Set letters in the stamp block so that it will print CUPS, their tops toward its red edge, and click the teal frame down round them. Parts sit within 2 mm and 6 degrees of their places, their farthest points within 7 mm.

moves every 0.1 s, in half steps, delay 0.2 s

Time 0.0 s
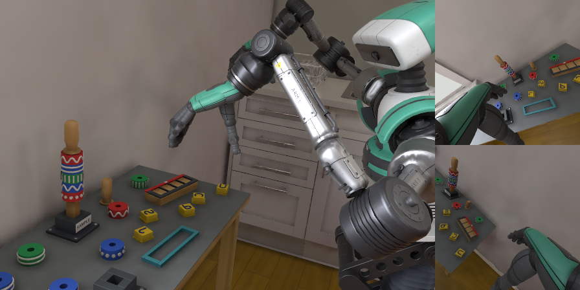C519 R531557560501600501402501521096t515488623i521606624m504606625r487607622l472604602e600542619 L502570449500600500598500479096t515512623i521394624m504394625r488393622l472396602e567571389

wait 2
Li501500500r500511501l500502501
Li502500500m501500500r500542494l502524507
Li502500500m502500500r502564467l506554496
Lr503552448l507561468
Lr502523455l504538454
Lr501503476l502512463
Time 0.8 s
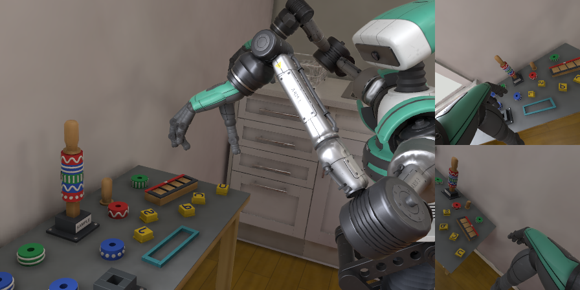C519 R531557560501600501402501521096t515488623i521606624m504606625r487607622l472604602e600542619 L502570449500600500598500479096t515512623i523395624m505394625r488436614l474422609e567571389

Ll500500486
Li501502501r500500496l501500494
L500504504500496500500t500494501i501509501m500506500
L498508513500490500500t500489501i500514501m500512500
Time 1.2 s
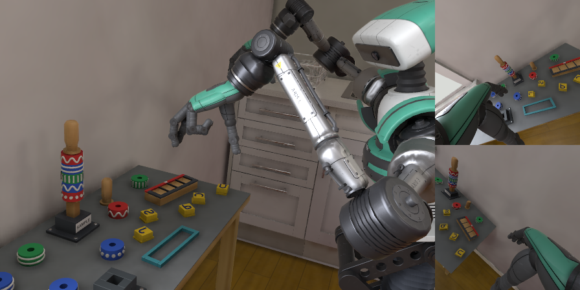C519 R531557560501600501402501521096t515488623i521606624m504606625r487607622l472604602e600542619 L502570449500600500598500479096t515512623i523394624m506394625r490460568l479461563e567571389

L496518527500482500500t500489501i500512500m500512500
L495526538500472500500t500487500i500510500m500512500
L495534548500460500500t500487500i500511500m500512500
L493540556500448500500t500487500i500512500m500512500e447510550
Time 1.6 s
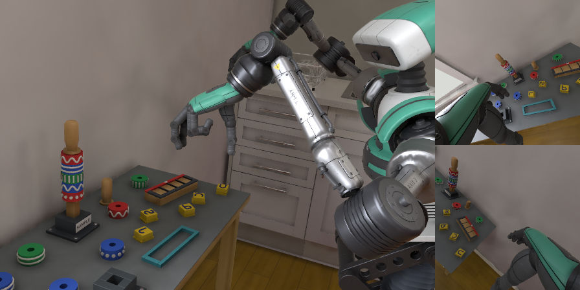C519 R531557560501600501402501521096t515488623i521606624m504606625r487607622l472604602e600542619 L501572452500600500599500486081t515502624i524408626m506404625r490460566l479461560e565572391

L491542560500442500500t500487500i500511500m500512500e446492552
L493540556499438502500t500495500i500501500m500502500e447476555
L494540555500438500500t500501500i500501500m500501500e452448550
L493540552500438500500t500498500i500502500m500504500e460416547
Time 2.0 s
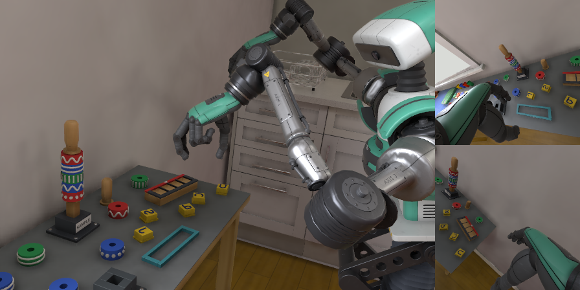C519 R531557560501600501402501521096t515488623i521606624m504606625r487607622l472604602e600541619 L500580463501600500598499521052t515487624i524421626m506419625r490460566l479461560e554573400

L491540547500438500500e464408554
L492540545500434500500t500495500e466414568
L492544545500432500500t501487498i499507498m500506498r500500499l500500499e467428584
L491540547499430502500t499500500i500501500m501501500r500500499e471442593
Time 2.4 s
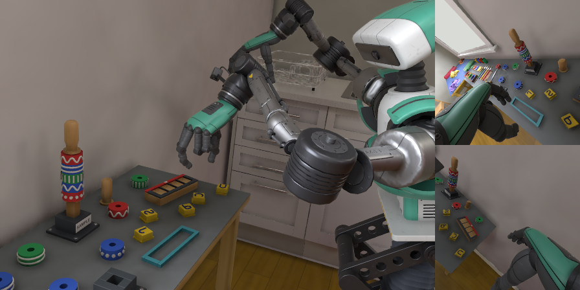C519 R531556560501600501402500521096t515488623i521606624m504606625r487607622l472604602e600541619 L498589474500600500579500562046t515484624i524424626m506423625r490460566l479461560e546558412

L491544547499430502500t500501500r500500501l500499500e475460599
L491546547500432500500m500498501r500500501l500500501e479484596
L491548547502432501500e483496596
L491550547502432501500e487512593
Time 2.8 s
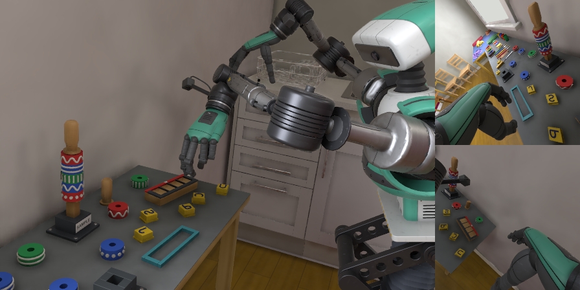C519 R531557560501600501402501521096t515488623i521606624m504606625r487607622l472604602e600542619 L497598484500600500539500592039t515480624i523426625m507426625r490460565l479461559e540546431

L491552547500434500500e494518592
L492560545500436500500e497526594
L492560540501438503500e503528588
L493558532501448503500
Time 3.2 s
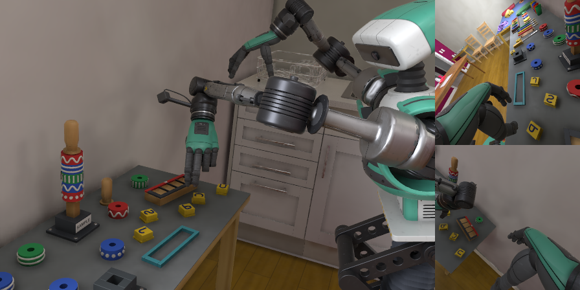C519 R531557560501600501402501521096t515488623i521606624m504606625r487607622l472604602e600542619 L495609494501600500490501600040t515481624i524425626m506425625r490460566l479461560e537548451

L494550522502460501500
L498540510502472501500e502532532
L498526504502484501500e502512519
hold
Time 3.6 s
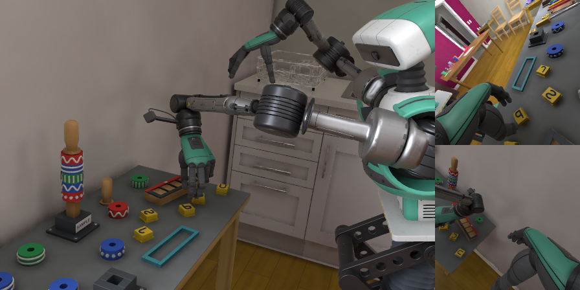C519 R531557560501600501402501521096t515488623i521606624m504606625r487607622l472604602e600542619 L494621501500600499453501588040t515481624i524425626m506425625r490460566l479461560e538556466

L500502500500498500500
hold
hold
L499510493
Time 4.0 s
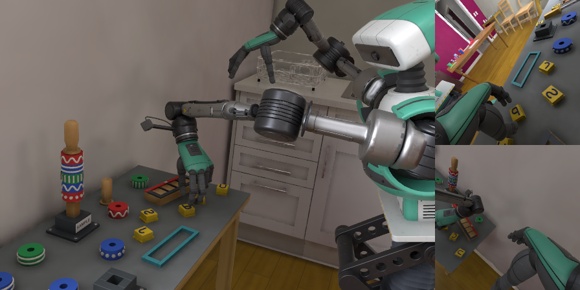C519 R531557560501600501402501521096t515488623i521606624m504606625r487607622l472604602e600542619 L493625502500600500447500585040t515481624i524425626m506425625r490460566l479461560e539558469

L499522488503498499500
L500528491
L501526498
L500520500
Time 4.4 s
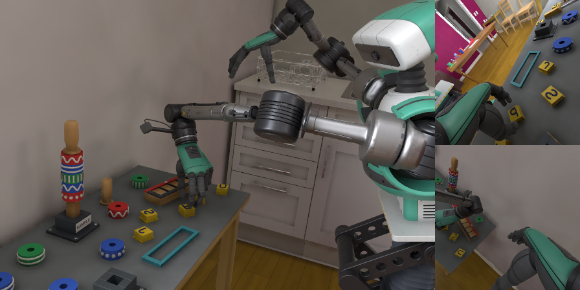C519 R531557560501600501402501521096t515488623i521606624m504606625r487607622l472604602e600542619 L493627501500600500446500584040t515481624i524425626m506425625r490460566l479461560e538559468

R502498501 L500514500
hold
hold
hold
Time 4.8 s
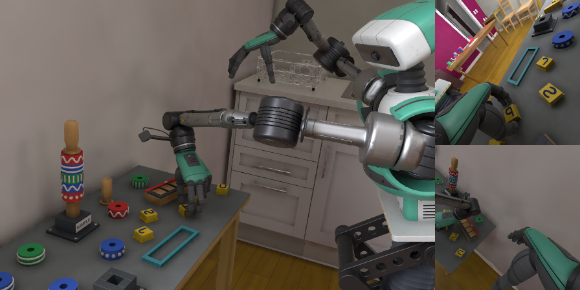C519 R531557560501600501402501521096t515488623i521606624m504606625r487607622l472604602e600542619 L493632501501600501446500584040t515481624i524425626m506425625r490460566l479461560e538562468

hold
Lt500497500i500504500m500503500
Lt500495500i500506500m500505500
Li500506500m500505500
Lt500496500i500506500m500505500
Lt500496500i500506500m500505500
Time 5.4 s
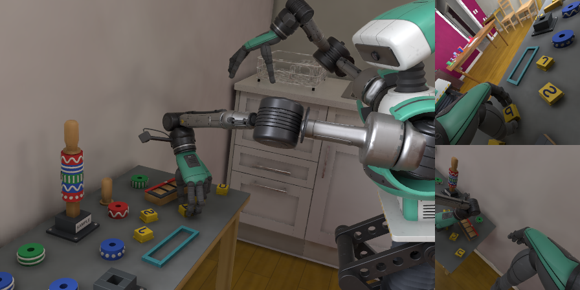C519 R531557560501600501402501521096t515488623i521606624m504606625r487607622l472604602e600542619 L493632501501600501446500584035t515479624i524429626m506428625r490460566l479461560e538562468

Li500506500m500505500
Lt500501500i500501499m500502500
Lt500495499i499503499m500501499r500500499l500500499
Lt501489497i499505498m500503498r500500497l501500497
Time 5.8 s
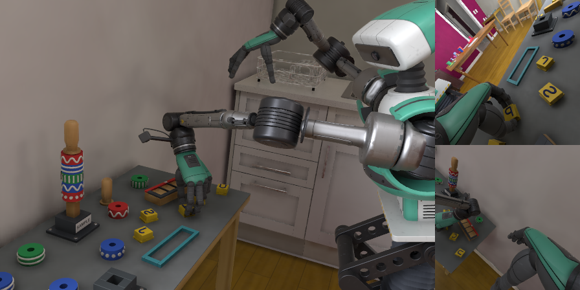C519 R531557560501600501402501521096t515488623i521606624m504606625r487607622l472604602e600542619 L493632500501600501446500584028t515476625i524434626m506433626r490460566l479461560e538562468

Lt501485497i499507499m500505498
L502498501i499507498r500500497l501499497
L502488501i499508498r500500497l501499497
L500476500500504500500m500506498
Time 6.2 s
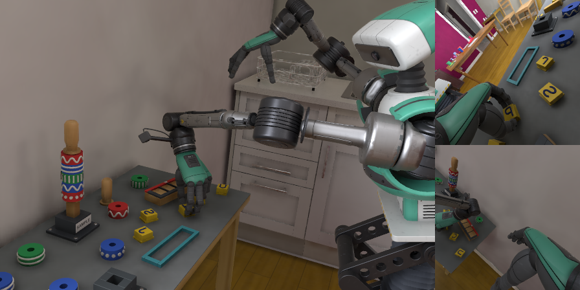C519 R531557560501600501402501521096t515488623i521606624m504606625r487607622l472604602e600542619 L493632500501600501446500584026t515475624i524434626m506433625r490460564l479461558e538562468

L497472501500518500500r500500497l500500498
L498470504501536498500r500500497l500500498
L495470506503552499500e501458485
L492468507503562499500r500499498l500499498e501452483
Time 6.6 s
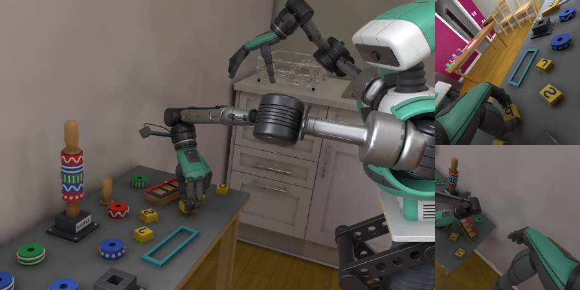C519 R531557560501600501402501521096t515488623i521606624m504606625r487607622l472604602e600542619 L493628501501600501450500587026t515475624i524435626m506434625r490460561l479460555e538559467

L492470512504568497500e502456481
L490474517502570496500e502466486
L486478520502572496500r500499499l500499499e504468482
L485484522502572496500e504470482
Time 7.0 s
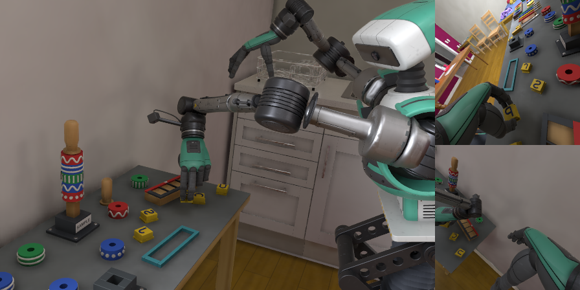C519 R531557560501600501402501521096t515488623i521606624m504606625r487607622l472604602e600542619 L492622503503600503491498600026t515475624i524435626m506434625r490460558l479459552e538550464

L485488522503572495500e503474479
L486490524503570495500r499499499e499490475
L486492524500570496500e497500470
L486496524500572496500
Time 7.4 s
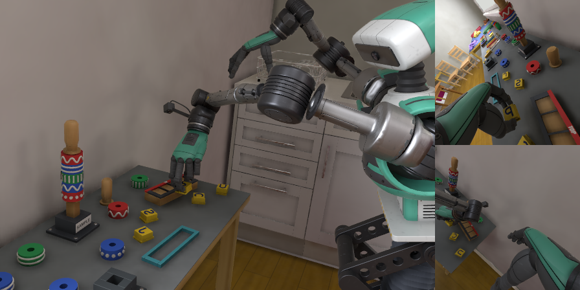C519 R531557560501600501402501521096t515488623i521606624m504606625r487607622l472604602e600542619 L489619507507600502543496590026t515475624i524435626m506434625r490459557l478458551e539544460

L486498524500572496500
L485496526500572496500
L486498524500572496500e500492476
L486500524500570496500
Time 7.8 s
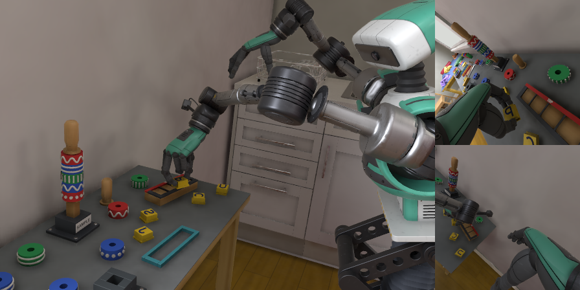C519 R531557560501600501402501521096t515488623i521606624m504606625r487607622l472604602e600542619 L486617512510599497582493557026t515475624i524435626m506434625r490458556l478458551e538544454

L486500524497570496500
L485502526497572496500
L484502528497572496500
L484502530497570496500e498512490
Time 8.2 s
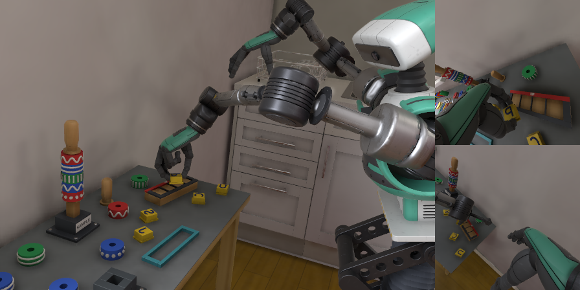C519 R531556560501600501402501521096t515488623i521606624m504606625r487607622l472604602e600542619 L483617518510599490599491509026t515475624i524435626m506434625r490458556l478458551e538544450

L485504526498560499500
L489504523498550499500
L492506516498536499500
L494508508500522500500
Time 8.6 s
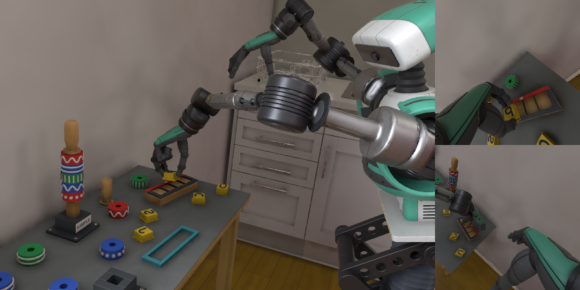C519 R531557560501600501402501521096t515488623i521606624m504606625r487607622l472604602e600542619 L479618523506599484591488461026t515475624i524435626m506434625r490458556l478458551e537547448

L498506504500510500500
L500502500t502487497r500499499
hold
L501498498502500501500
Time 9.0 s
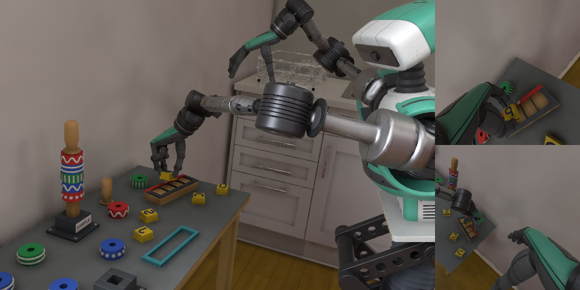C519 R531557560501600501402501521096t515488623i521606624m504606625r487607622l472604602e600542619 L478619526503598482582488444026t515475624i524435626m506434625r490458556l478458551e537550448

hold
hold
L501510498501496498500
L500520496502494496500
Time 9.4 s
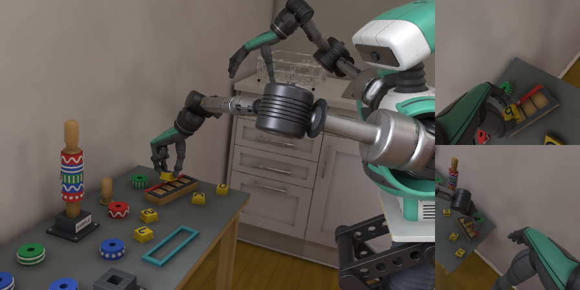C519 R531557560501600501402501521096t515488623i521606624m504606625r487607622l472604602e600542619 L478619525502598483582488444026t516475624i524435626m506434625r490457556l478458551e537550447

L500524496
L499516497
L500512500
L501508503
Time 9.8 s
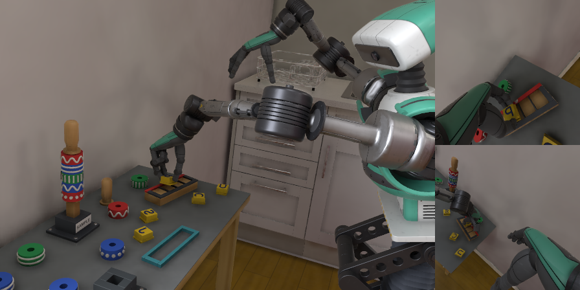C519 R531557560501600501402501521096t515488623i521606624m504606625r487607622l472604602e600542619 L478623525505599483583487446026t516475624i524435626m506434625r490457556l478458551e536552447

L500504504502500501500
L500502504505500503500
L500502500513500502500e502498481
L503506495521500503500
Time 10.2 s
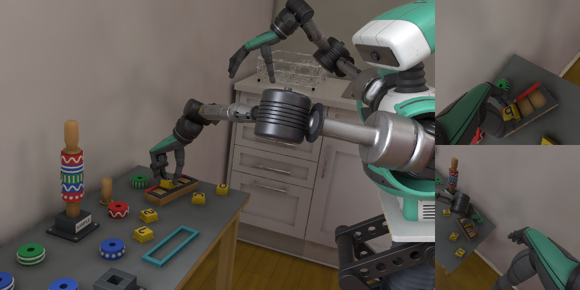C519 R531557560501600501402501521096t515488623i521606624m504606625r487607622l472604602e600542619 L478625525504599484583487446026t516475624i524435626m506434625r490457556l478458551e536553448

L502506492522500504500
L503508493519500502500
L502504496
hold
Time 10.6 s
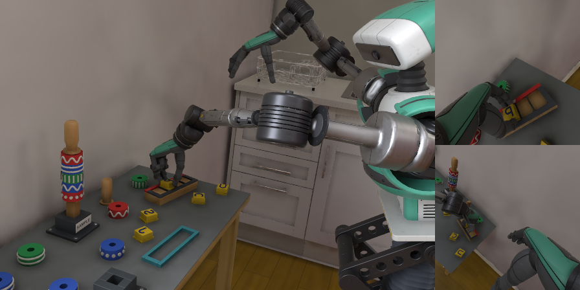C519 R531557560501600501402501521096t515488623i521606624m504606625r487607622l472604602e601541619 L478626525502600496584496445026t516475624i524435626m506434625r490457556l478458551e536553442

hold
Lt501493498i500504499m500502499
Lt501500500i500501500m500501500
Lt500501500i500499500m500499500
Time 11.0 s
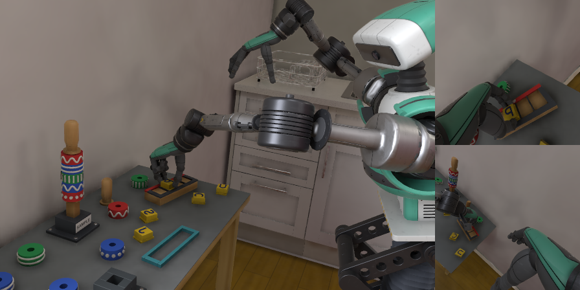C519 R531557560501600501402501521096t515488623i521606624m504606625r487607622l472604602e601541619 L478626525502600501584499445026t516476624i524434626m506434625r490457556l478458551e537554439

Lt500501500i500498500m500498500
Lt500502500i500497500m500497500
Lt500502500i500497500m500497500
Lt500506500i500492500m500493500r500500503l500501502
Lt499504500i500491500r500501504l501502505
Lt499502500i500491500r500502507l500501504
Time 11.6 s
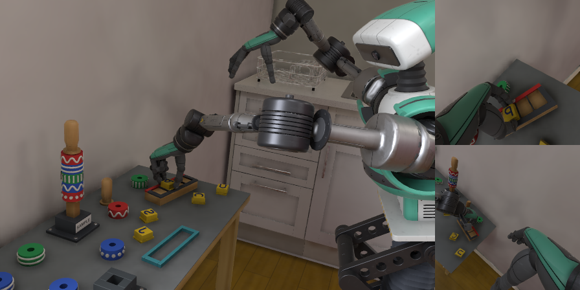C519 R531557560501600501402501521096t515488623i521606624m504606625r487607622l472604602e600541619 L478627525502600500584499445032t516478624i524432626m506431625r490457556l478458551e537554439

hold
L500494500i499500500r500499503l500500502
L500482500i500502500r500500502
L505472498500496500500i500503500r500500502
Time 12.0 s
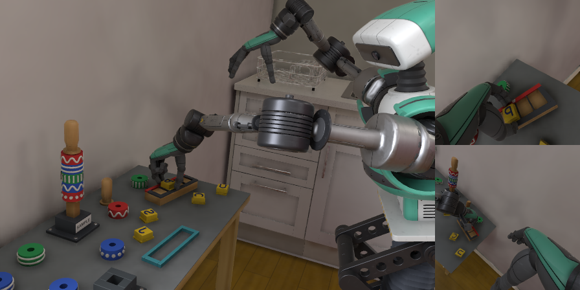C519 R531557560501600501402501521096t515488623i521606624m504606625r487607622l472604602e600541619 L478627525502600500584499445043t515482624i524422626m507425625r490459562l478460556e537554440

L518466495500488500500r500501503l500500502
L537470491499476502500r500500502
L555482486499462502500r500501501e508462493
L566496483500450500500
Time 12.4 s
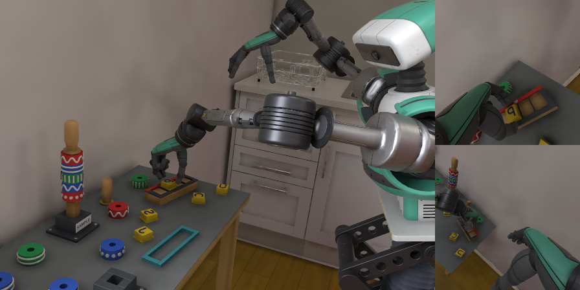C519 R531557560501600501402501521096t515488623i521606624m504606625r487607622l472604602e600541619 L479622524502600500586499448042t515482624i524425626m507425625r490459565l478460557e537552438

L568504483498444499500l501501501
L561512484497448501500
L550522488497456501500
L536526490498468499500
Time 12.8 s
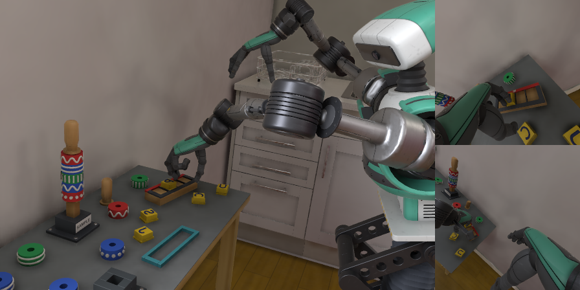C519 R531556560501600501402501521096t515488623i521606624m504606625r487607622l472604602e601541619 L492620521501600501598499479041t515482624i524425626m507425625r490460566l478460559e538546437

L520526496498480499500
L507520499500488500500
Le499496511
hold
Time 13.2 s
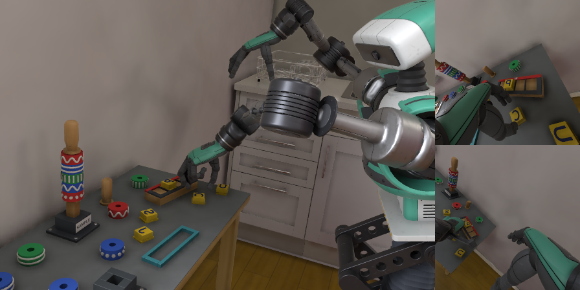C519 R531557560501600501402501521096t515488623i521606624m504606625r487607622l472604602e600541619 L500625519500600500600500503041t515482624i524425626m507425625r490460566l479461559e538547441

hold
hold
L500506500
L500514500498500499500
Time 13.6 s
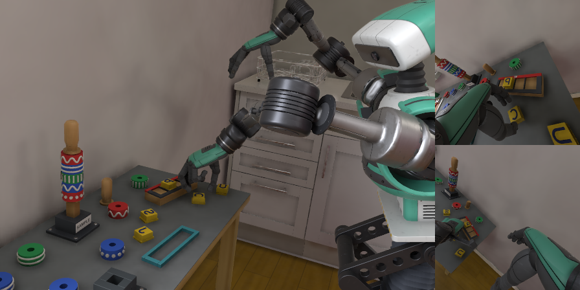C519 R531557560501600501402501521096t515488623i521606624m504606625r487607622l472604602e600542619 L500626519500600500600500506041t515482624i524425626m507425625r490460566l479461559e538546442

L500522500
L500524500
L500520500
L500512500
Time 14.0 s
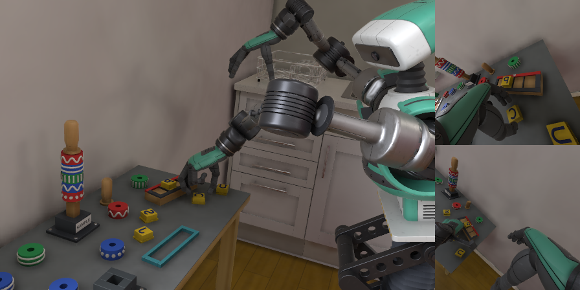C519 R531557560501600501402501521096t515488623i521606624m504606625r487607622l472604602e600542619 L500629519501600499600499506041t515482624i524425626m507425625r490460566l479461559e537548443

L500506500
hold
hold
hold
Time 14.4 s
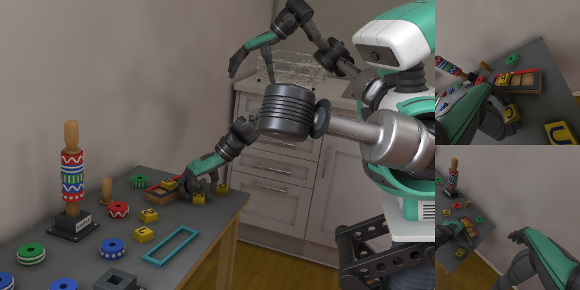C519 R531557560501600501402501521096t515488623i521606624m504606625r487607622l472604602e600542619 L500632519501600499600499506041t515482624i524425626m507425625r490460566l479461559e537550443

Lt500495500i500505500m500504500
hold
Lt500495500i500506500m500504500
Lt500496500i500506500m500504500
Lt500496500i500506500m500504501
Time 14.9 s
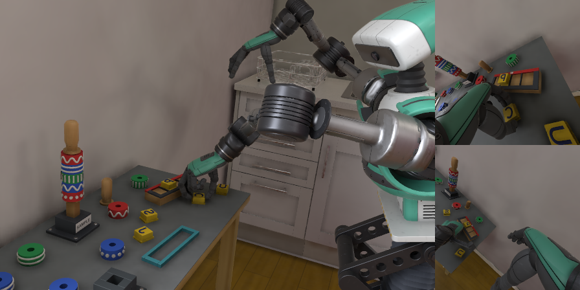C519 R531557560501600501402501521096t515488623i521606624m504606625r487607622l472604602e600542619 L500632519501600499600499506034t515478624i524429626m506428625r490460566l479461559e537550443

Lt500496500i500506500m500504501
Lt500501500i500501500m500505500
Lt500498499i500503499m500501499
Lt501492499i499505499m500502499l500500499
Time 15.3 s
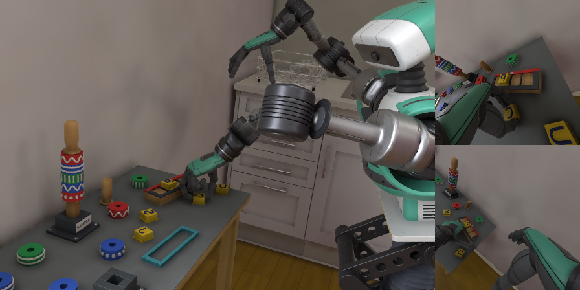C519 R531557560501600501402501521096t515488623i521606624m504606625r487607622l472604602e600542619 L500632519501600500600499506028t515476625i524434626m506432626r490460566l479461559e537550443

Lt501486497i499506498m500503498r500500497l500500497
Lt502484496i499507498m500506498l501500497
Li499508498r500500497
L500492500t502486497i499509498r500500497l501499498
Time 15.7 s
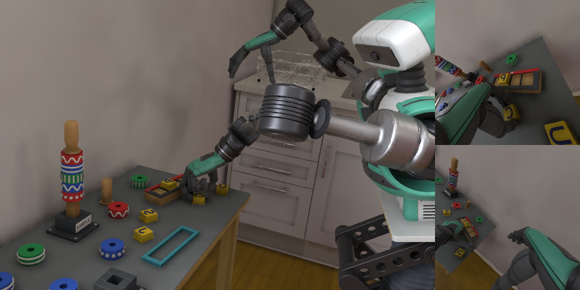C519 R531557560501600501402501521096t515488623i521606624m504606625r487607622l472604602e600542619 L500632519501600500600499506026t515475624i524434626m507433625r490460564l478461558e537550443

L501482498l501499498
L500466500501506498500r500500497l500500498
L497454505504518497500m499506498r500500497l500500498
L489448515505530494500
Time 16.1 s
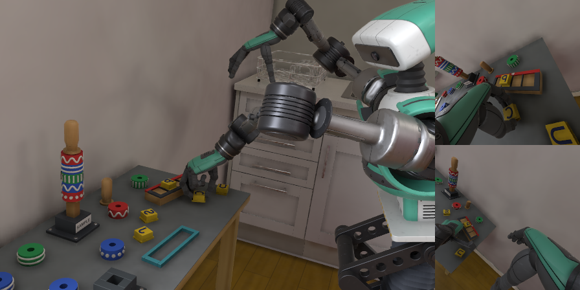C519 R531557560501600501402501521096t515488623i521606624m504606625r487607622l472604602e600542619 L500630519501600500600499506026t515475624i524435626m507433625r490460561l479460555e537549443

L479448530507542490500r500499497l500499498e507484481
L467458546508550488500e501498498
L460476561508556488500e493516519
L459496563506552487500r500499499l500499499e489528537
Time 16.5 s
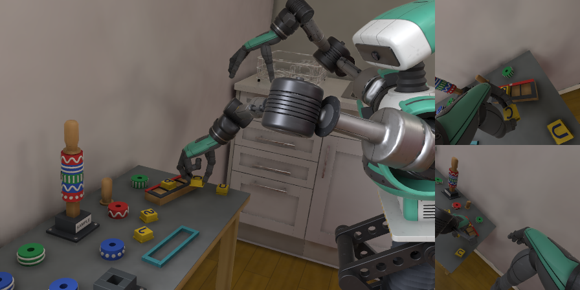C519 R531556560501600501402501521096t515488623i521606624m504606625r487607622l472604602e600542619 L497619524507600503598494481026t515475624i524435626m506433625r490460558l479460553e538546438

L462502557505542489500e489532546
L471506546503530493500
L484512530504520497500r499499499
L492510516503510499500
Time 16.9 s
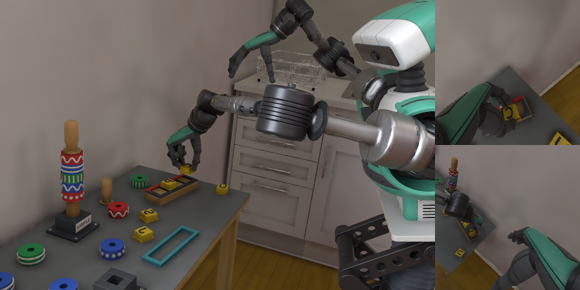C519 R531557560501600501402501521096t515488623i521606624m504606625r487607622l472604602e600541619 L489618536516599502585487449026t515475624i524435626m506433625r490459557l478459551e537550445

hold
Lr500498499
hold
L500500500
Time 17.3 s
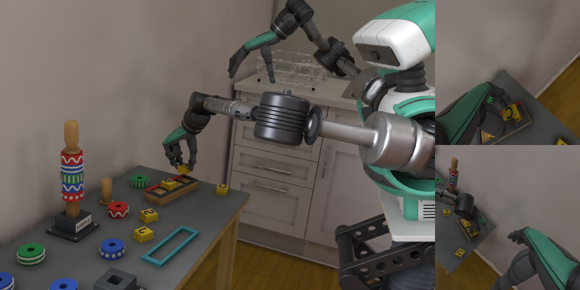C519 R531557560501600501402501521096t515488623i521606624m504606625r487607622l472604602e600542619 L488619539517598502581487443026t515475624i524435626m506433625r490458556l478458551e536554449

L500506500500498500500
L499518497501492498500
L499524497502492496500
L501522498
L502516501
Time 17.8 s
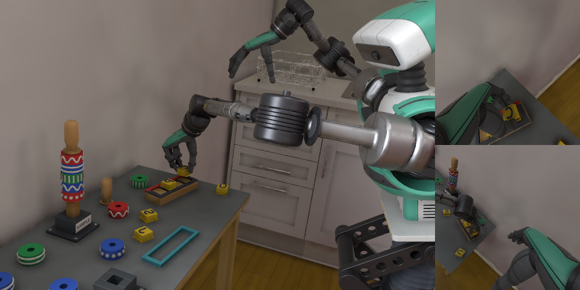C519 R531557560501600501402501521096t515488623i521606624m504606625r487607622l472604602e600542619 L487622539518598503583487446026t515475624i524435626m506433625r490457556l478458551e536555449

L502510501
L498504499499500502500
L494502499498500504500
L496502500498500508500
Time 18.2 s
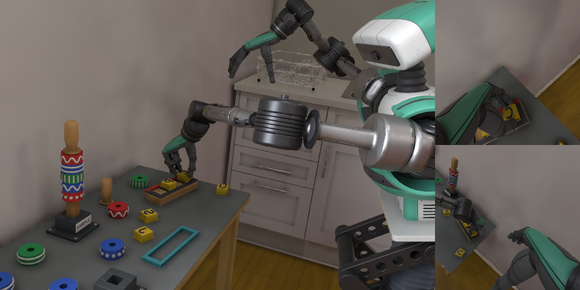C519 R531557560501600501402501521096t515488623i521606624m504606625r487607622l472604602e600542619 L487625539519598504583486447026t515475624i524435626m506433625r490457556l478458551e536557449

L504504500499500517500
L509504500496500522500
L508506502497500521500
L504506500498500514500e500488504
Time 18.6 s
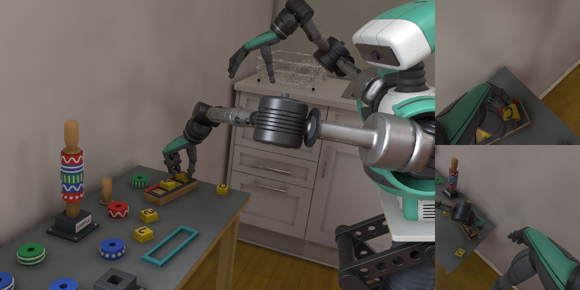C519 R531557560501600501402501521096t515488623i521606624m504606625r487607622l472604602e600542619 L487626539510599503584493447026t515475624i524435626m506434625r490457556l478458551e536556449

hold
hold
L500502500
hold
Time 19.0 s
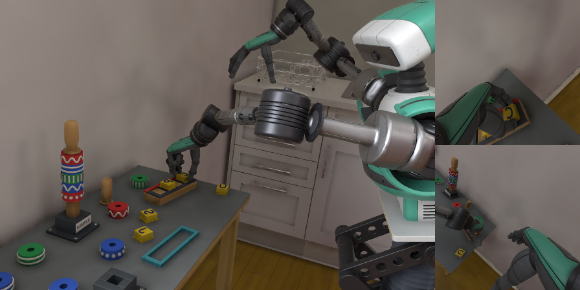C519 R531557560501600501402501521096t515488623i521606624m504606625r487607622l472604602e600542619 L487626539501600501585499447026t515475624i524435626m506434625r490457556l478458551e536553449

Lt500493499i499504499m500502500
Lt501500500i500501500m500501500
Lt500501500i500499500m500499500
Lt500501500i500498500m500498500
Lt500502500i500497500m500497500
Lt500503500i500497500m500497500
Lt500507500i500489500m500494500r500502504l500501502
Lt500504500i500488500l501502505
Lt500502500i500489499m500496500r500502507l500501504
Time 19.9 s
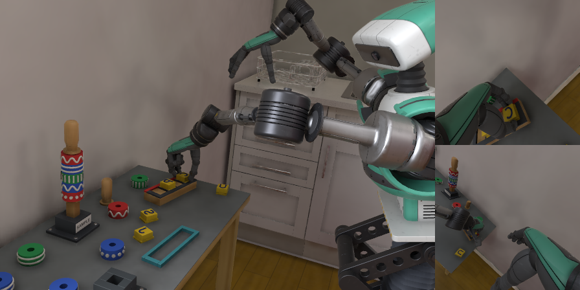C519 R531557560501600501402501521096t515488623i521606624m504606625r487607622l472604602e600542619 L487627539502600501585499447033t515479625i524432626m506430625r490457556l478458551e536553449

L500500500i500496499m500498500r500500504
L500494500i500502500m500497501r500500504l500500502
L500482500r500500502
L506472501500504500500i500503500m500499500r500500502
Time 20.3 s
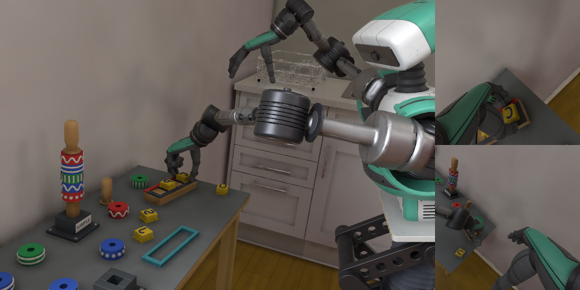C519 R531557560501600501402501521096t515488623i521606624m504606625r487607622l472604602e600542619 L487627539502600501585499447043t515482625i524421625m506426625r490459562l478460556e536553449

L516466499500514500500i500502500r500500502l500500502
L530472497500528500500
L544484496498544499500r500501501
L552494498498556499500r500501501l501500501e503502466
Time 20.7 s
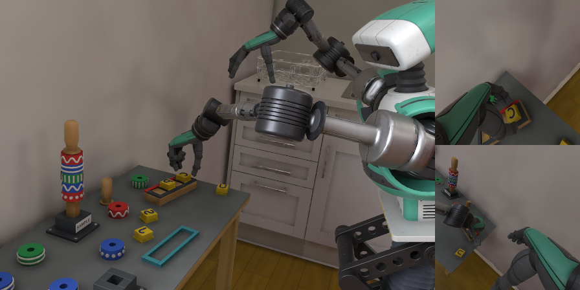C519 R531557560501600501402501521096t515488623i521606624m504606625r487607622l472604602e600542619 L490621539502600501581499441042t515482625i524424625m506424625r490459565l478460558e536551447

L554498499500562500500e502508468
L552498498500564500500l501501501e502520468
L552502498500564500500e500528476
L549504499500562500500e500532480
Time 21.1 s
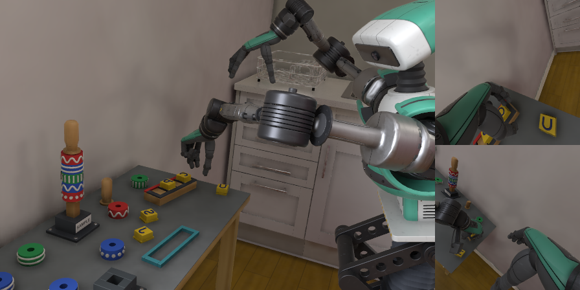C519 R531557560501600501402501521096t515488623i521606624m504606625r487607622l472604602e600542619 L500620538501600499551499414042t515482625i524425625m506424625r490460566l479460559e537551440

L552510498500562500500e499536488
L547514498500558500500e498538495
L540520499500550500500e499534502
L527524499501536498500e499530506
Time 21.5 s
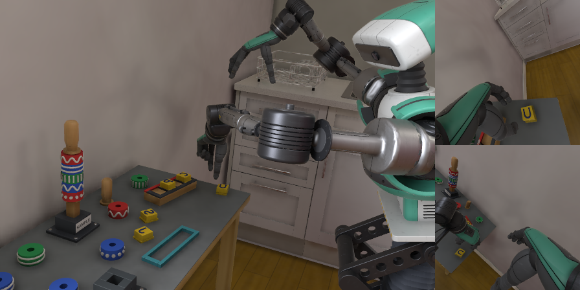C519 R531557560501600501402501521096t515488623i521606624m504606625r487607622l472604602e600542619 L511621538500600499508499400042t515482625i524425625m506424625r490460566l479461560e537558436

L515520501500524500500
L507516499500514500500
hold
hold
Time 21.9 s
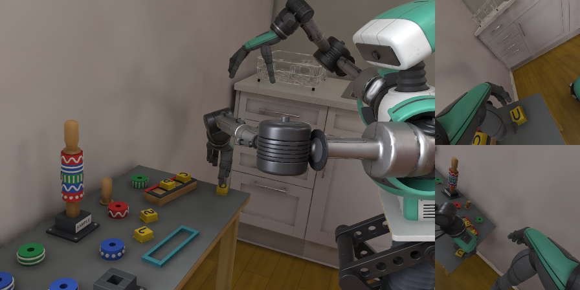C519 R531557560501600501402501521096t515488623i521606624m504606625r487607622l472604602e601541619 L516625538500600499484499401042t515482625i524425625m506424625r490460566l479461560e537564437

hold
L504506497
L504514495
L504522497
L501524498
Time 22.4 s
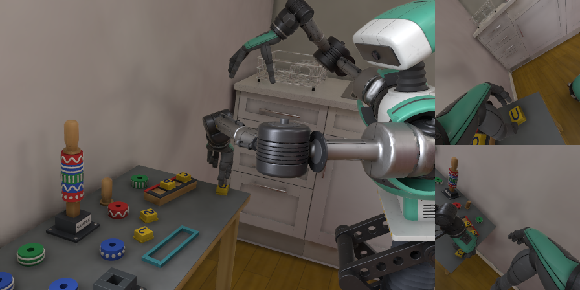C519 R531557560501600501402501521096t515488623i521606624m504606625r487607622l472604602e601541619 L516626537500600500483500401042t515482625i524425625m506424625r490460566l479461560e537565437

L500520500
L500514500
hold
hold
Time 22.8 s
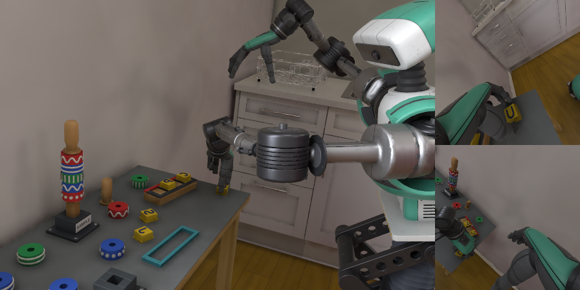C519 R531557560501600501402501521096t515488623i521606624m504606625r487607622l472604602e601541619 L516631537500600500483500401042t515482625i524425625m506424625r490460566l479461560e537567437

L502500501502500501500
hold
hold
Lt500497500i500503500m500503500
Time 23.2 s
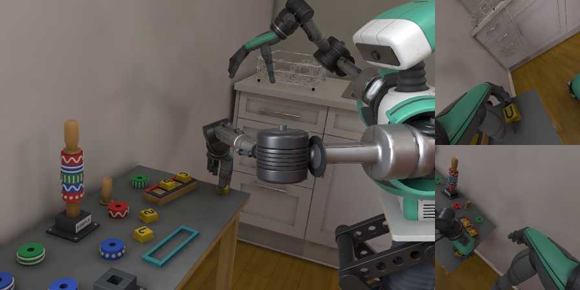C519 R531557560501600501402501521096t515488623i521606624m504606625r487607622l472604602e601541619 L516632537500600500483500401042t515482625i524425625m506424625r490460566l479461560e537568437

Lt500494500i500505500m500505500
Li500505500m500505500
Lt500495500i500505500m500505500
Lt500495500i500505500m500505500
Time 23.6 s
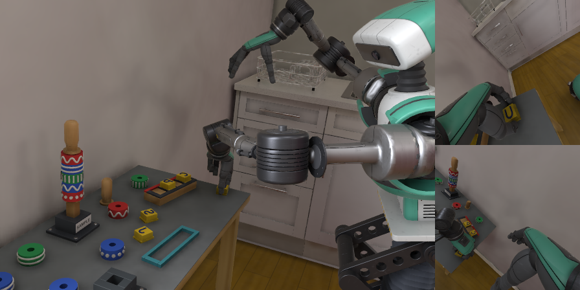C519 R531557560501600501402501521096t515488623i521606624m504606625r487607622l472604602e601541619 L516632537500600500483500401035t515479625i524428625m506428625r490460566l479461560e537568437

Lt500495500i500505500m500505500
Lt500499500i500503500m500505500
Lt501495498m500502499r500500499
Lt501489497i499504499m500503498r500500497l500500498
Lt501484496i499505498m500504498
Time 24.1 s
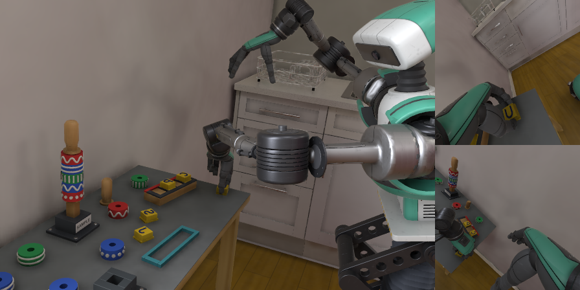C519 R531557560501600501402501521096t515488623i521606624m504606625r487607622l472604602e601541619 L516632537500600500483500401028t515476625i524433626m506433626r490460566l479461560e537568437

L500496500t501486497i499506498m500505498r500500497l501500497
L500488500i499507498m499506498r500500497l501499497
L498476499500498500500r500500497
L496462500498488499500r500500497l500500498
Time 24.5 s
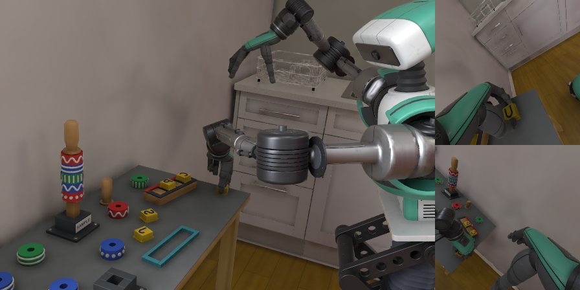C519 R531557560501600501402501521096t515488623i521606624m504606625r487607622l472604602e601541619 L516632537500600500483500401026t515474624i524433625m507432625r490460563l479461558e537568437

L487452498496476498500r500500497l500500498e499458497
L473450496495460496500e499450497
L457456493494450493500m500506498r500499497l500499498e501452503
L444468491494444493500
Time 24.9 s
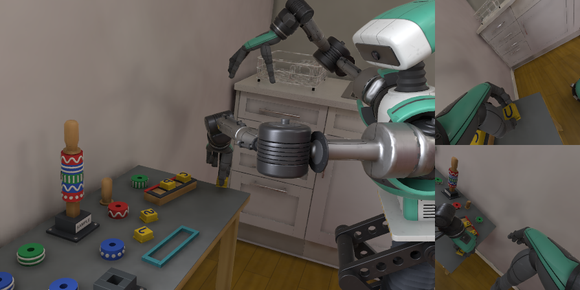C519 R531557560501600501402501521096t515488623i521606624m504606625r487607622l472604602e601541619 L515625537501600499492499400026t515474624i524433625m506433625r490460560l479460554e537563436

L438476491494440493500
L436492490494440493500r499499499l500499498
L434494491497440492500
L433498488497440492500
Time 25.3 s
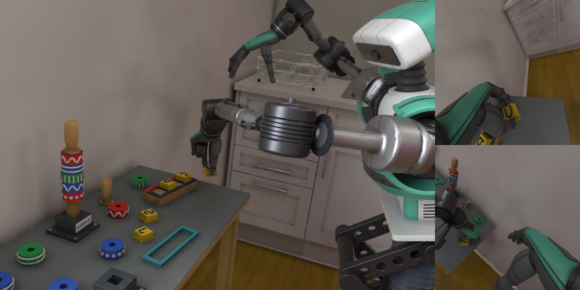C519 R531557560501600501402501521096t515488623i521606624m504606625r487607622l472604602e601541619 L505618535507600496531494405026t515474624i524433625m506433625r490459557l479460553e537554437

L433500488499442493500r500498499e499482526
L437502488500450496500
L447504490500460496500
L461506493499472497500
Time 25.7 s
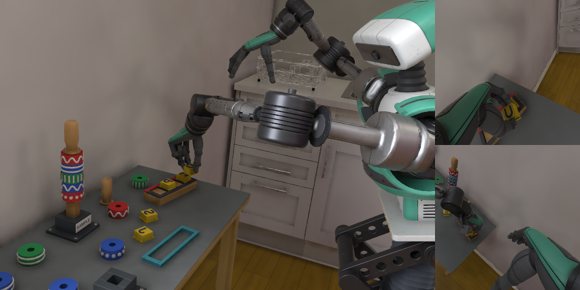C519 R531557560501600501402501521096t515488623i521606624m504606625r487607622l472604602e600542619 L491617533515599499567489427026t515474624i524433625m506433625r490458556l478459551e537551442

L478510496499484497500
L490506498500492500500
hold
hold
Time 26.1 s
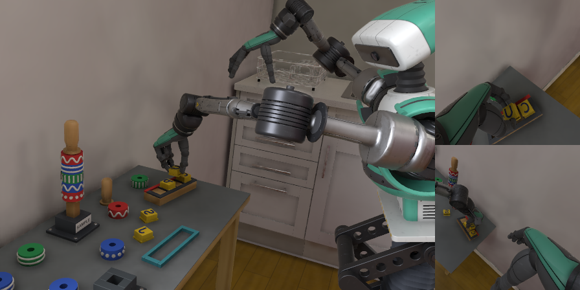C519 R531556560501600501402501521096t515488623i521606624m504606625r487607622l472604602e600542619 L482619532517598502581487443026t515474624i524433625m506433625r490457556l478459551e536551446

hold
L503512499
L504524497
L504526497
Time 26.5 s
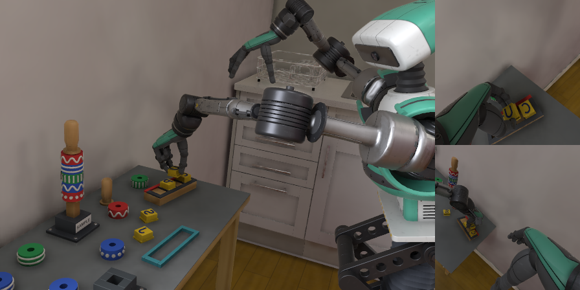C519 R531557560501600501402501521096t515488623i521606624m504606625r487607622l472604602e600542619 L482619532517599502582487444026t515474624i524433625m506433625r490457556l478459551e536552446

L503518499
L502512501
L500508500
L496504500501500503500
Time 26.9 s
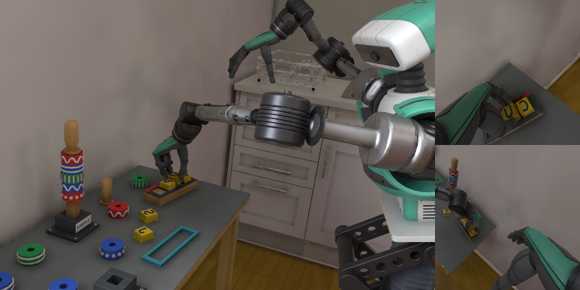C519 R531557560501600501402501521096t515488623i521606624m504606625r487607622l472604602e600542619 L482624531517598502582487444026t515474624i524433625m506433625r490457556l478459551e536554446

L494502499500500504500
L498504499497500512500
L506504501495500520500e504474500
L508506502496500522500
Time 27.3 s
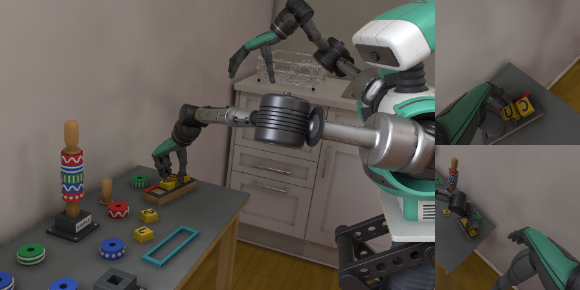C519 R531557560501600501402501521096t515488623i521606624m504606625r487607622l472604602e600542619 L481625531515599502582489444026t515474624i524433625m506433625r490457556l478459551e536554446

L508504502498500519500t500487497
hold
hold
hold
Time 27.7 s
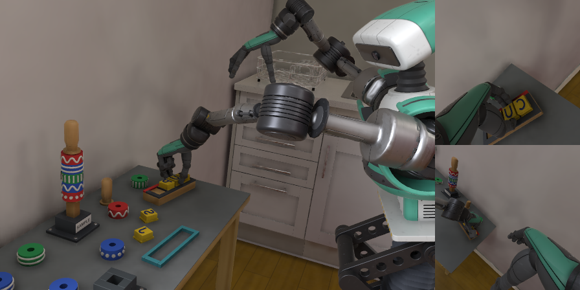C519 R531557560501600501402501521096t515488623i521606624m504606625r487607622l472604602e600542619 L482627532501600500583499445026t515474624i524433625m506433625r490457556l478459551e537550446

Lt500493499i500503499m500503499
Lt501500500i500499500m500501500
Lt500501500m500499500
Lt500501500i500498500m500498500
Lt500502500i500498500m500497500
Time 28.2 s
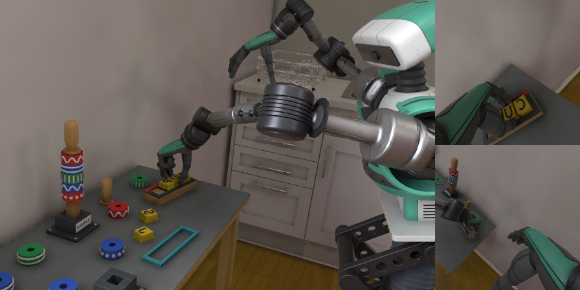C519 R531557560501600501402501521096t515488623i521606624m504606625r487607622l472604602e600542619 L482627532501600500583500445027t514475625i524433625m506433625r490457556l478459551e537550446

Lt500503500i500497500m500497500
Lt500507500i500494500m500494500r500501504l500500502
Lt500507500l500501503
Lt501507500i500496500r500502507l501502506
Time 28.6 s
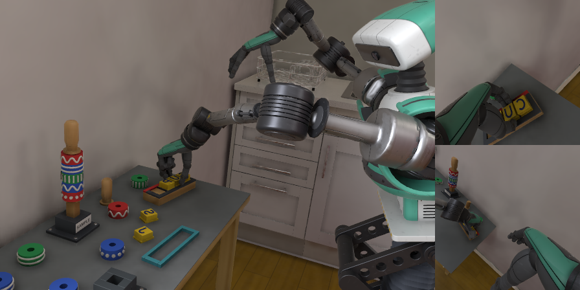C519 R531557560501600501402501521096t515488623i521606624m504606625r487607622l472604602e600542619 L482627532501600500583499445033t514477624i524430625m506429625r490457556l478459551e537550446

Lt501501500i500497500l500501504
L500494500r500499503
L500482500t500498500r500500502l500500502
L498470490499494502500r500500502
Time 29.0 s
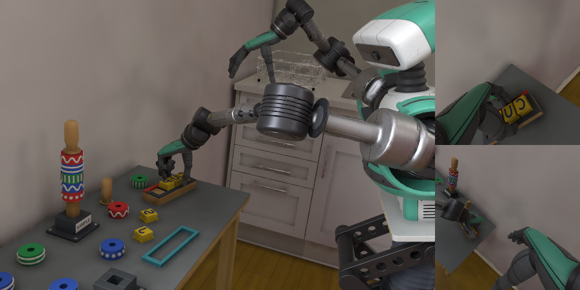C519 R531557560501600501402501521096t515488623i521606624m504606625r487607622l472604602e600542619 L482627532501600500583499445043t515483624i524425625m506425625r490459563l478460556e537550446

L494464475499484502500i500501500
L488472455500468500500l501500501e508474479
L484486437500452500500r500501501l501500501e508476477
L480494426500440500500e508478484
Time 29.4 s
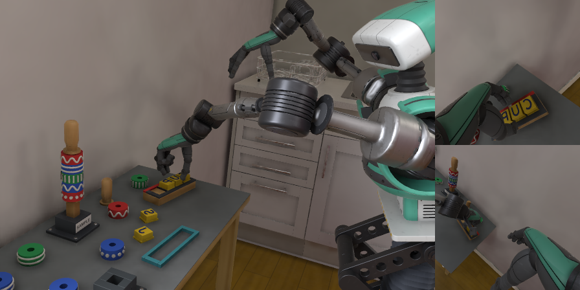C519 R531557560501600501402501521096t515488623i521606624m504606625r487607622l472604602e600542619 L481621528500600500587500451042t515482624i524424625m506425625r490459565l478460558e537547444

L478498425500434500500l500500501
L480498426500432500500
L481500429498430499500
L481500429498430499500e499496511
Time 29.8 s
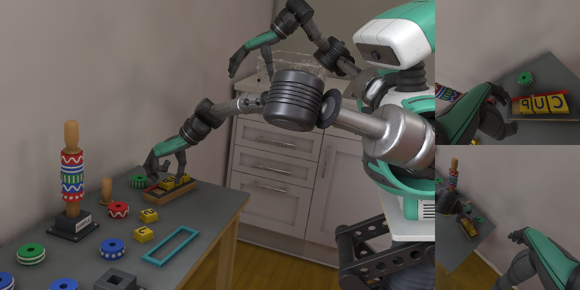C519 R531556560501600501402501521096t515488623i521606624m504606625r487607622l472604602e601541619 L477620513500600500600500493042t515482624i524425625m506425625r490460566l479461559e539543440

L480506426498432499500e499498511
L480510431499438502500
L484520439500448500500
L489524457498462499500
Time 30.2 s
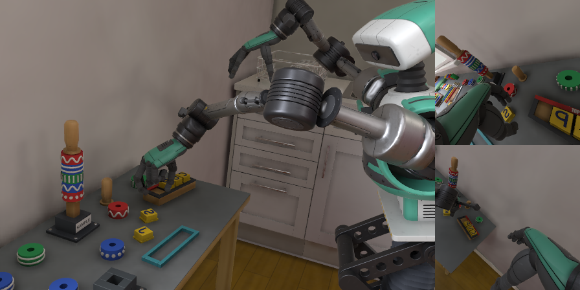C519 R531557560501600501402501521096t515488623i521606624m504606625r487607622l472604602e600542619 L472620498501600501591499542042t515482624i524425625m506425625r490460566l479461559e539542440

L494524475498476499500
L498518490498488499500
L499508497
L500502500
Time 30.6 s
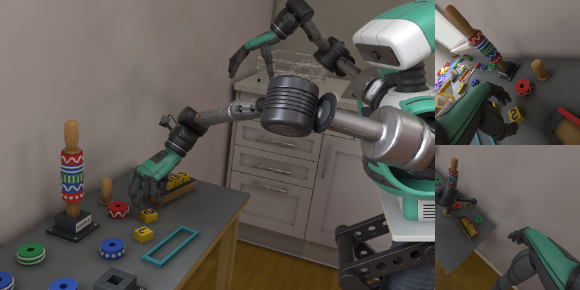C519 R531557560501600501402501521096t515488623i521606624m504606625r487607622l472604602e600541619 L470625490501600500578499563042t515482624i524425625m506425625r490460566l479461559e538546442

L502500501499500502500
hold
hold
hold
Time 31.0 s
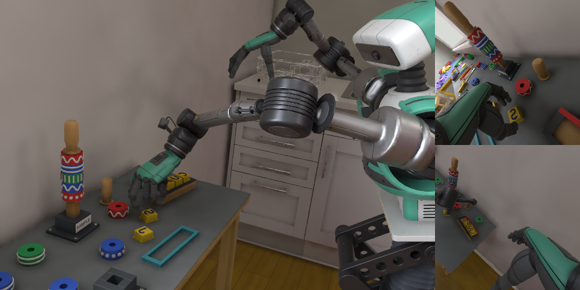C519 R531557560501600501402501521096t515488623i521606624m504606625r487607622l472604602e600541619 L470626490500600500577500564042t515482624i524425625m506425625r490460566l479461559e538547442

L499506497
L498514495
L500522496
L500524500503500499500
L499520502e497518496
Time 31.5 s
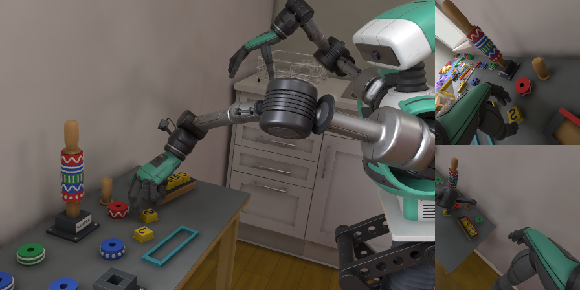C519 R531557560501600501402501521096t515488623i521606624m504606625r487607622l472604602e600541619 L470628490500600500577500564042t515482624i524425625m506425625r490460566l479461559e537548442

L500512500e496522494
L501506498e497512496
hold
hold
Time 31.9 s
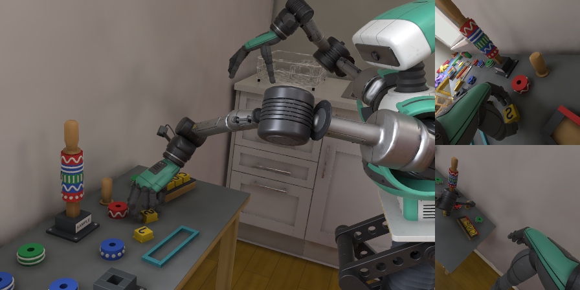C519 R531557560501600501402501521096t515488623i521606624m504606625r487607622l472604602e600542619 L470632490501600501577499564042t515482624i524425625m506425625r490460566l479461559e537551442

hold
hold
hold
Lt500495500i500504500m500505500
hold
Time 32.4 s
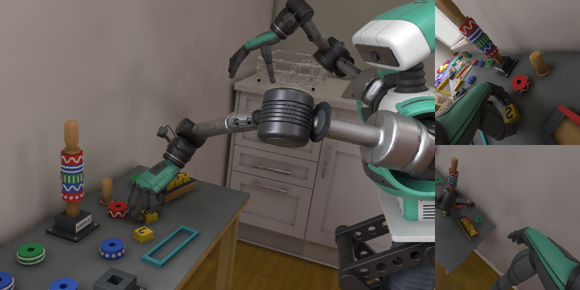C519 R531556560501600501402501521096t515488623i521606624m504606625r487607622l472604602e600542619 L470632489501600501577499564042t515482624i524425625m506425625r490460566l479461559e537552442

Lt500495500i500504500m500505500
Lt500496500i500504500m500505500
Lt500496500i500504500m500505500
Lt500496500i500504500m500505500
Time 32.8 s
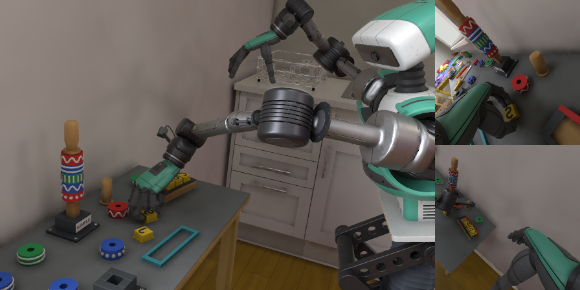C519 R531557560501600501402501521096t515488623i521606624m504606625r487607622l472604602e600542619 L470632489501600501577499564032t515477625i524429625m506430625r490460566l479461559e537552442

Lt499500500i500504500m500499500
Lt500498500i499500500m500501500
Lt500493499i500501500m500503499r500500499
Lt501487497i499503499m500506498r500500497l500500498
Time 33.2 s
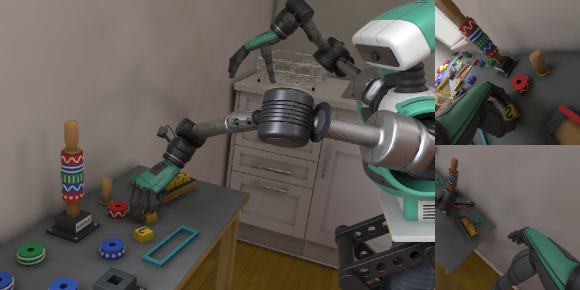C519 R531557560501600501402501521096t515488623i521606624m504606625r487607622l472604602e600542619 L470632489501600501577499564028t515476625i524433625m506432626r490460566l479461559e537552442

Lt501485496i500506498m500507497l501500497
Lt501487496i499506498r500500497
L500492500t501487497i499507499m500508498r500500497l501499498
L502482501i499507499r500500497l500500498
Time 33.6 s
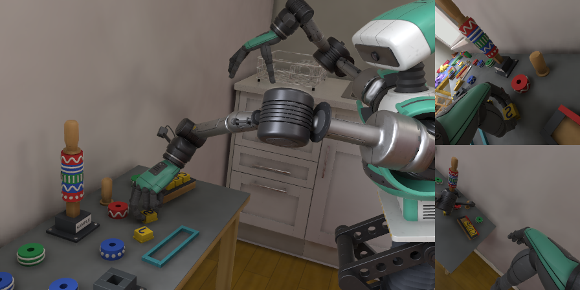C519 R531557560501600501402501521096t515488623i521606624m504606625r487607622l472604602e600542619 L470632489501600501577499564026t515474624i524432625m506433625r490460563l479460557e537552442

L501468503500508500500r500500497l500500498
L500460504499522497500
L498454513498536495500r500499497l500499498
L501454525497550492500
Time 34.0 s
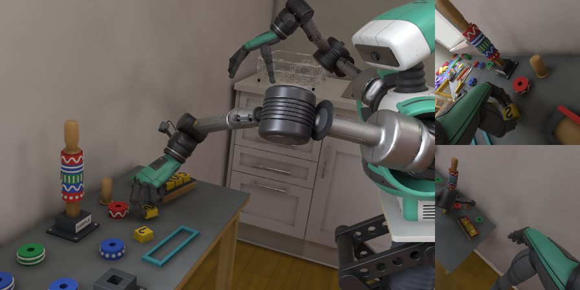C519 R531557560501600501402501521096t515488623i521606624m504606625r487607622l472604602e600542619 L470628490501600501580499560026t515474625i523433625m507433626r490460560l479460555e537550441

L500460538497560492500e507482486
L502472547497564492500t501486496r500499498l500499498e504486495
L502480552494564493500
L503492555494566493500
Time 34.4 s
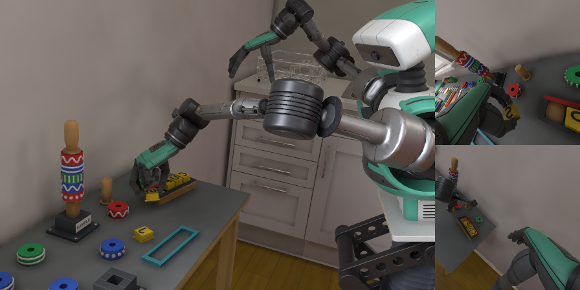C519 R531556560501600501402501521096t515488623i521606624m504606625r487607622l472604602e600542619 L470619496506600497596495526026t515474625i523433625m507433626r490459558l478459553e538546436

L502498556494566495500r499498499
L503500559494564495500
L504500557493560497500e494508526
L505502551495550497500
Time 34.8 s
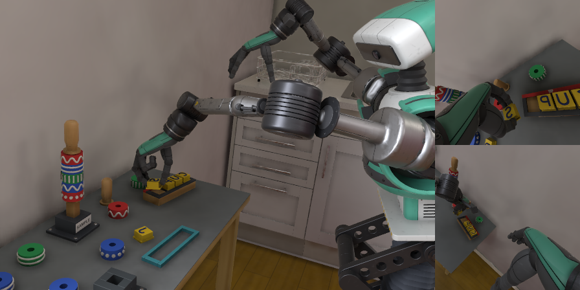C519 R531557560501600501402501521096t515488623i521606624m504606625r487607622l472604602e601541619 L471617507507599489597491480026t515474624i523433625m507433626r490458556l478458551e538547438

L504504542496538498500
L502508528498524499500
L502508514498514499500
hold
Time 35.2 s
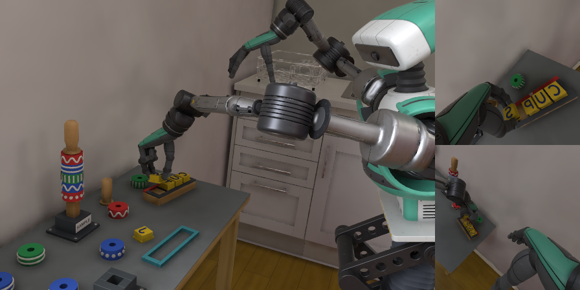C519 R531557560501600501402501521096t515488623i521606624m504606625r487607622l472604602e600542619 L471618517505598483585487449026t515474624i523433625m507433626r490457556l478458551e537549444

L500500500
hold
hold
L504512497501502503500
L504524495
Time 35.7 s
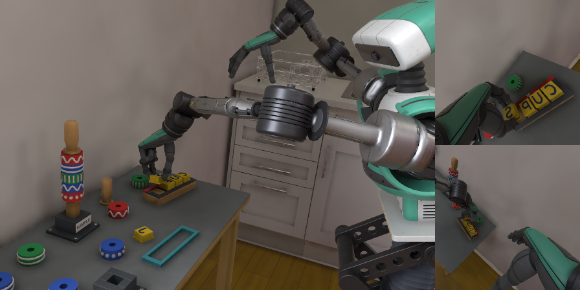C519 R531557560501600501402501521096t515488623i521606624m504606625r487607622l472604602e600542619 L472619518504598482583487446026t515474624i523433625m507433626r490457556l478458551e537550445

L504526497500502500500
L501518498
L500512500
L500508500
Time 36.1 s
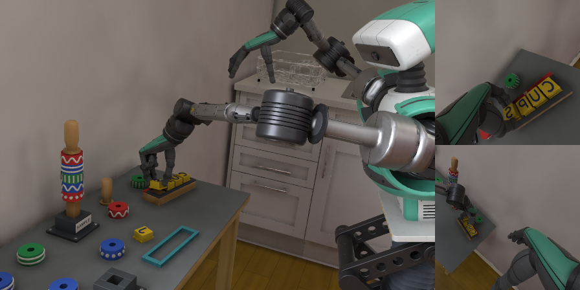C519 R531557560501600501402501521096t515488623i521606624m504606625r487607622l472604602e600542619 L472623518503598483583487445026t515474624i523433625m507433626r490457556l478458551e536552444

L500504504502500501500
L499502506505500503500
L500504500512500503500
L503506495521500503500
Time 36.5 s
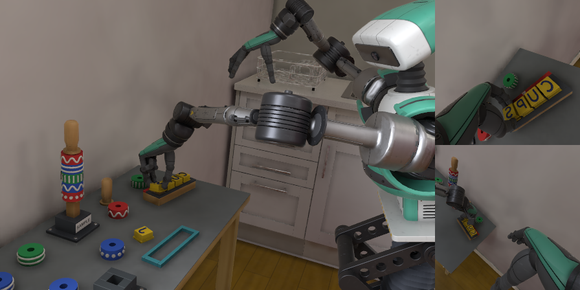C519 R531557560501600501402501521096t515488623i521606624m504606625r487607622l472604602e600542619 L472625518503599484583488445026t515474624i523433625m507433626r490457556l478458551e536553444

L502508492522500504500
L503506493518500504500
L502504496e503500484
L501504498503500499500e501496498
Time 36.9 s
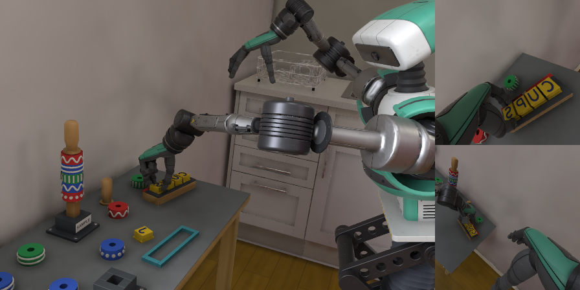C519 R531557560501600501402501521096t515488623i521606624m504606625r487607622l472604602e600542619 L472626518500600497583498444026t515474624i523433625m507433626r490457556l478458551e537555438

hold
hold
Lt501490498i500505499m499506498
Lt500497499i500502499m500502499
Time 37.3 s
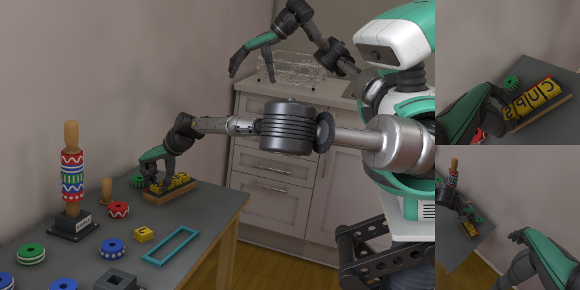C519 R531556560501600501402501521096t515488623i521606624m504606625r487607622l472604602e600542619 L472626518500600500583500444026t515474624i523433625m507433626r490457556l478458551e537555436

Lt500501500i500499500m500499500
Lt500501500i500498500
Lt500501500i500498500m500498500
Lt500502500i500497500m500497500
Lt500506500i500494500m500493500r500501501l500501501
Lt500512500i500488500m500486500r500501502l500500503
Lt500515500i500484500m500483500r500502506l501502505
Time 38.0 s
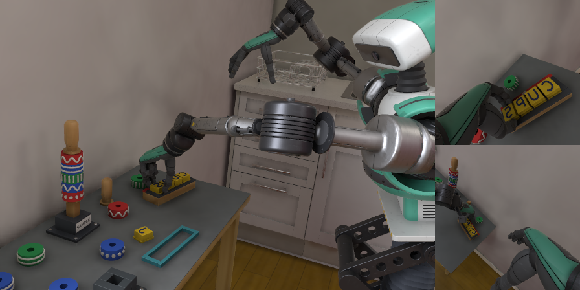C519 R531557560501600501402501521096t515488623i521606624m504606625r487607622l472604602e600542619 L472627517500600499583499444031t515477624i524431625m506431625r490457556l478458551e537555436

Lt500508500i500485500m500485499r500501504l500501503
Li500495500m500493500r500503504l501502504
Lt500499500i500502500m500502500r500502503
L502496501m500505500r500501503l501501503
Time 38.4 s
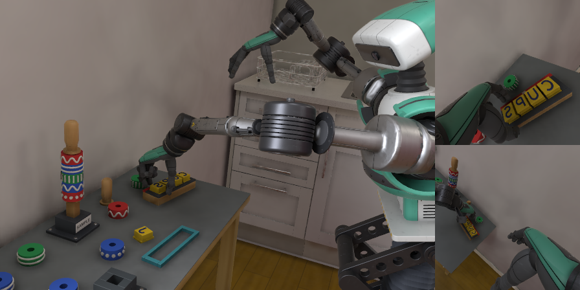C519 R531557560501600501402501521096t515488623i521606624m504606625r487607622l472604602e600542619 L472627517500600499583499444061t515490624i524414625m506413625r490459561l478460556e537555436

L502486501
L501476498i500501500m500502500r500500502l500500502
L503468484r500499502
L510468465
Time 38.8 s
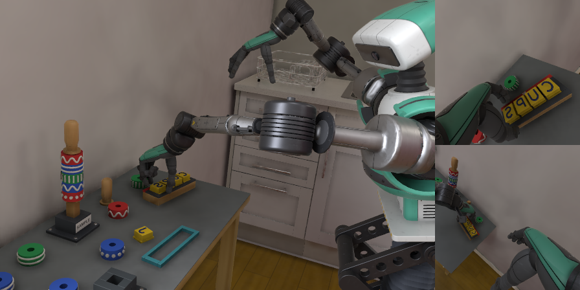C519 R531557560501600501402501521096t515488623i521606624m504606625r487607622l472604602e600542619 L472625518500600499583499444057t515489624i524417625m506417625r490461564l479461559e537554436

L517476437502496501500
L526490413502494501500e531484417
L528498398500492500500
L530500395500492500500
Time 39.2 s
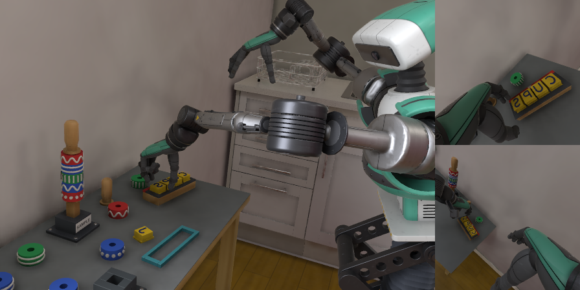C519 R531557560501600500402501521096t515488623i521606624m504606625r487607622l472604602e600542619 L474620508500600500584500445057t515489624i524417625m506417625r490460566l478461560e539552428

L531500393500492500500
L530500395500492500500
L530502395500492500500e560508425
L529506397501494498500
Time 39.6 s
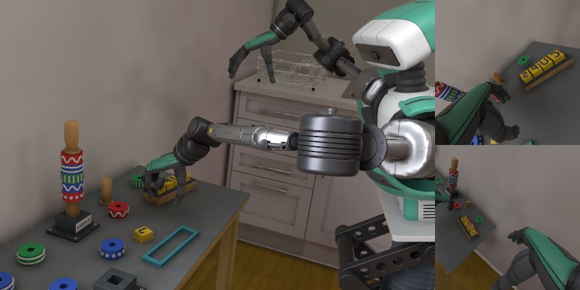C519 R531557560501600500402501521096t515488623i521606624m504606625r487607622l472604602e600542619 L480620486498600500587502450056t515489624i524417625m506417625r490460566l478461560e548551408

L526512413501494498500
L519520432
L511524459498498499500
L505524480
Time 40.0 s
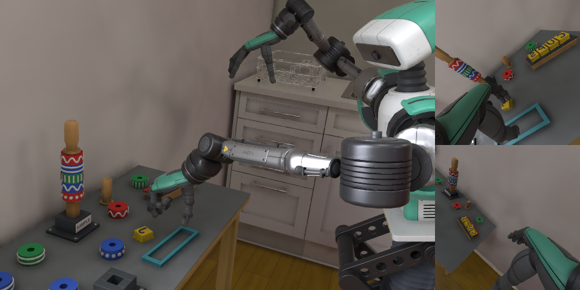C519 R531556560501600501402501521096t515488623i521606624m504606625r487607622l472604602e601541619 L486622466499600501589502455056t515489624i524417625m506417625r490460566l478461560e561554393

L503514495
hold
hold
hold
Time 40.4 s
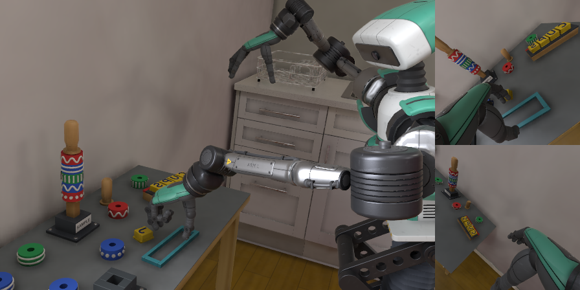C519 R531557560501600501402501521096t515488623i521606624m504606625r487607622l472604602e601542619 L487626462499600500589501455056t515489624i524417625m506417625r490460566l478461560e565557390

hold
L501516498500498500500
L503532499
L503536499
L502528501502500501500
L500522500
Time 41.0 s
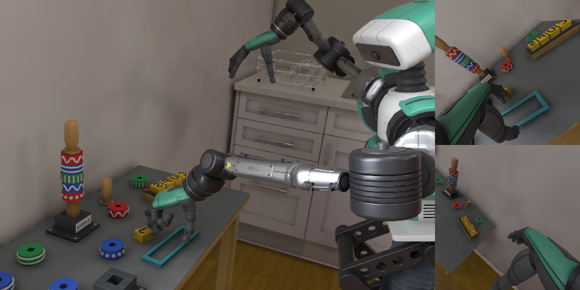C519 R531557560501600501402501521096t515488623i521606624m504606625r487607622l472604602e600541619 L487629462499600500590501456056t515489624i524417625m506417625r490460566l478461560e564557390

L500514500
L501506498
hold
hold
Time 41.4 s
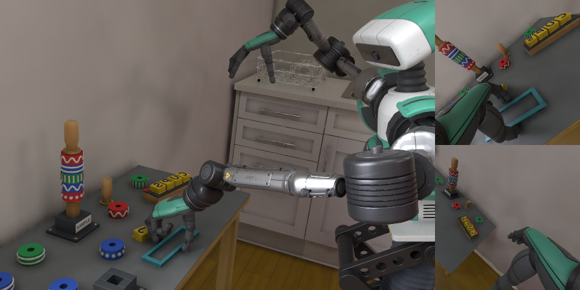C519 R531557560501600501402501521096t515488623i521606624m504606625r487607622l472604602e600541619 L487634462499600501590502456057t515489624i524417625m506417625r490460566l478461560e564559391

hold
Lt500495500i500505500m500505500
hold
Li500505500m500505500
Lt500495500i500505500m500505500
Li500505500m500505500
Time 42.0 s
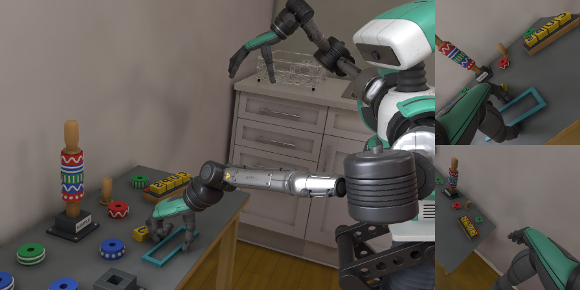C519 R531557560501600501402501521096t515488623i521606624m504606625r487607622l472604602e600541619 L487634462499600501590501456052t515488624i524421625m506421625r490460566l478461560e564559391

Lt500495500i500505500m500505500
Lt500497500i500501500m500501500
Lt501492499i500501499m500501499r500500499l501500499
Lt501488499i499503499m500503499r500500497l501500497
Lt501487499i499505500m500504499
L500496500t501487499i499506500m500506499r500500497
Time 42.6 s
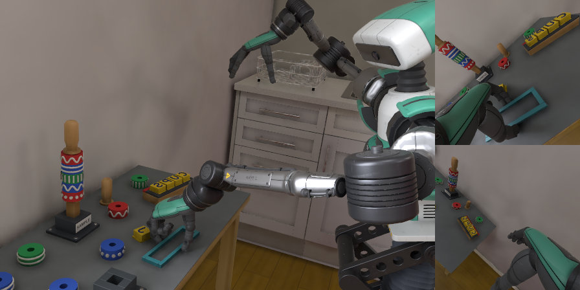C519 R531557560501600501402501521096t515488623i521606624m504606625r487607622l472604602e600541619 L487634462499600501590502456047t515487624i524425625m506425625r490460566l478461560e564559391

L498486499r500500497l501499497
L498466504i500507499m500507499e503486499
L499446511499502502500r500500497
L497434530501504503500t500488498r500499497l500500498
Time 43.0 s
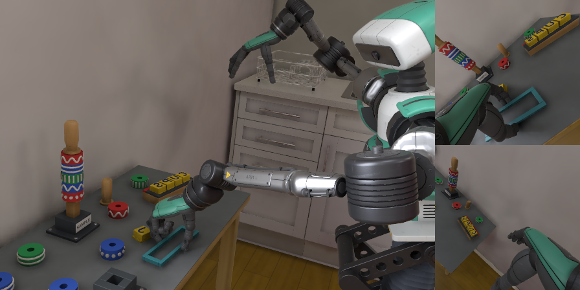C519 R531557560501600501402501521096t515488623i521606624m504606625r487607622l472604602e600542619 L487633462499600501590501456045t515485624i523425626m507425625r490460562l479461556e564559390

L494432555501504503500
L493440581500504504500t500487498r500499497l500500498
L490456599500506504500e449468551
L488472609502506505500e443470564
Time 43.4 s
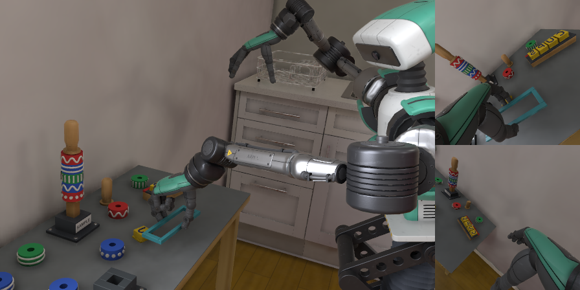C519 R531556560501600501402500521096t515488623i521606624m504606625r487607622l472604602e600541619 L487620468497600502589503454045t515485624i524425626m507425626r490459559l479460554e562555392

L486486613502506505500r499499499l500499499e440480575
L488494614502506505500e446486576
L488498614502506505500e451490581
L488498614504506506500t501487499r500498499l500499499e455494585
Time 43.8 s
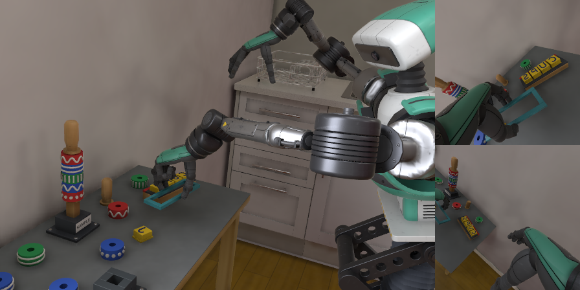C519 R531557560501600501402501521096t515488623i521606624m504606625r487607622l472604602e600542619 L484614490494600502587506450045t515485624i524425626m507425626r490459557l479460552e551549405

L488502614504506506500
L488504605502506505500
L490510586
L493516561503502504500
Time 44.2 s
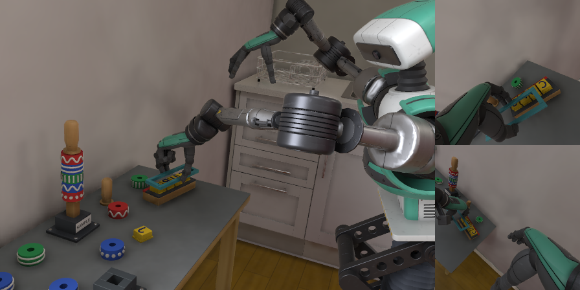C519 R531557560501600501402501521096t515488623i521606624m504606625r487607622l472604602e601541619 L482613514491599504584510447045t515485624i524425626m507425626r490457556l478458551e541548424

L496520536
L498516514
L498506504
hold
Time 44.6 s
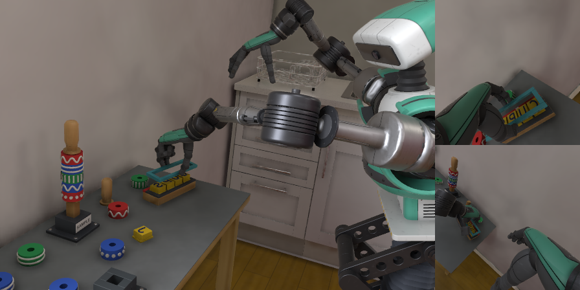C519 R531557560501600501402501521096t515488623i521606624m504606625r487607622l472604602e601541619 L480617528489599505583512445045t515485625i524425626m507425626r490457556l478458551e538551436

hold
L501512498499500502500e499500502
L501526498498500504500e497504505
L501528498
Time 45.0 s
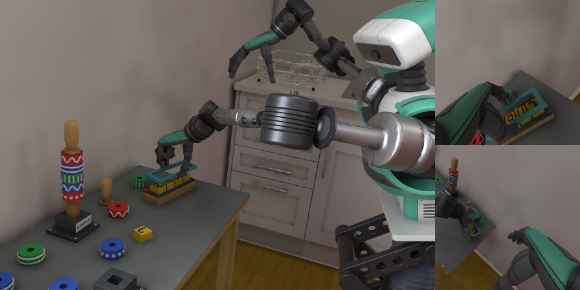C519 R531557560501600501402501521096t515488623i521606624m504606625r487607622l472604602e601541619 L480618529489599505583512445045t515485625i524425626m507425626r490457556l478458551e537552437

L500520500
L494510499
L490504498499500497500
L490504498497498492500
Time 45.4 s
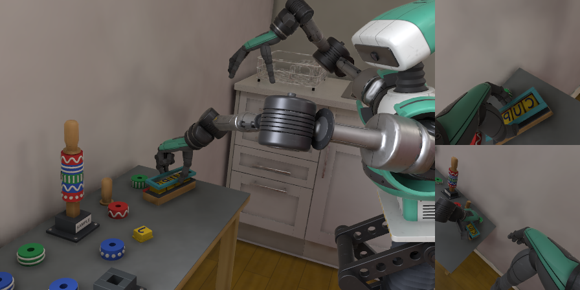C519 R531557560501600501402501521096t515488623i521606624m504606625r487607622l472604602e600542619 L480623529487599505583513445045t515485625i524425626m507425626r490457556l478458551e537553437

L495508502495498487500t502487498m499507498
L498510504495500487500
L501510503497502492500
L502508501498500495500
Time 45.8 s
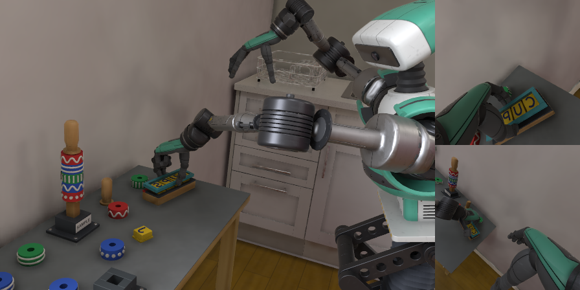C519 R531556560501600501402501521096t515488623i521606624m504606625r487607622l472604602e600542619 L478624528493600503584508446045t515485625i524426626m507425626r490457556l478458551e537554440

L502506501
L500502500500500500500
hold
hold
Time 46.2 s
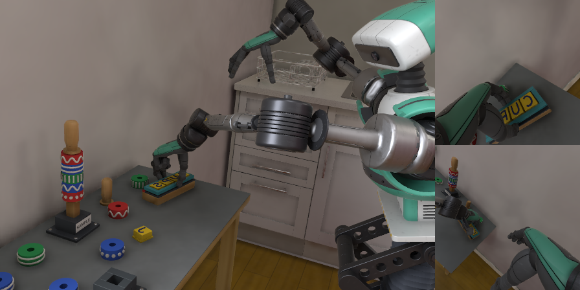C519 R531557560501600501402501521096t515488623i521606624m504606625r487607622l472604602e600542619 L479626529497600501584503445045t516485624i524425626m506425625r490457556l478458551e536555441

Lt500494499i500503499m500503499
Lt500501500i500501500m500501500
Li500499500m500499500
Lt500501500i500498500m500498500
Lt500502500i500497500m500497500
Lt500503500i500497500m500497500
Lt500504500i500497500m500497500
L500500500t500501500i500496500m500496500r500502504l500502504
Lt500498500l500501503
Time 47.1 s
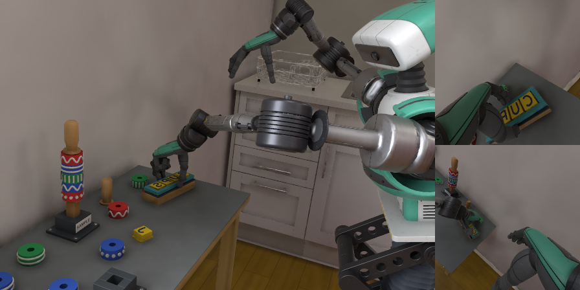C519 R531557560501600501402501521096t515488623i521606624m504606625r487607622l472604602e600542619 L478626529497600501584503445052t516489624i524422626m506422626r490457556l478458551e536555441

Lr500502507l501502506
L500494500r500500504
L500488500t499499500r500500504l500500503
L501482498499500497500r500500502l500500502
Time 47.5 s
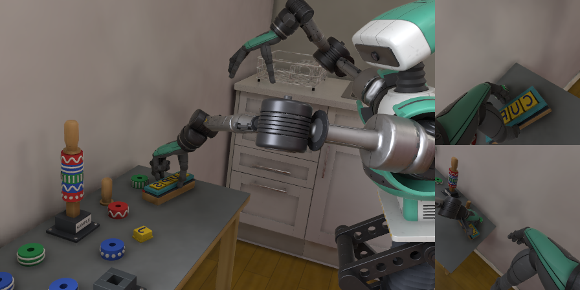C519 R531557560501600501402501521096t515488623i521606624m504606625r487607622l472604602e600542619 L478626529497600501584503445055t516489624i524418626m506418626r490459561l478460556e536555441

L501482498498500495500r500500502e502484505
L500486500r500500502e502488505
L502492501l501500501
L503498499498500499500r500501501
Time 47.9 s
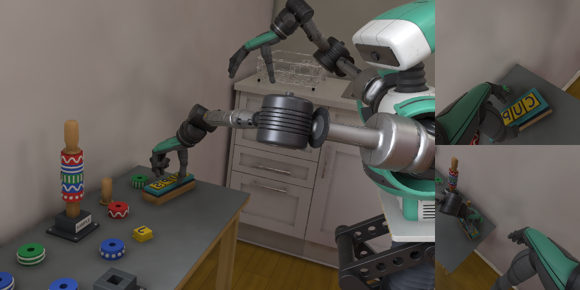C519 R531556560501600501402501521096t515488623i521606624m504606625r487607622l472604602e600542619 L478623528499600500584501445054t515488624i524418626m506418626r490459564l478461558e536553441

hold
hold
L500500500t500495500i500505500m500505500
L499502502501500498500
Lt500495500i500505500m500505500
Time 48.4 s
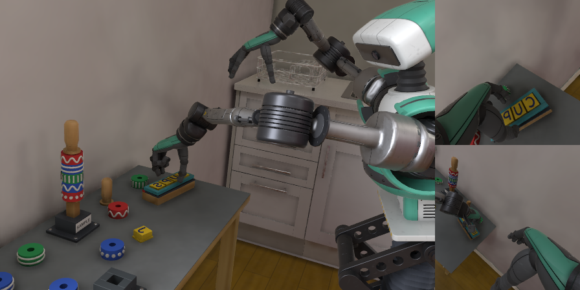C519 R531557560501600501402501521096t515488623i521606624m504606625r487607622l472604602e601541619 L479623528500600499584500445054t515488624i524418626m506418626r490460566l479461559e537553442

L500504500t500496500i500506500m500505500
Lt500496500m500505500
L501504498t500496500
L500506500i499503499m500502499
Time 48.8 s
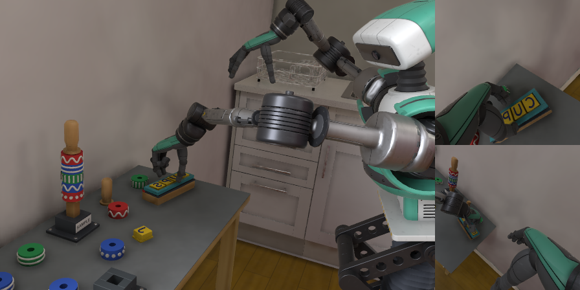C519 R531557560501600501402501521096t515488623i521606624m504606625r487607622l472604602e601541619 L479623529500600500584500445043t515483624i524424626m506424626r490460566l479461559e536553442

L500508500t501486497i499508498m500507497r500500498l500500499
L500510500t500498500i500502500m500502500r500500501l500500501
L501514498t501490498i500504500m500505499r500500498l500500499
L503518499t501487497i499505499m500507498r500500497l501500497
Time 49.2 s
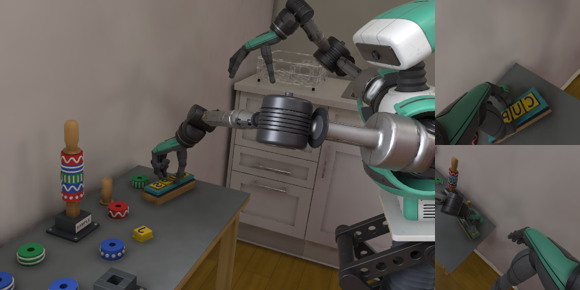C519 R531557560501600501402501521096t515488623i521606624m504606625r487607622l472604602e601541619 L478624529500600500584500445034t515478624i523430625m506428625r490460565l479461559e536554442

L503522499t501489498i500504499m500505498r500500497l501500497
L503524499t501493499i500502500m500504499r500500497l501499497
L503526499t501494499i500501500m500503499r500500497l500500498
L503526499498502499500t501495499l500500498
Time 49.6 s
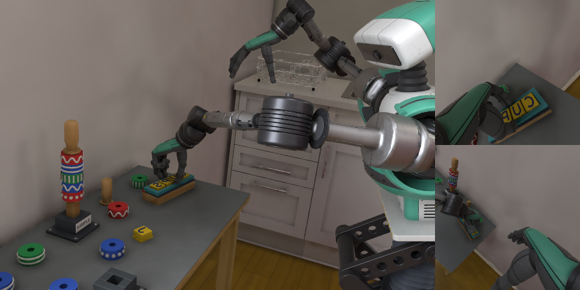C519 R531556560501600501402500521096t515488623i521606624m504606625r487607622l472604602e601541619 L478625529500600501584501445034t515479624i523431625m506429625r490460563l479461557e536554442

Lm500503500r500499498l500500498
Lt501494499
Lt501489499i500503500m500505499r500499498l500499499
L501524498t501487498i500504499m500506498
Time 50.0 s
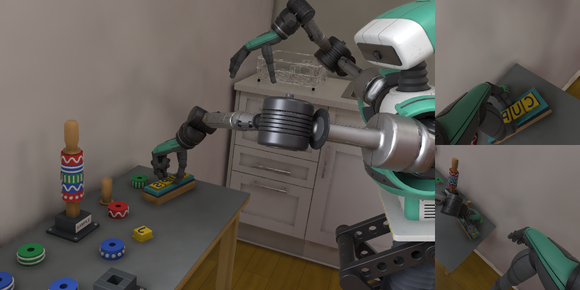C519 R531556560501600501402500521096t515488623i521606624m504606625r487607622l472604602e601541619 L478625529499600501583501445034t515479624i523431625m506429625r490459559l479460554e536555442

L501514498t501492499i500501500m500502499r500500501l500500501
L501504498t500502500i500493500m500494500r500502503l500501504
L500496500t500509501i500488501m500490501r500501507l500501503
L500490500t500511501i500486501m500489501
Lt500512500l500500502
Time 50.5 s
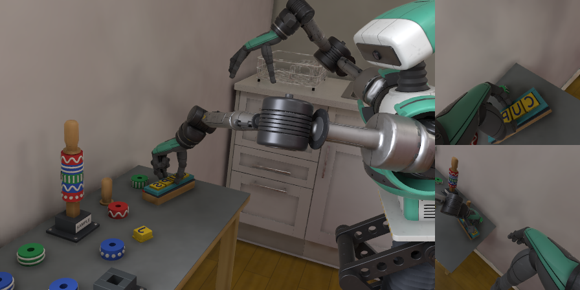C519 R531557560501600501402501521096t515488623i521606624m504606625r487607622l472604602e601542619 L478625529500600500583500445034t515478624i523430625m506428625r490460560l478460555e536555442

L500496500t500505500i500497500m500498500
L500506500t500501500
L500514500l501500502
L500516500
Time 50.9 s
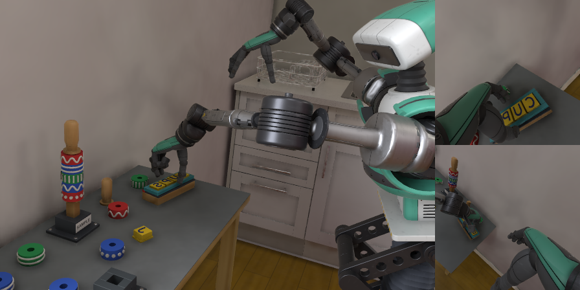C519 R531556560501600501402500521096t515488623i521606624m504606625r487607622l472604602e601541619 L478624529500600500583500445057t515490624i523417626m506417626r490460565l478461558e536554442

L500512500
hold
hold
hold
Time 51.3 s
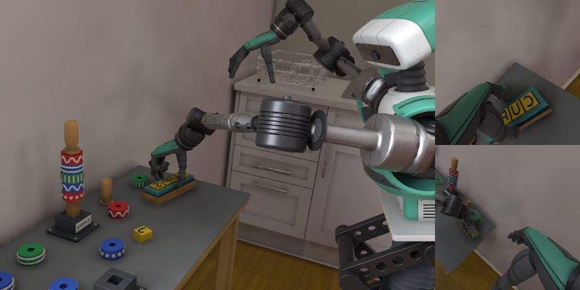C519 R531556560501600501402501521096t515488623i521606624m504606625r487607622l472604602e601541619 L478626529500600500583500445057t515489625i523417626m506418626r490460566l479461559e536555442

Lt500495500i500505500m500505500
hold
Li500505500m500505500
Lt500502500i500505500m500506500
L500500500i500505500m500505500
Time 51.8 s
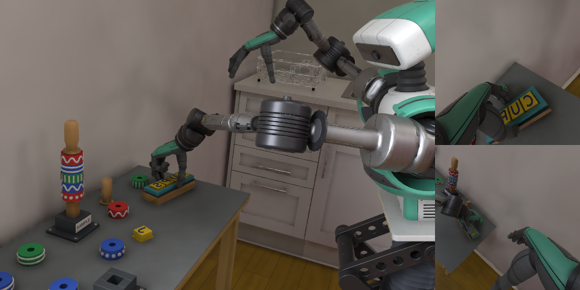C519 R531556560501600501402501521096t515488623i521606624m504606625r487607622l472604602e601541619 L478627529500600500583500445051t515487625i523421626m506421626r490460566l479461559e536556442

Li500505500m500501500
Lt500495499i500501499m500501499
Lt501489499i500502499m500503498r500499498l500500498
Lt501486498i500504499m500505498r500500497
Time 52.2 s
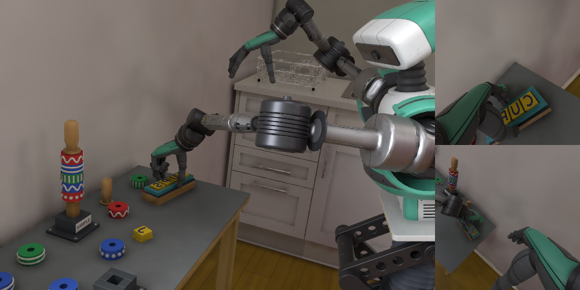C519 R531557560501600501402501521096t515488623i521606624m504606625r487607622l472604602e601541619 L478627529500600500583500445048t515488625i523426626m506425626r490460566l479461559e536556442

Lt501488499l501500497
L500498500t500488499i500506500m500507499r500500497
L500494500r500500497l501500498e501488503
L500490500i499506499l500500498e500486504
L502488501r500500497l500500498e500494500
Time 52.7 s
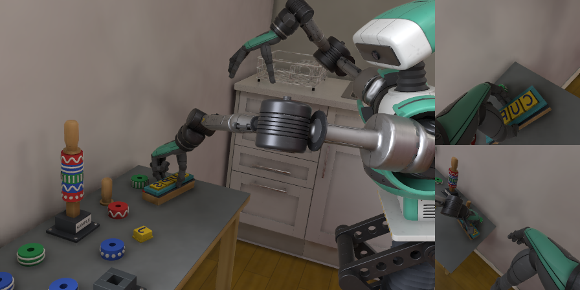C519 R531557560501600501402501521096t515488623i521606624m504606625r487607622l472604602e601541619 L478627529500600500583500445045t515486624i524425625m506425625r491460562l479461557e536556442

L502490501
Lt501488499r499499497l500499498
hold
L500496500
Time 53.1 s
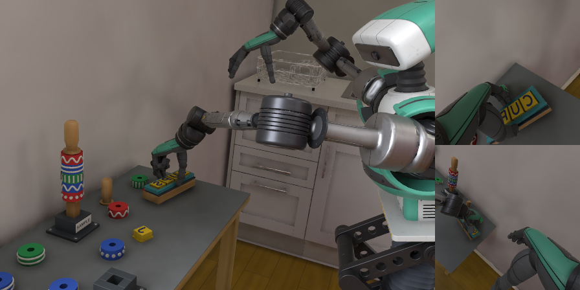C519 R531557560501600501402501521096t515488623i521606624m504606625r487607622l472604602e600542619 L478625529500600500583500445045t515486624i523426625m506426625r491460559l479461554e536554442

Lr500499499l500499498
hold
hold
L503496499r500499499l500499499
hold
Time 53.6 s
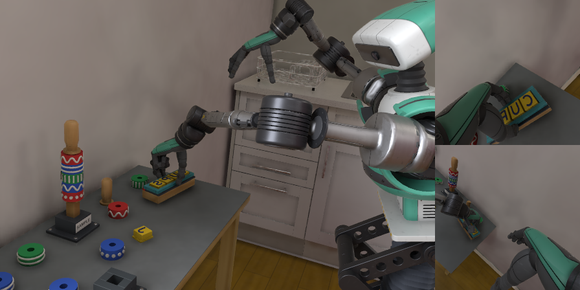C519 R531557560501600501402501521096t515488623i521606624m504606625r487607622l472604602e600542619 L478625529500600500583500445045t515486625i523426625m506426625r490459557l478459551e536554442

hold
hold
L500502500
L500506500
L502508501
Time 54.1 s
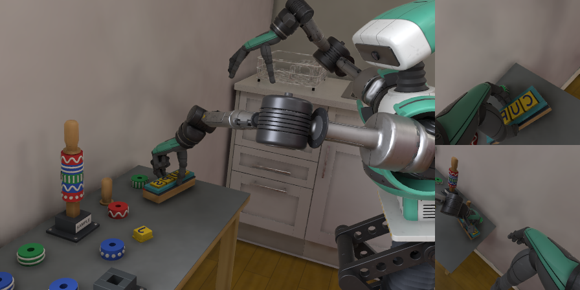C519 R531557560501600501402501521096t515488623i521606624m504606625r487607622l472604602e600542619 L478625529500600500583500445045t515486625i523426625m506426625r490458556l478458551e536554442

L502504501
hold
L500498500
hold
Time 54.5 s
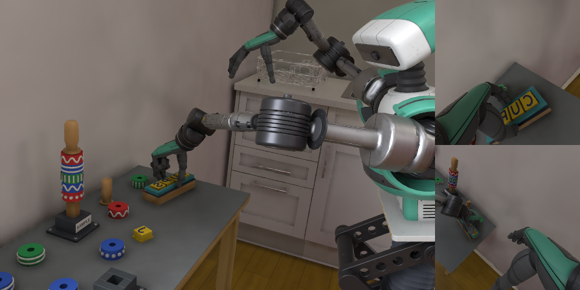C519 R531557560501600501402501521096t515488623i521606624m504606625r487607622l472604602e600542619 L478627529500600500583500445045t515486625i523426625m506426625r490458556l478458551e536555442

hold
L501500498t501491499i500504500m500504499r500499500
Lt500497500i500501500m500501500
Lt500501500i500499500m500499500r500501500
Li500499500m500499500r500501500
Lt500502500i500498500m500498500
Lt500502500i500498500m500498500
Lt500505500i500493500m500493500r500500501l500501501
Li500493500m500492500r500502503l501503503
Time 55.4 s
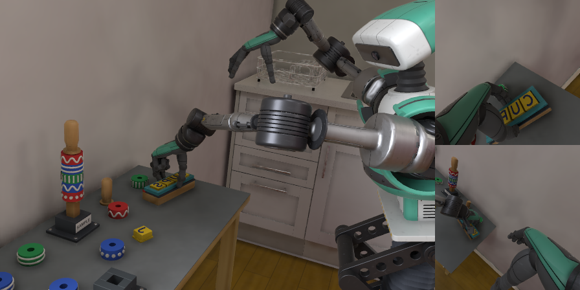C519 R531557560501600501402501521096t515488623i521606624m504606625r487607622l472604602e600542619 L478627529500600500583500445049t515488625i524424626m506424626r490458556l478458551e536555442

Lt500502500r500501506l500501504
Lt500499500r500501504l501502504
L502496501i500499500r500500503l500501506
L502486501r500500502
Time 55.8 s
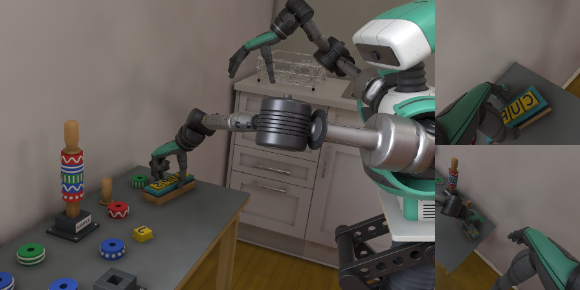C519 R531557560501600501402501521096t515488623i521606624m504606625r487607622l472604602e600542619 L478627529500600500583500445060t515492625i524417626m506416626r490460560l478460554e536555442

L500474500r500500502l500500503
L500454500r500500502
L499438497r500500502l501500501
L495416491r500500502e507462490
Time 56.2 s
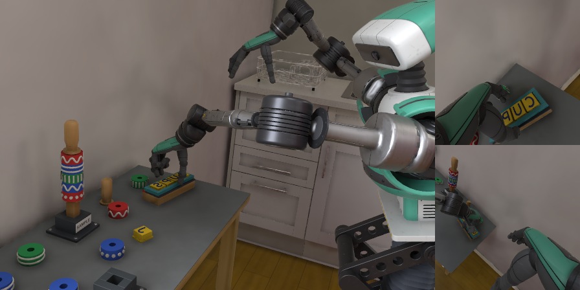C519 R531557560501600501402501521096t515488623i521606624m504606625r487607622l472604602e600542619 L478623529500600500583500445060t515491625i524416626m506416626r490460563l478461559e536554442

L491408482r500500502e509460486
L480426468e510470478
L471460453e507492472
L471486458
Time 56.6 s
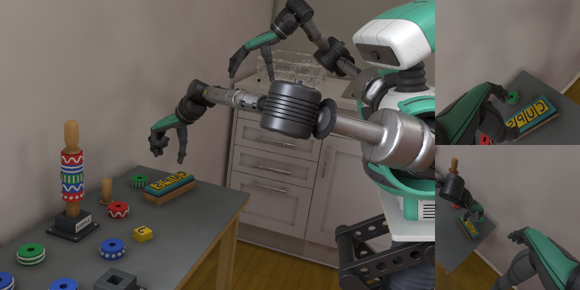C519 R531556560501600501402501521096t515488623i521606624m504606625r487607622l472604602e600541619 L477606526500600500583500444060t515491625i524416626m506416626r490460566l479461560e538547439

L480498468
L489498486
hold
hold
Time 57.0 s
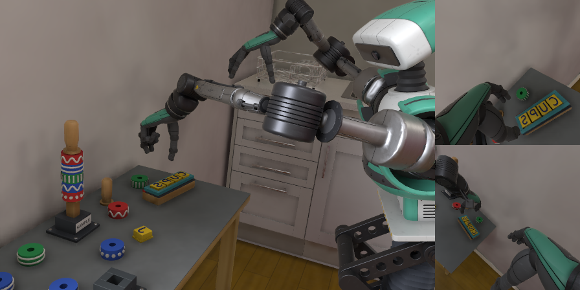C519 R531557560501600501402501521096t515488623i521606624m504606625r487607622l472604602e601541619 L472603518500600500583500444060t515491625i524416626m506416626r490460566l479461560e539546435

hold
hold
hold
hold
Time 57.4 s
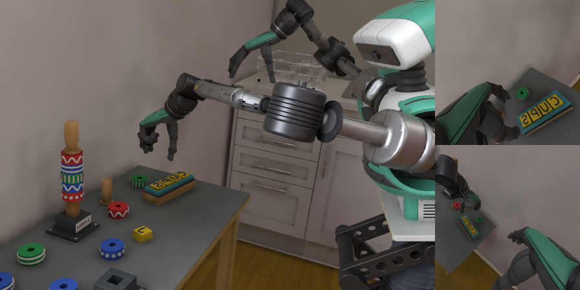C519 R531557560501600501402501521096t515488623i521606624m504606625r487607622l472604602e601541619 L471603518500600500583500444060t515491625i524416626m506416626r490460566l479461560e539547435

hold
hold
hold
hold
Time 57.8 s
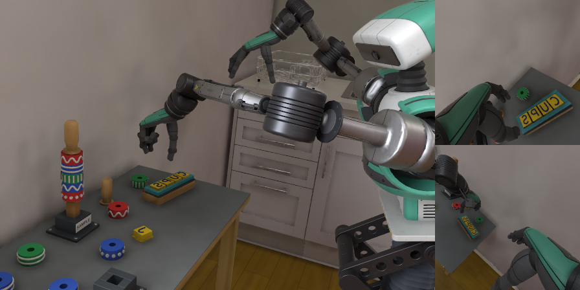C519 R531557560501600501402501521096t515488623i521606624m504606625r487607622l472604602e601541619 L471603518500600500583500445060t515491625i524416626m506416626r490460566l479461560e539547435

hold
hold
hold
hold
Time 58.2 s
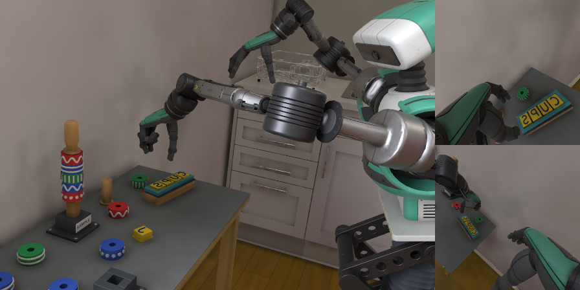C519 R531557560501600501402501521096t515488623i521606624m504606625r487607622l472604602e601541619 L471603518500600500583500445060t515491625i524416626m506416626r490460566l479461560e539547435

done
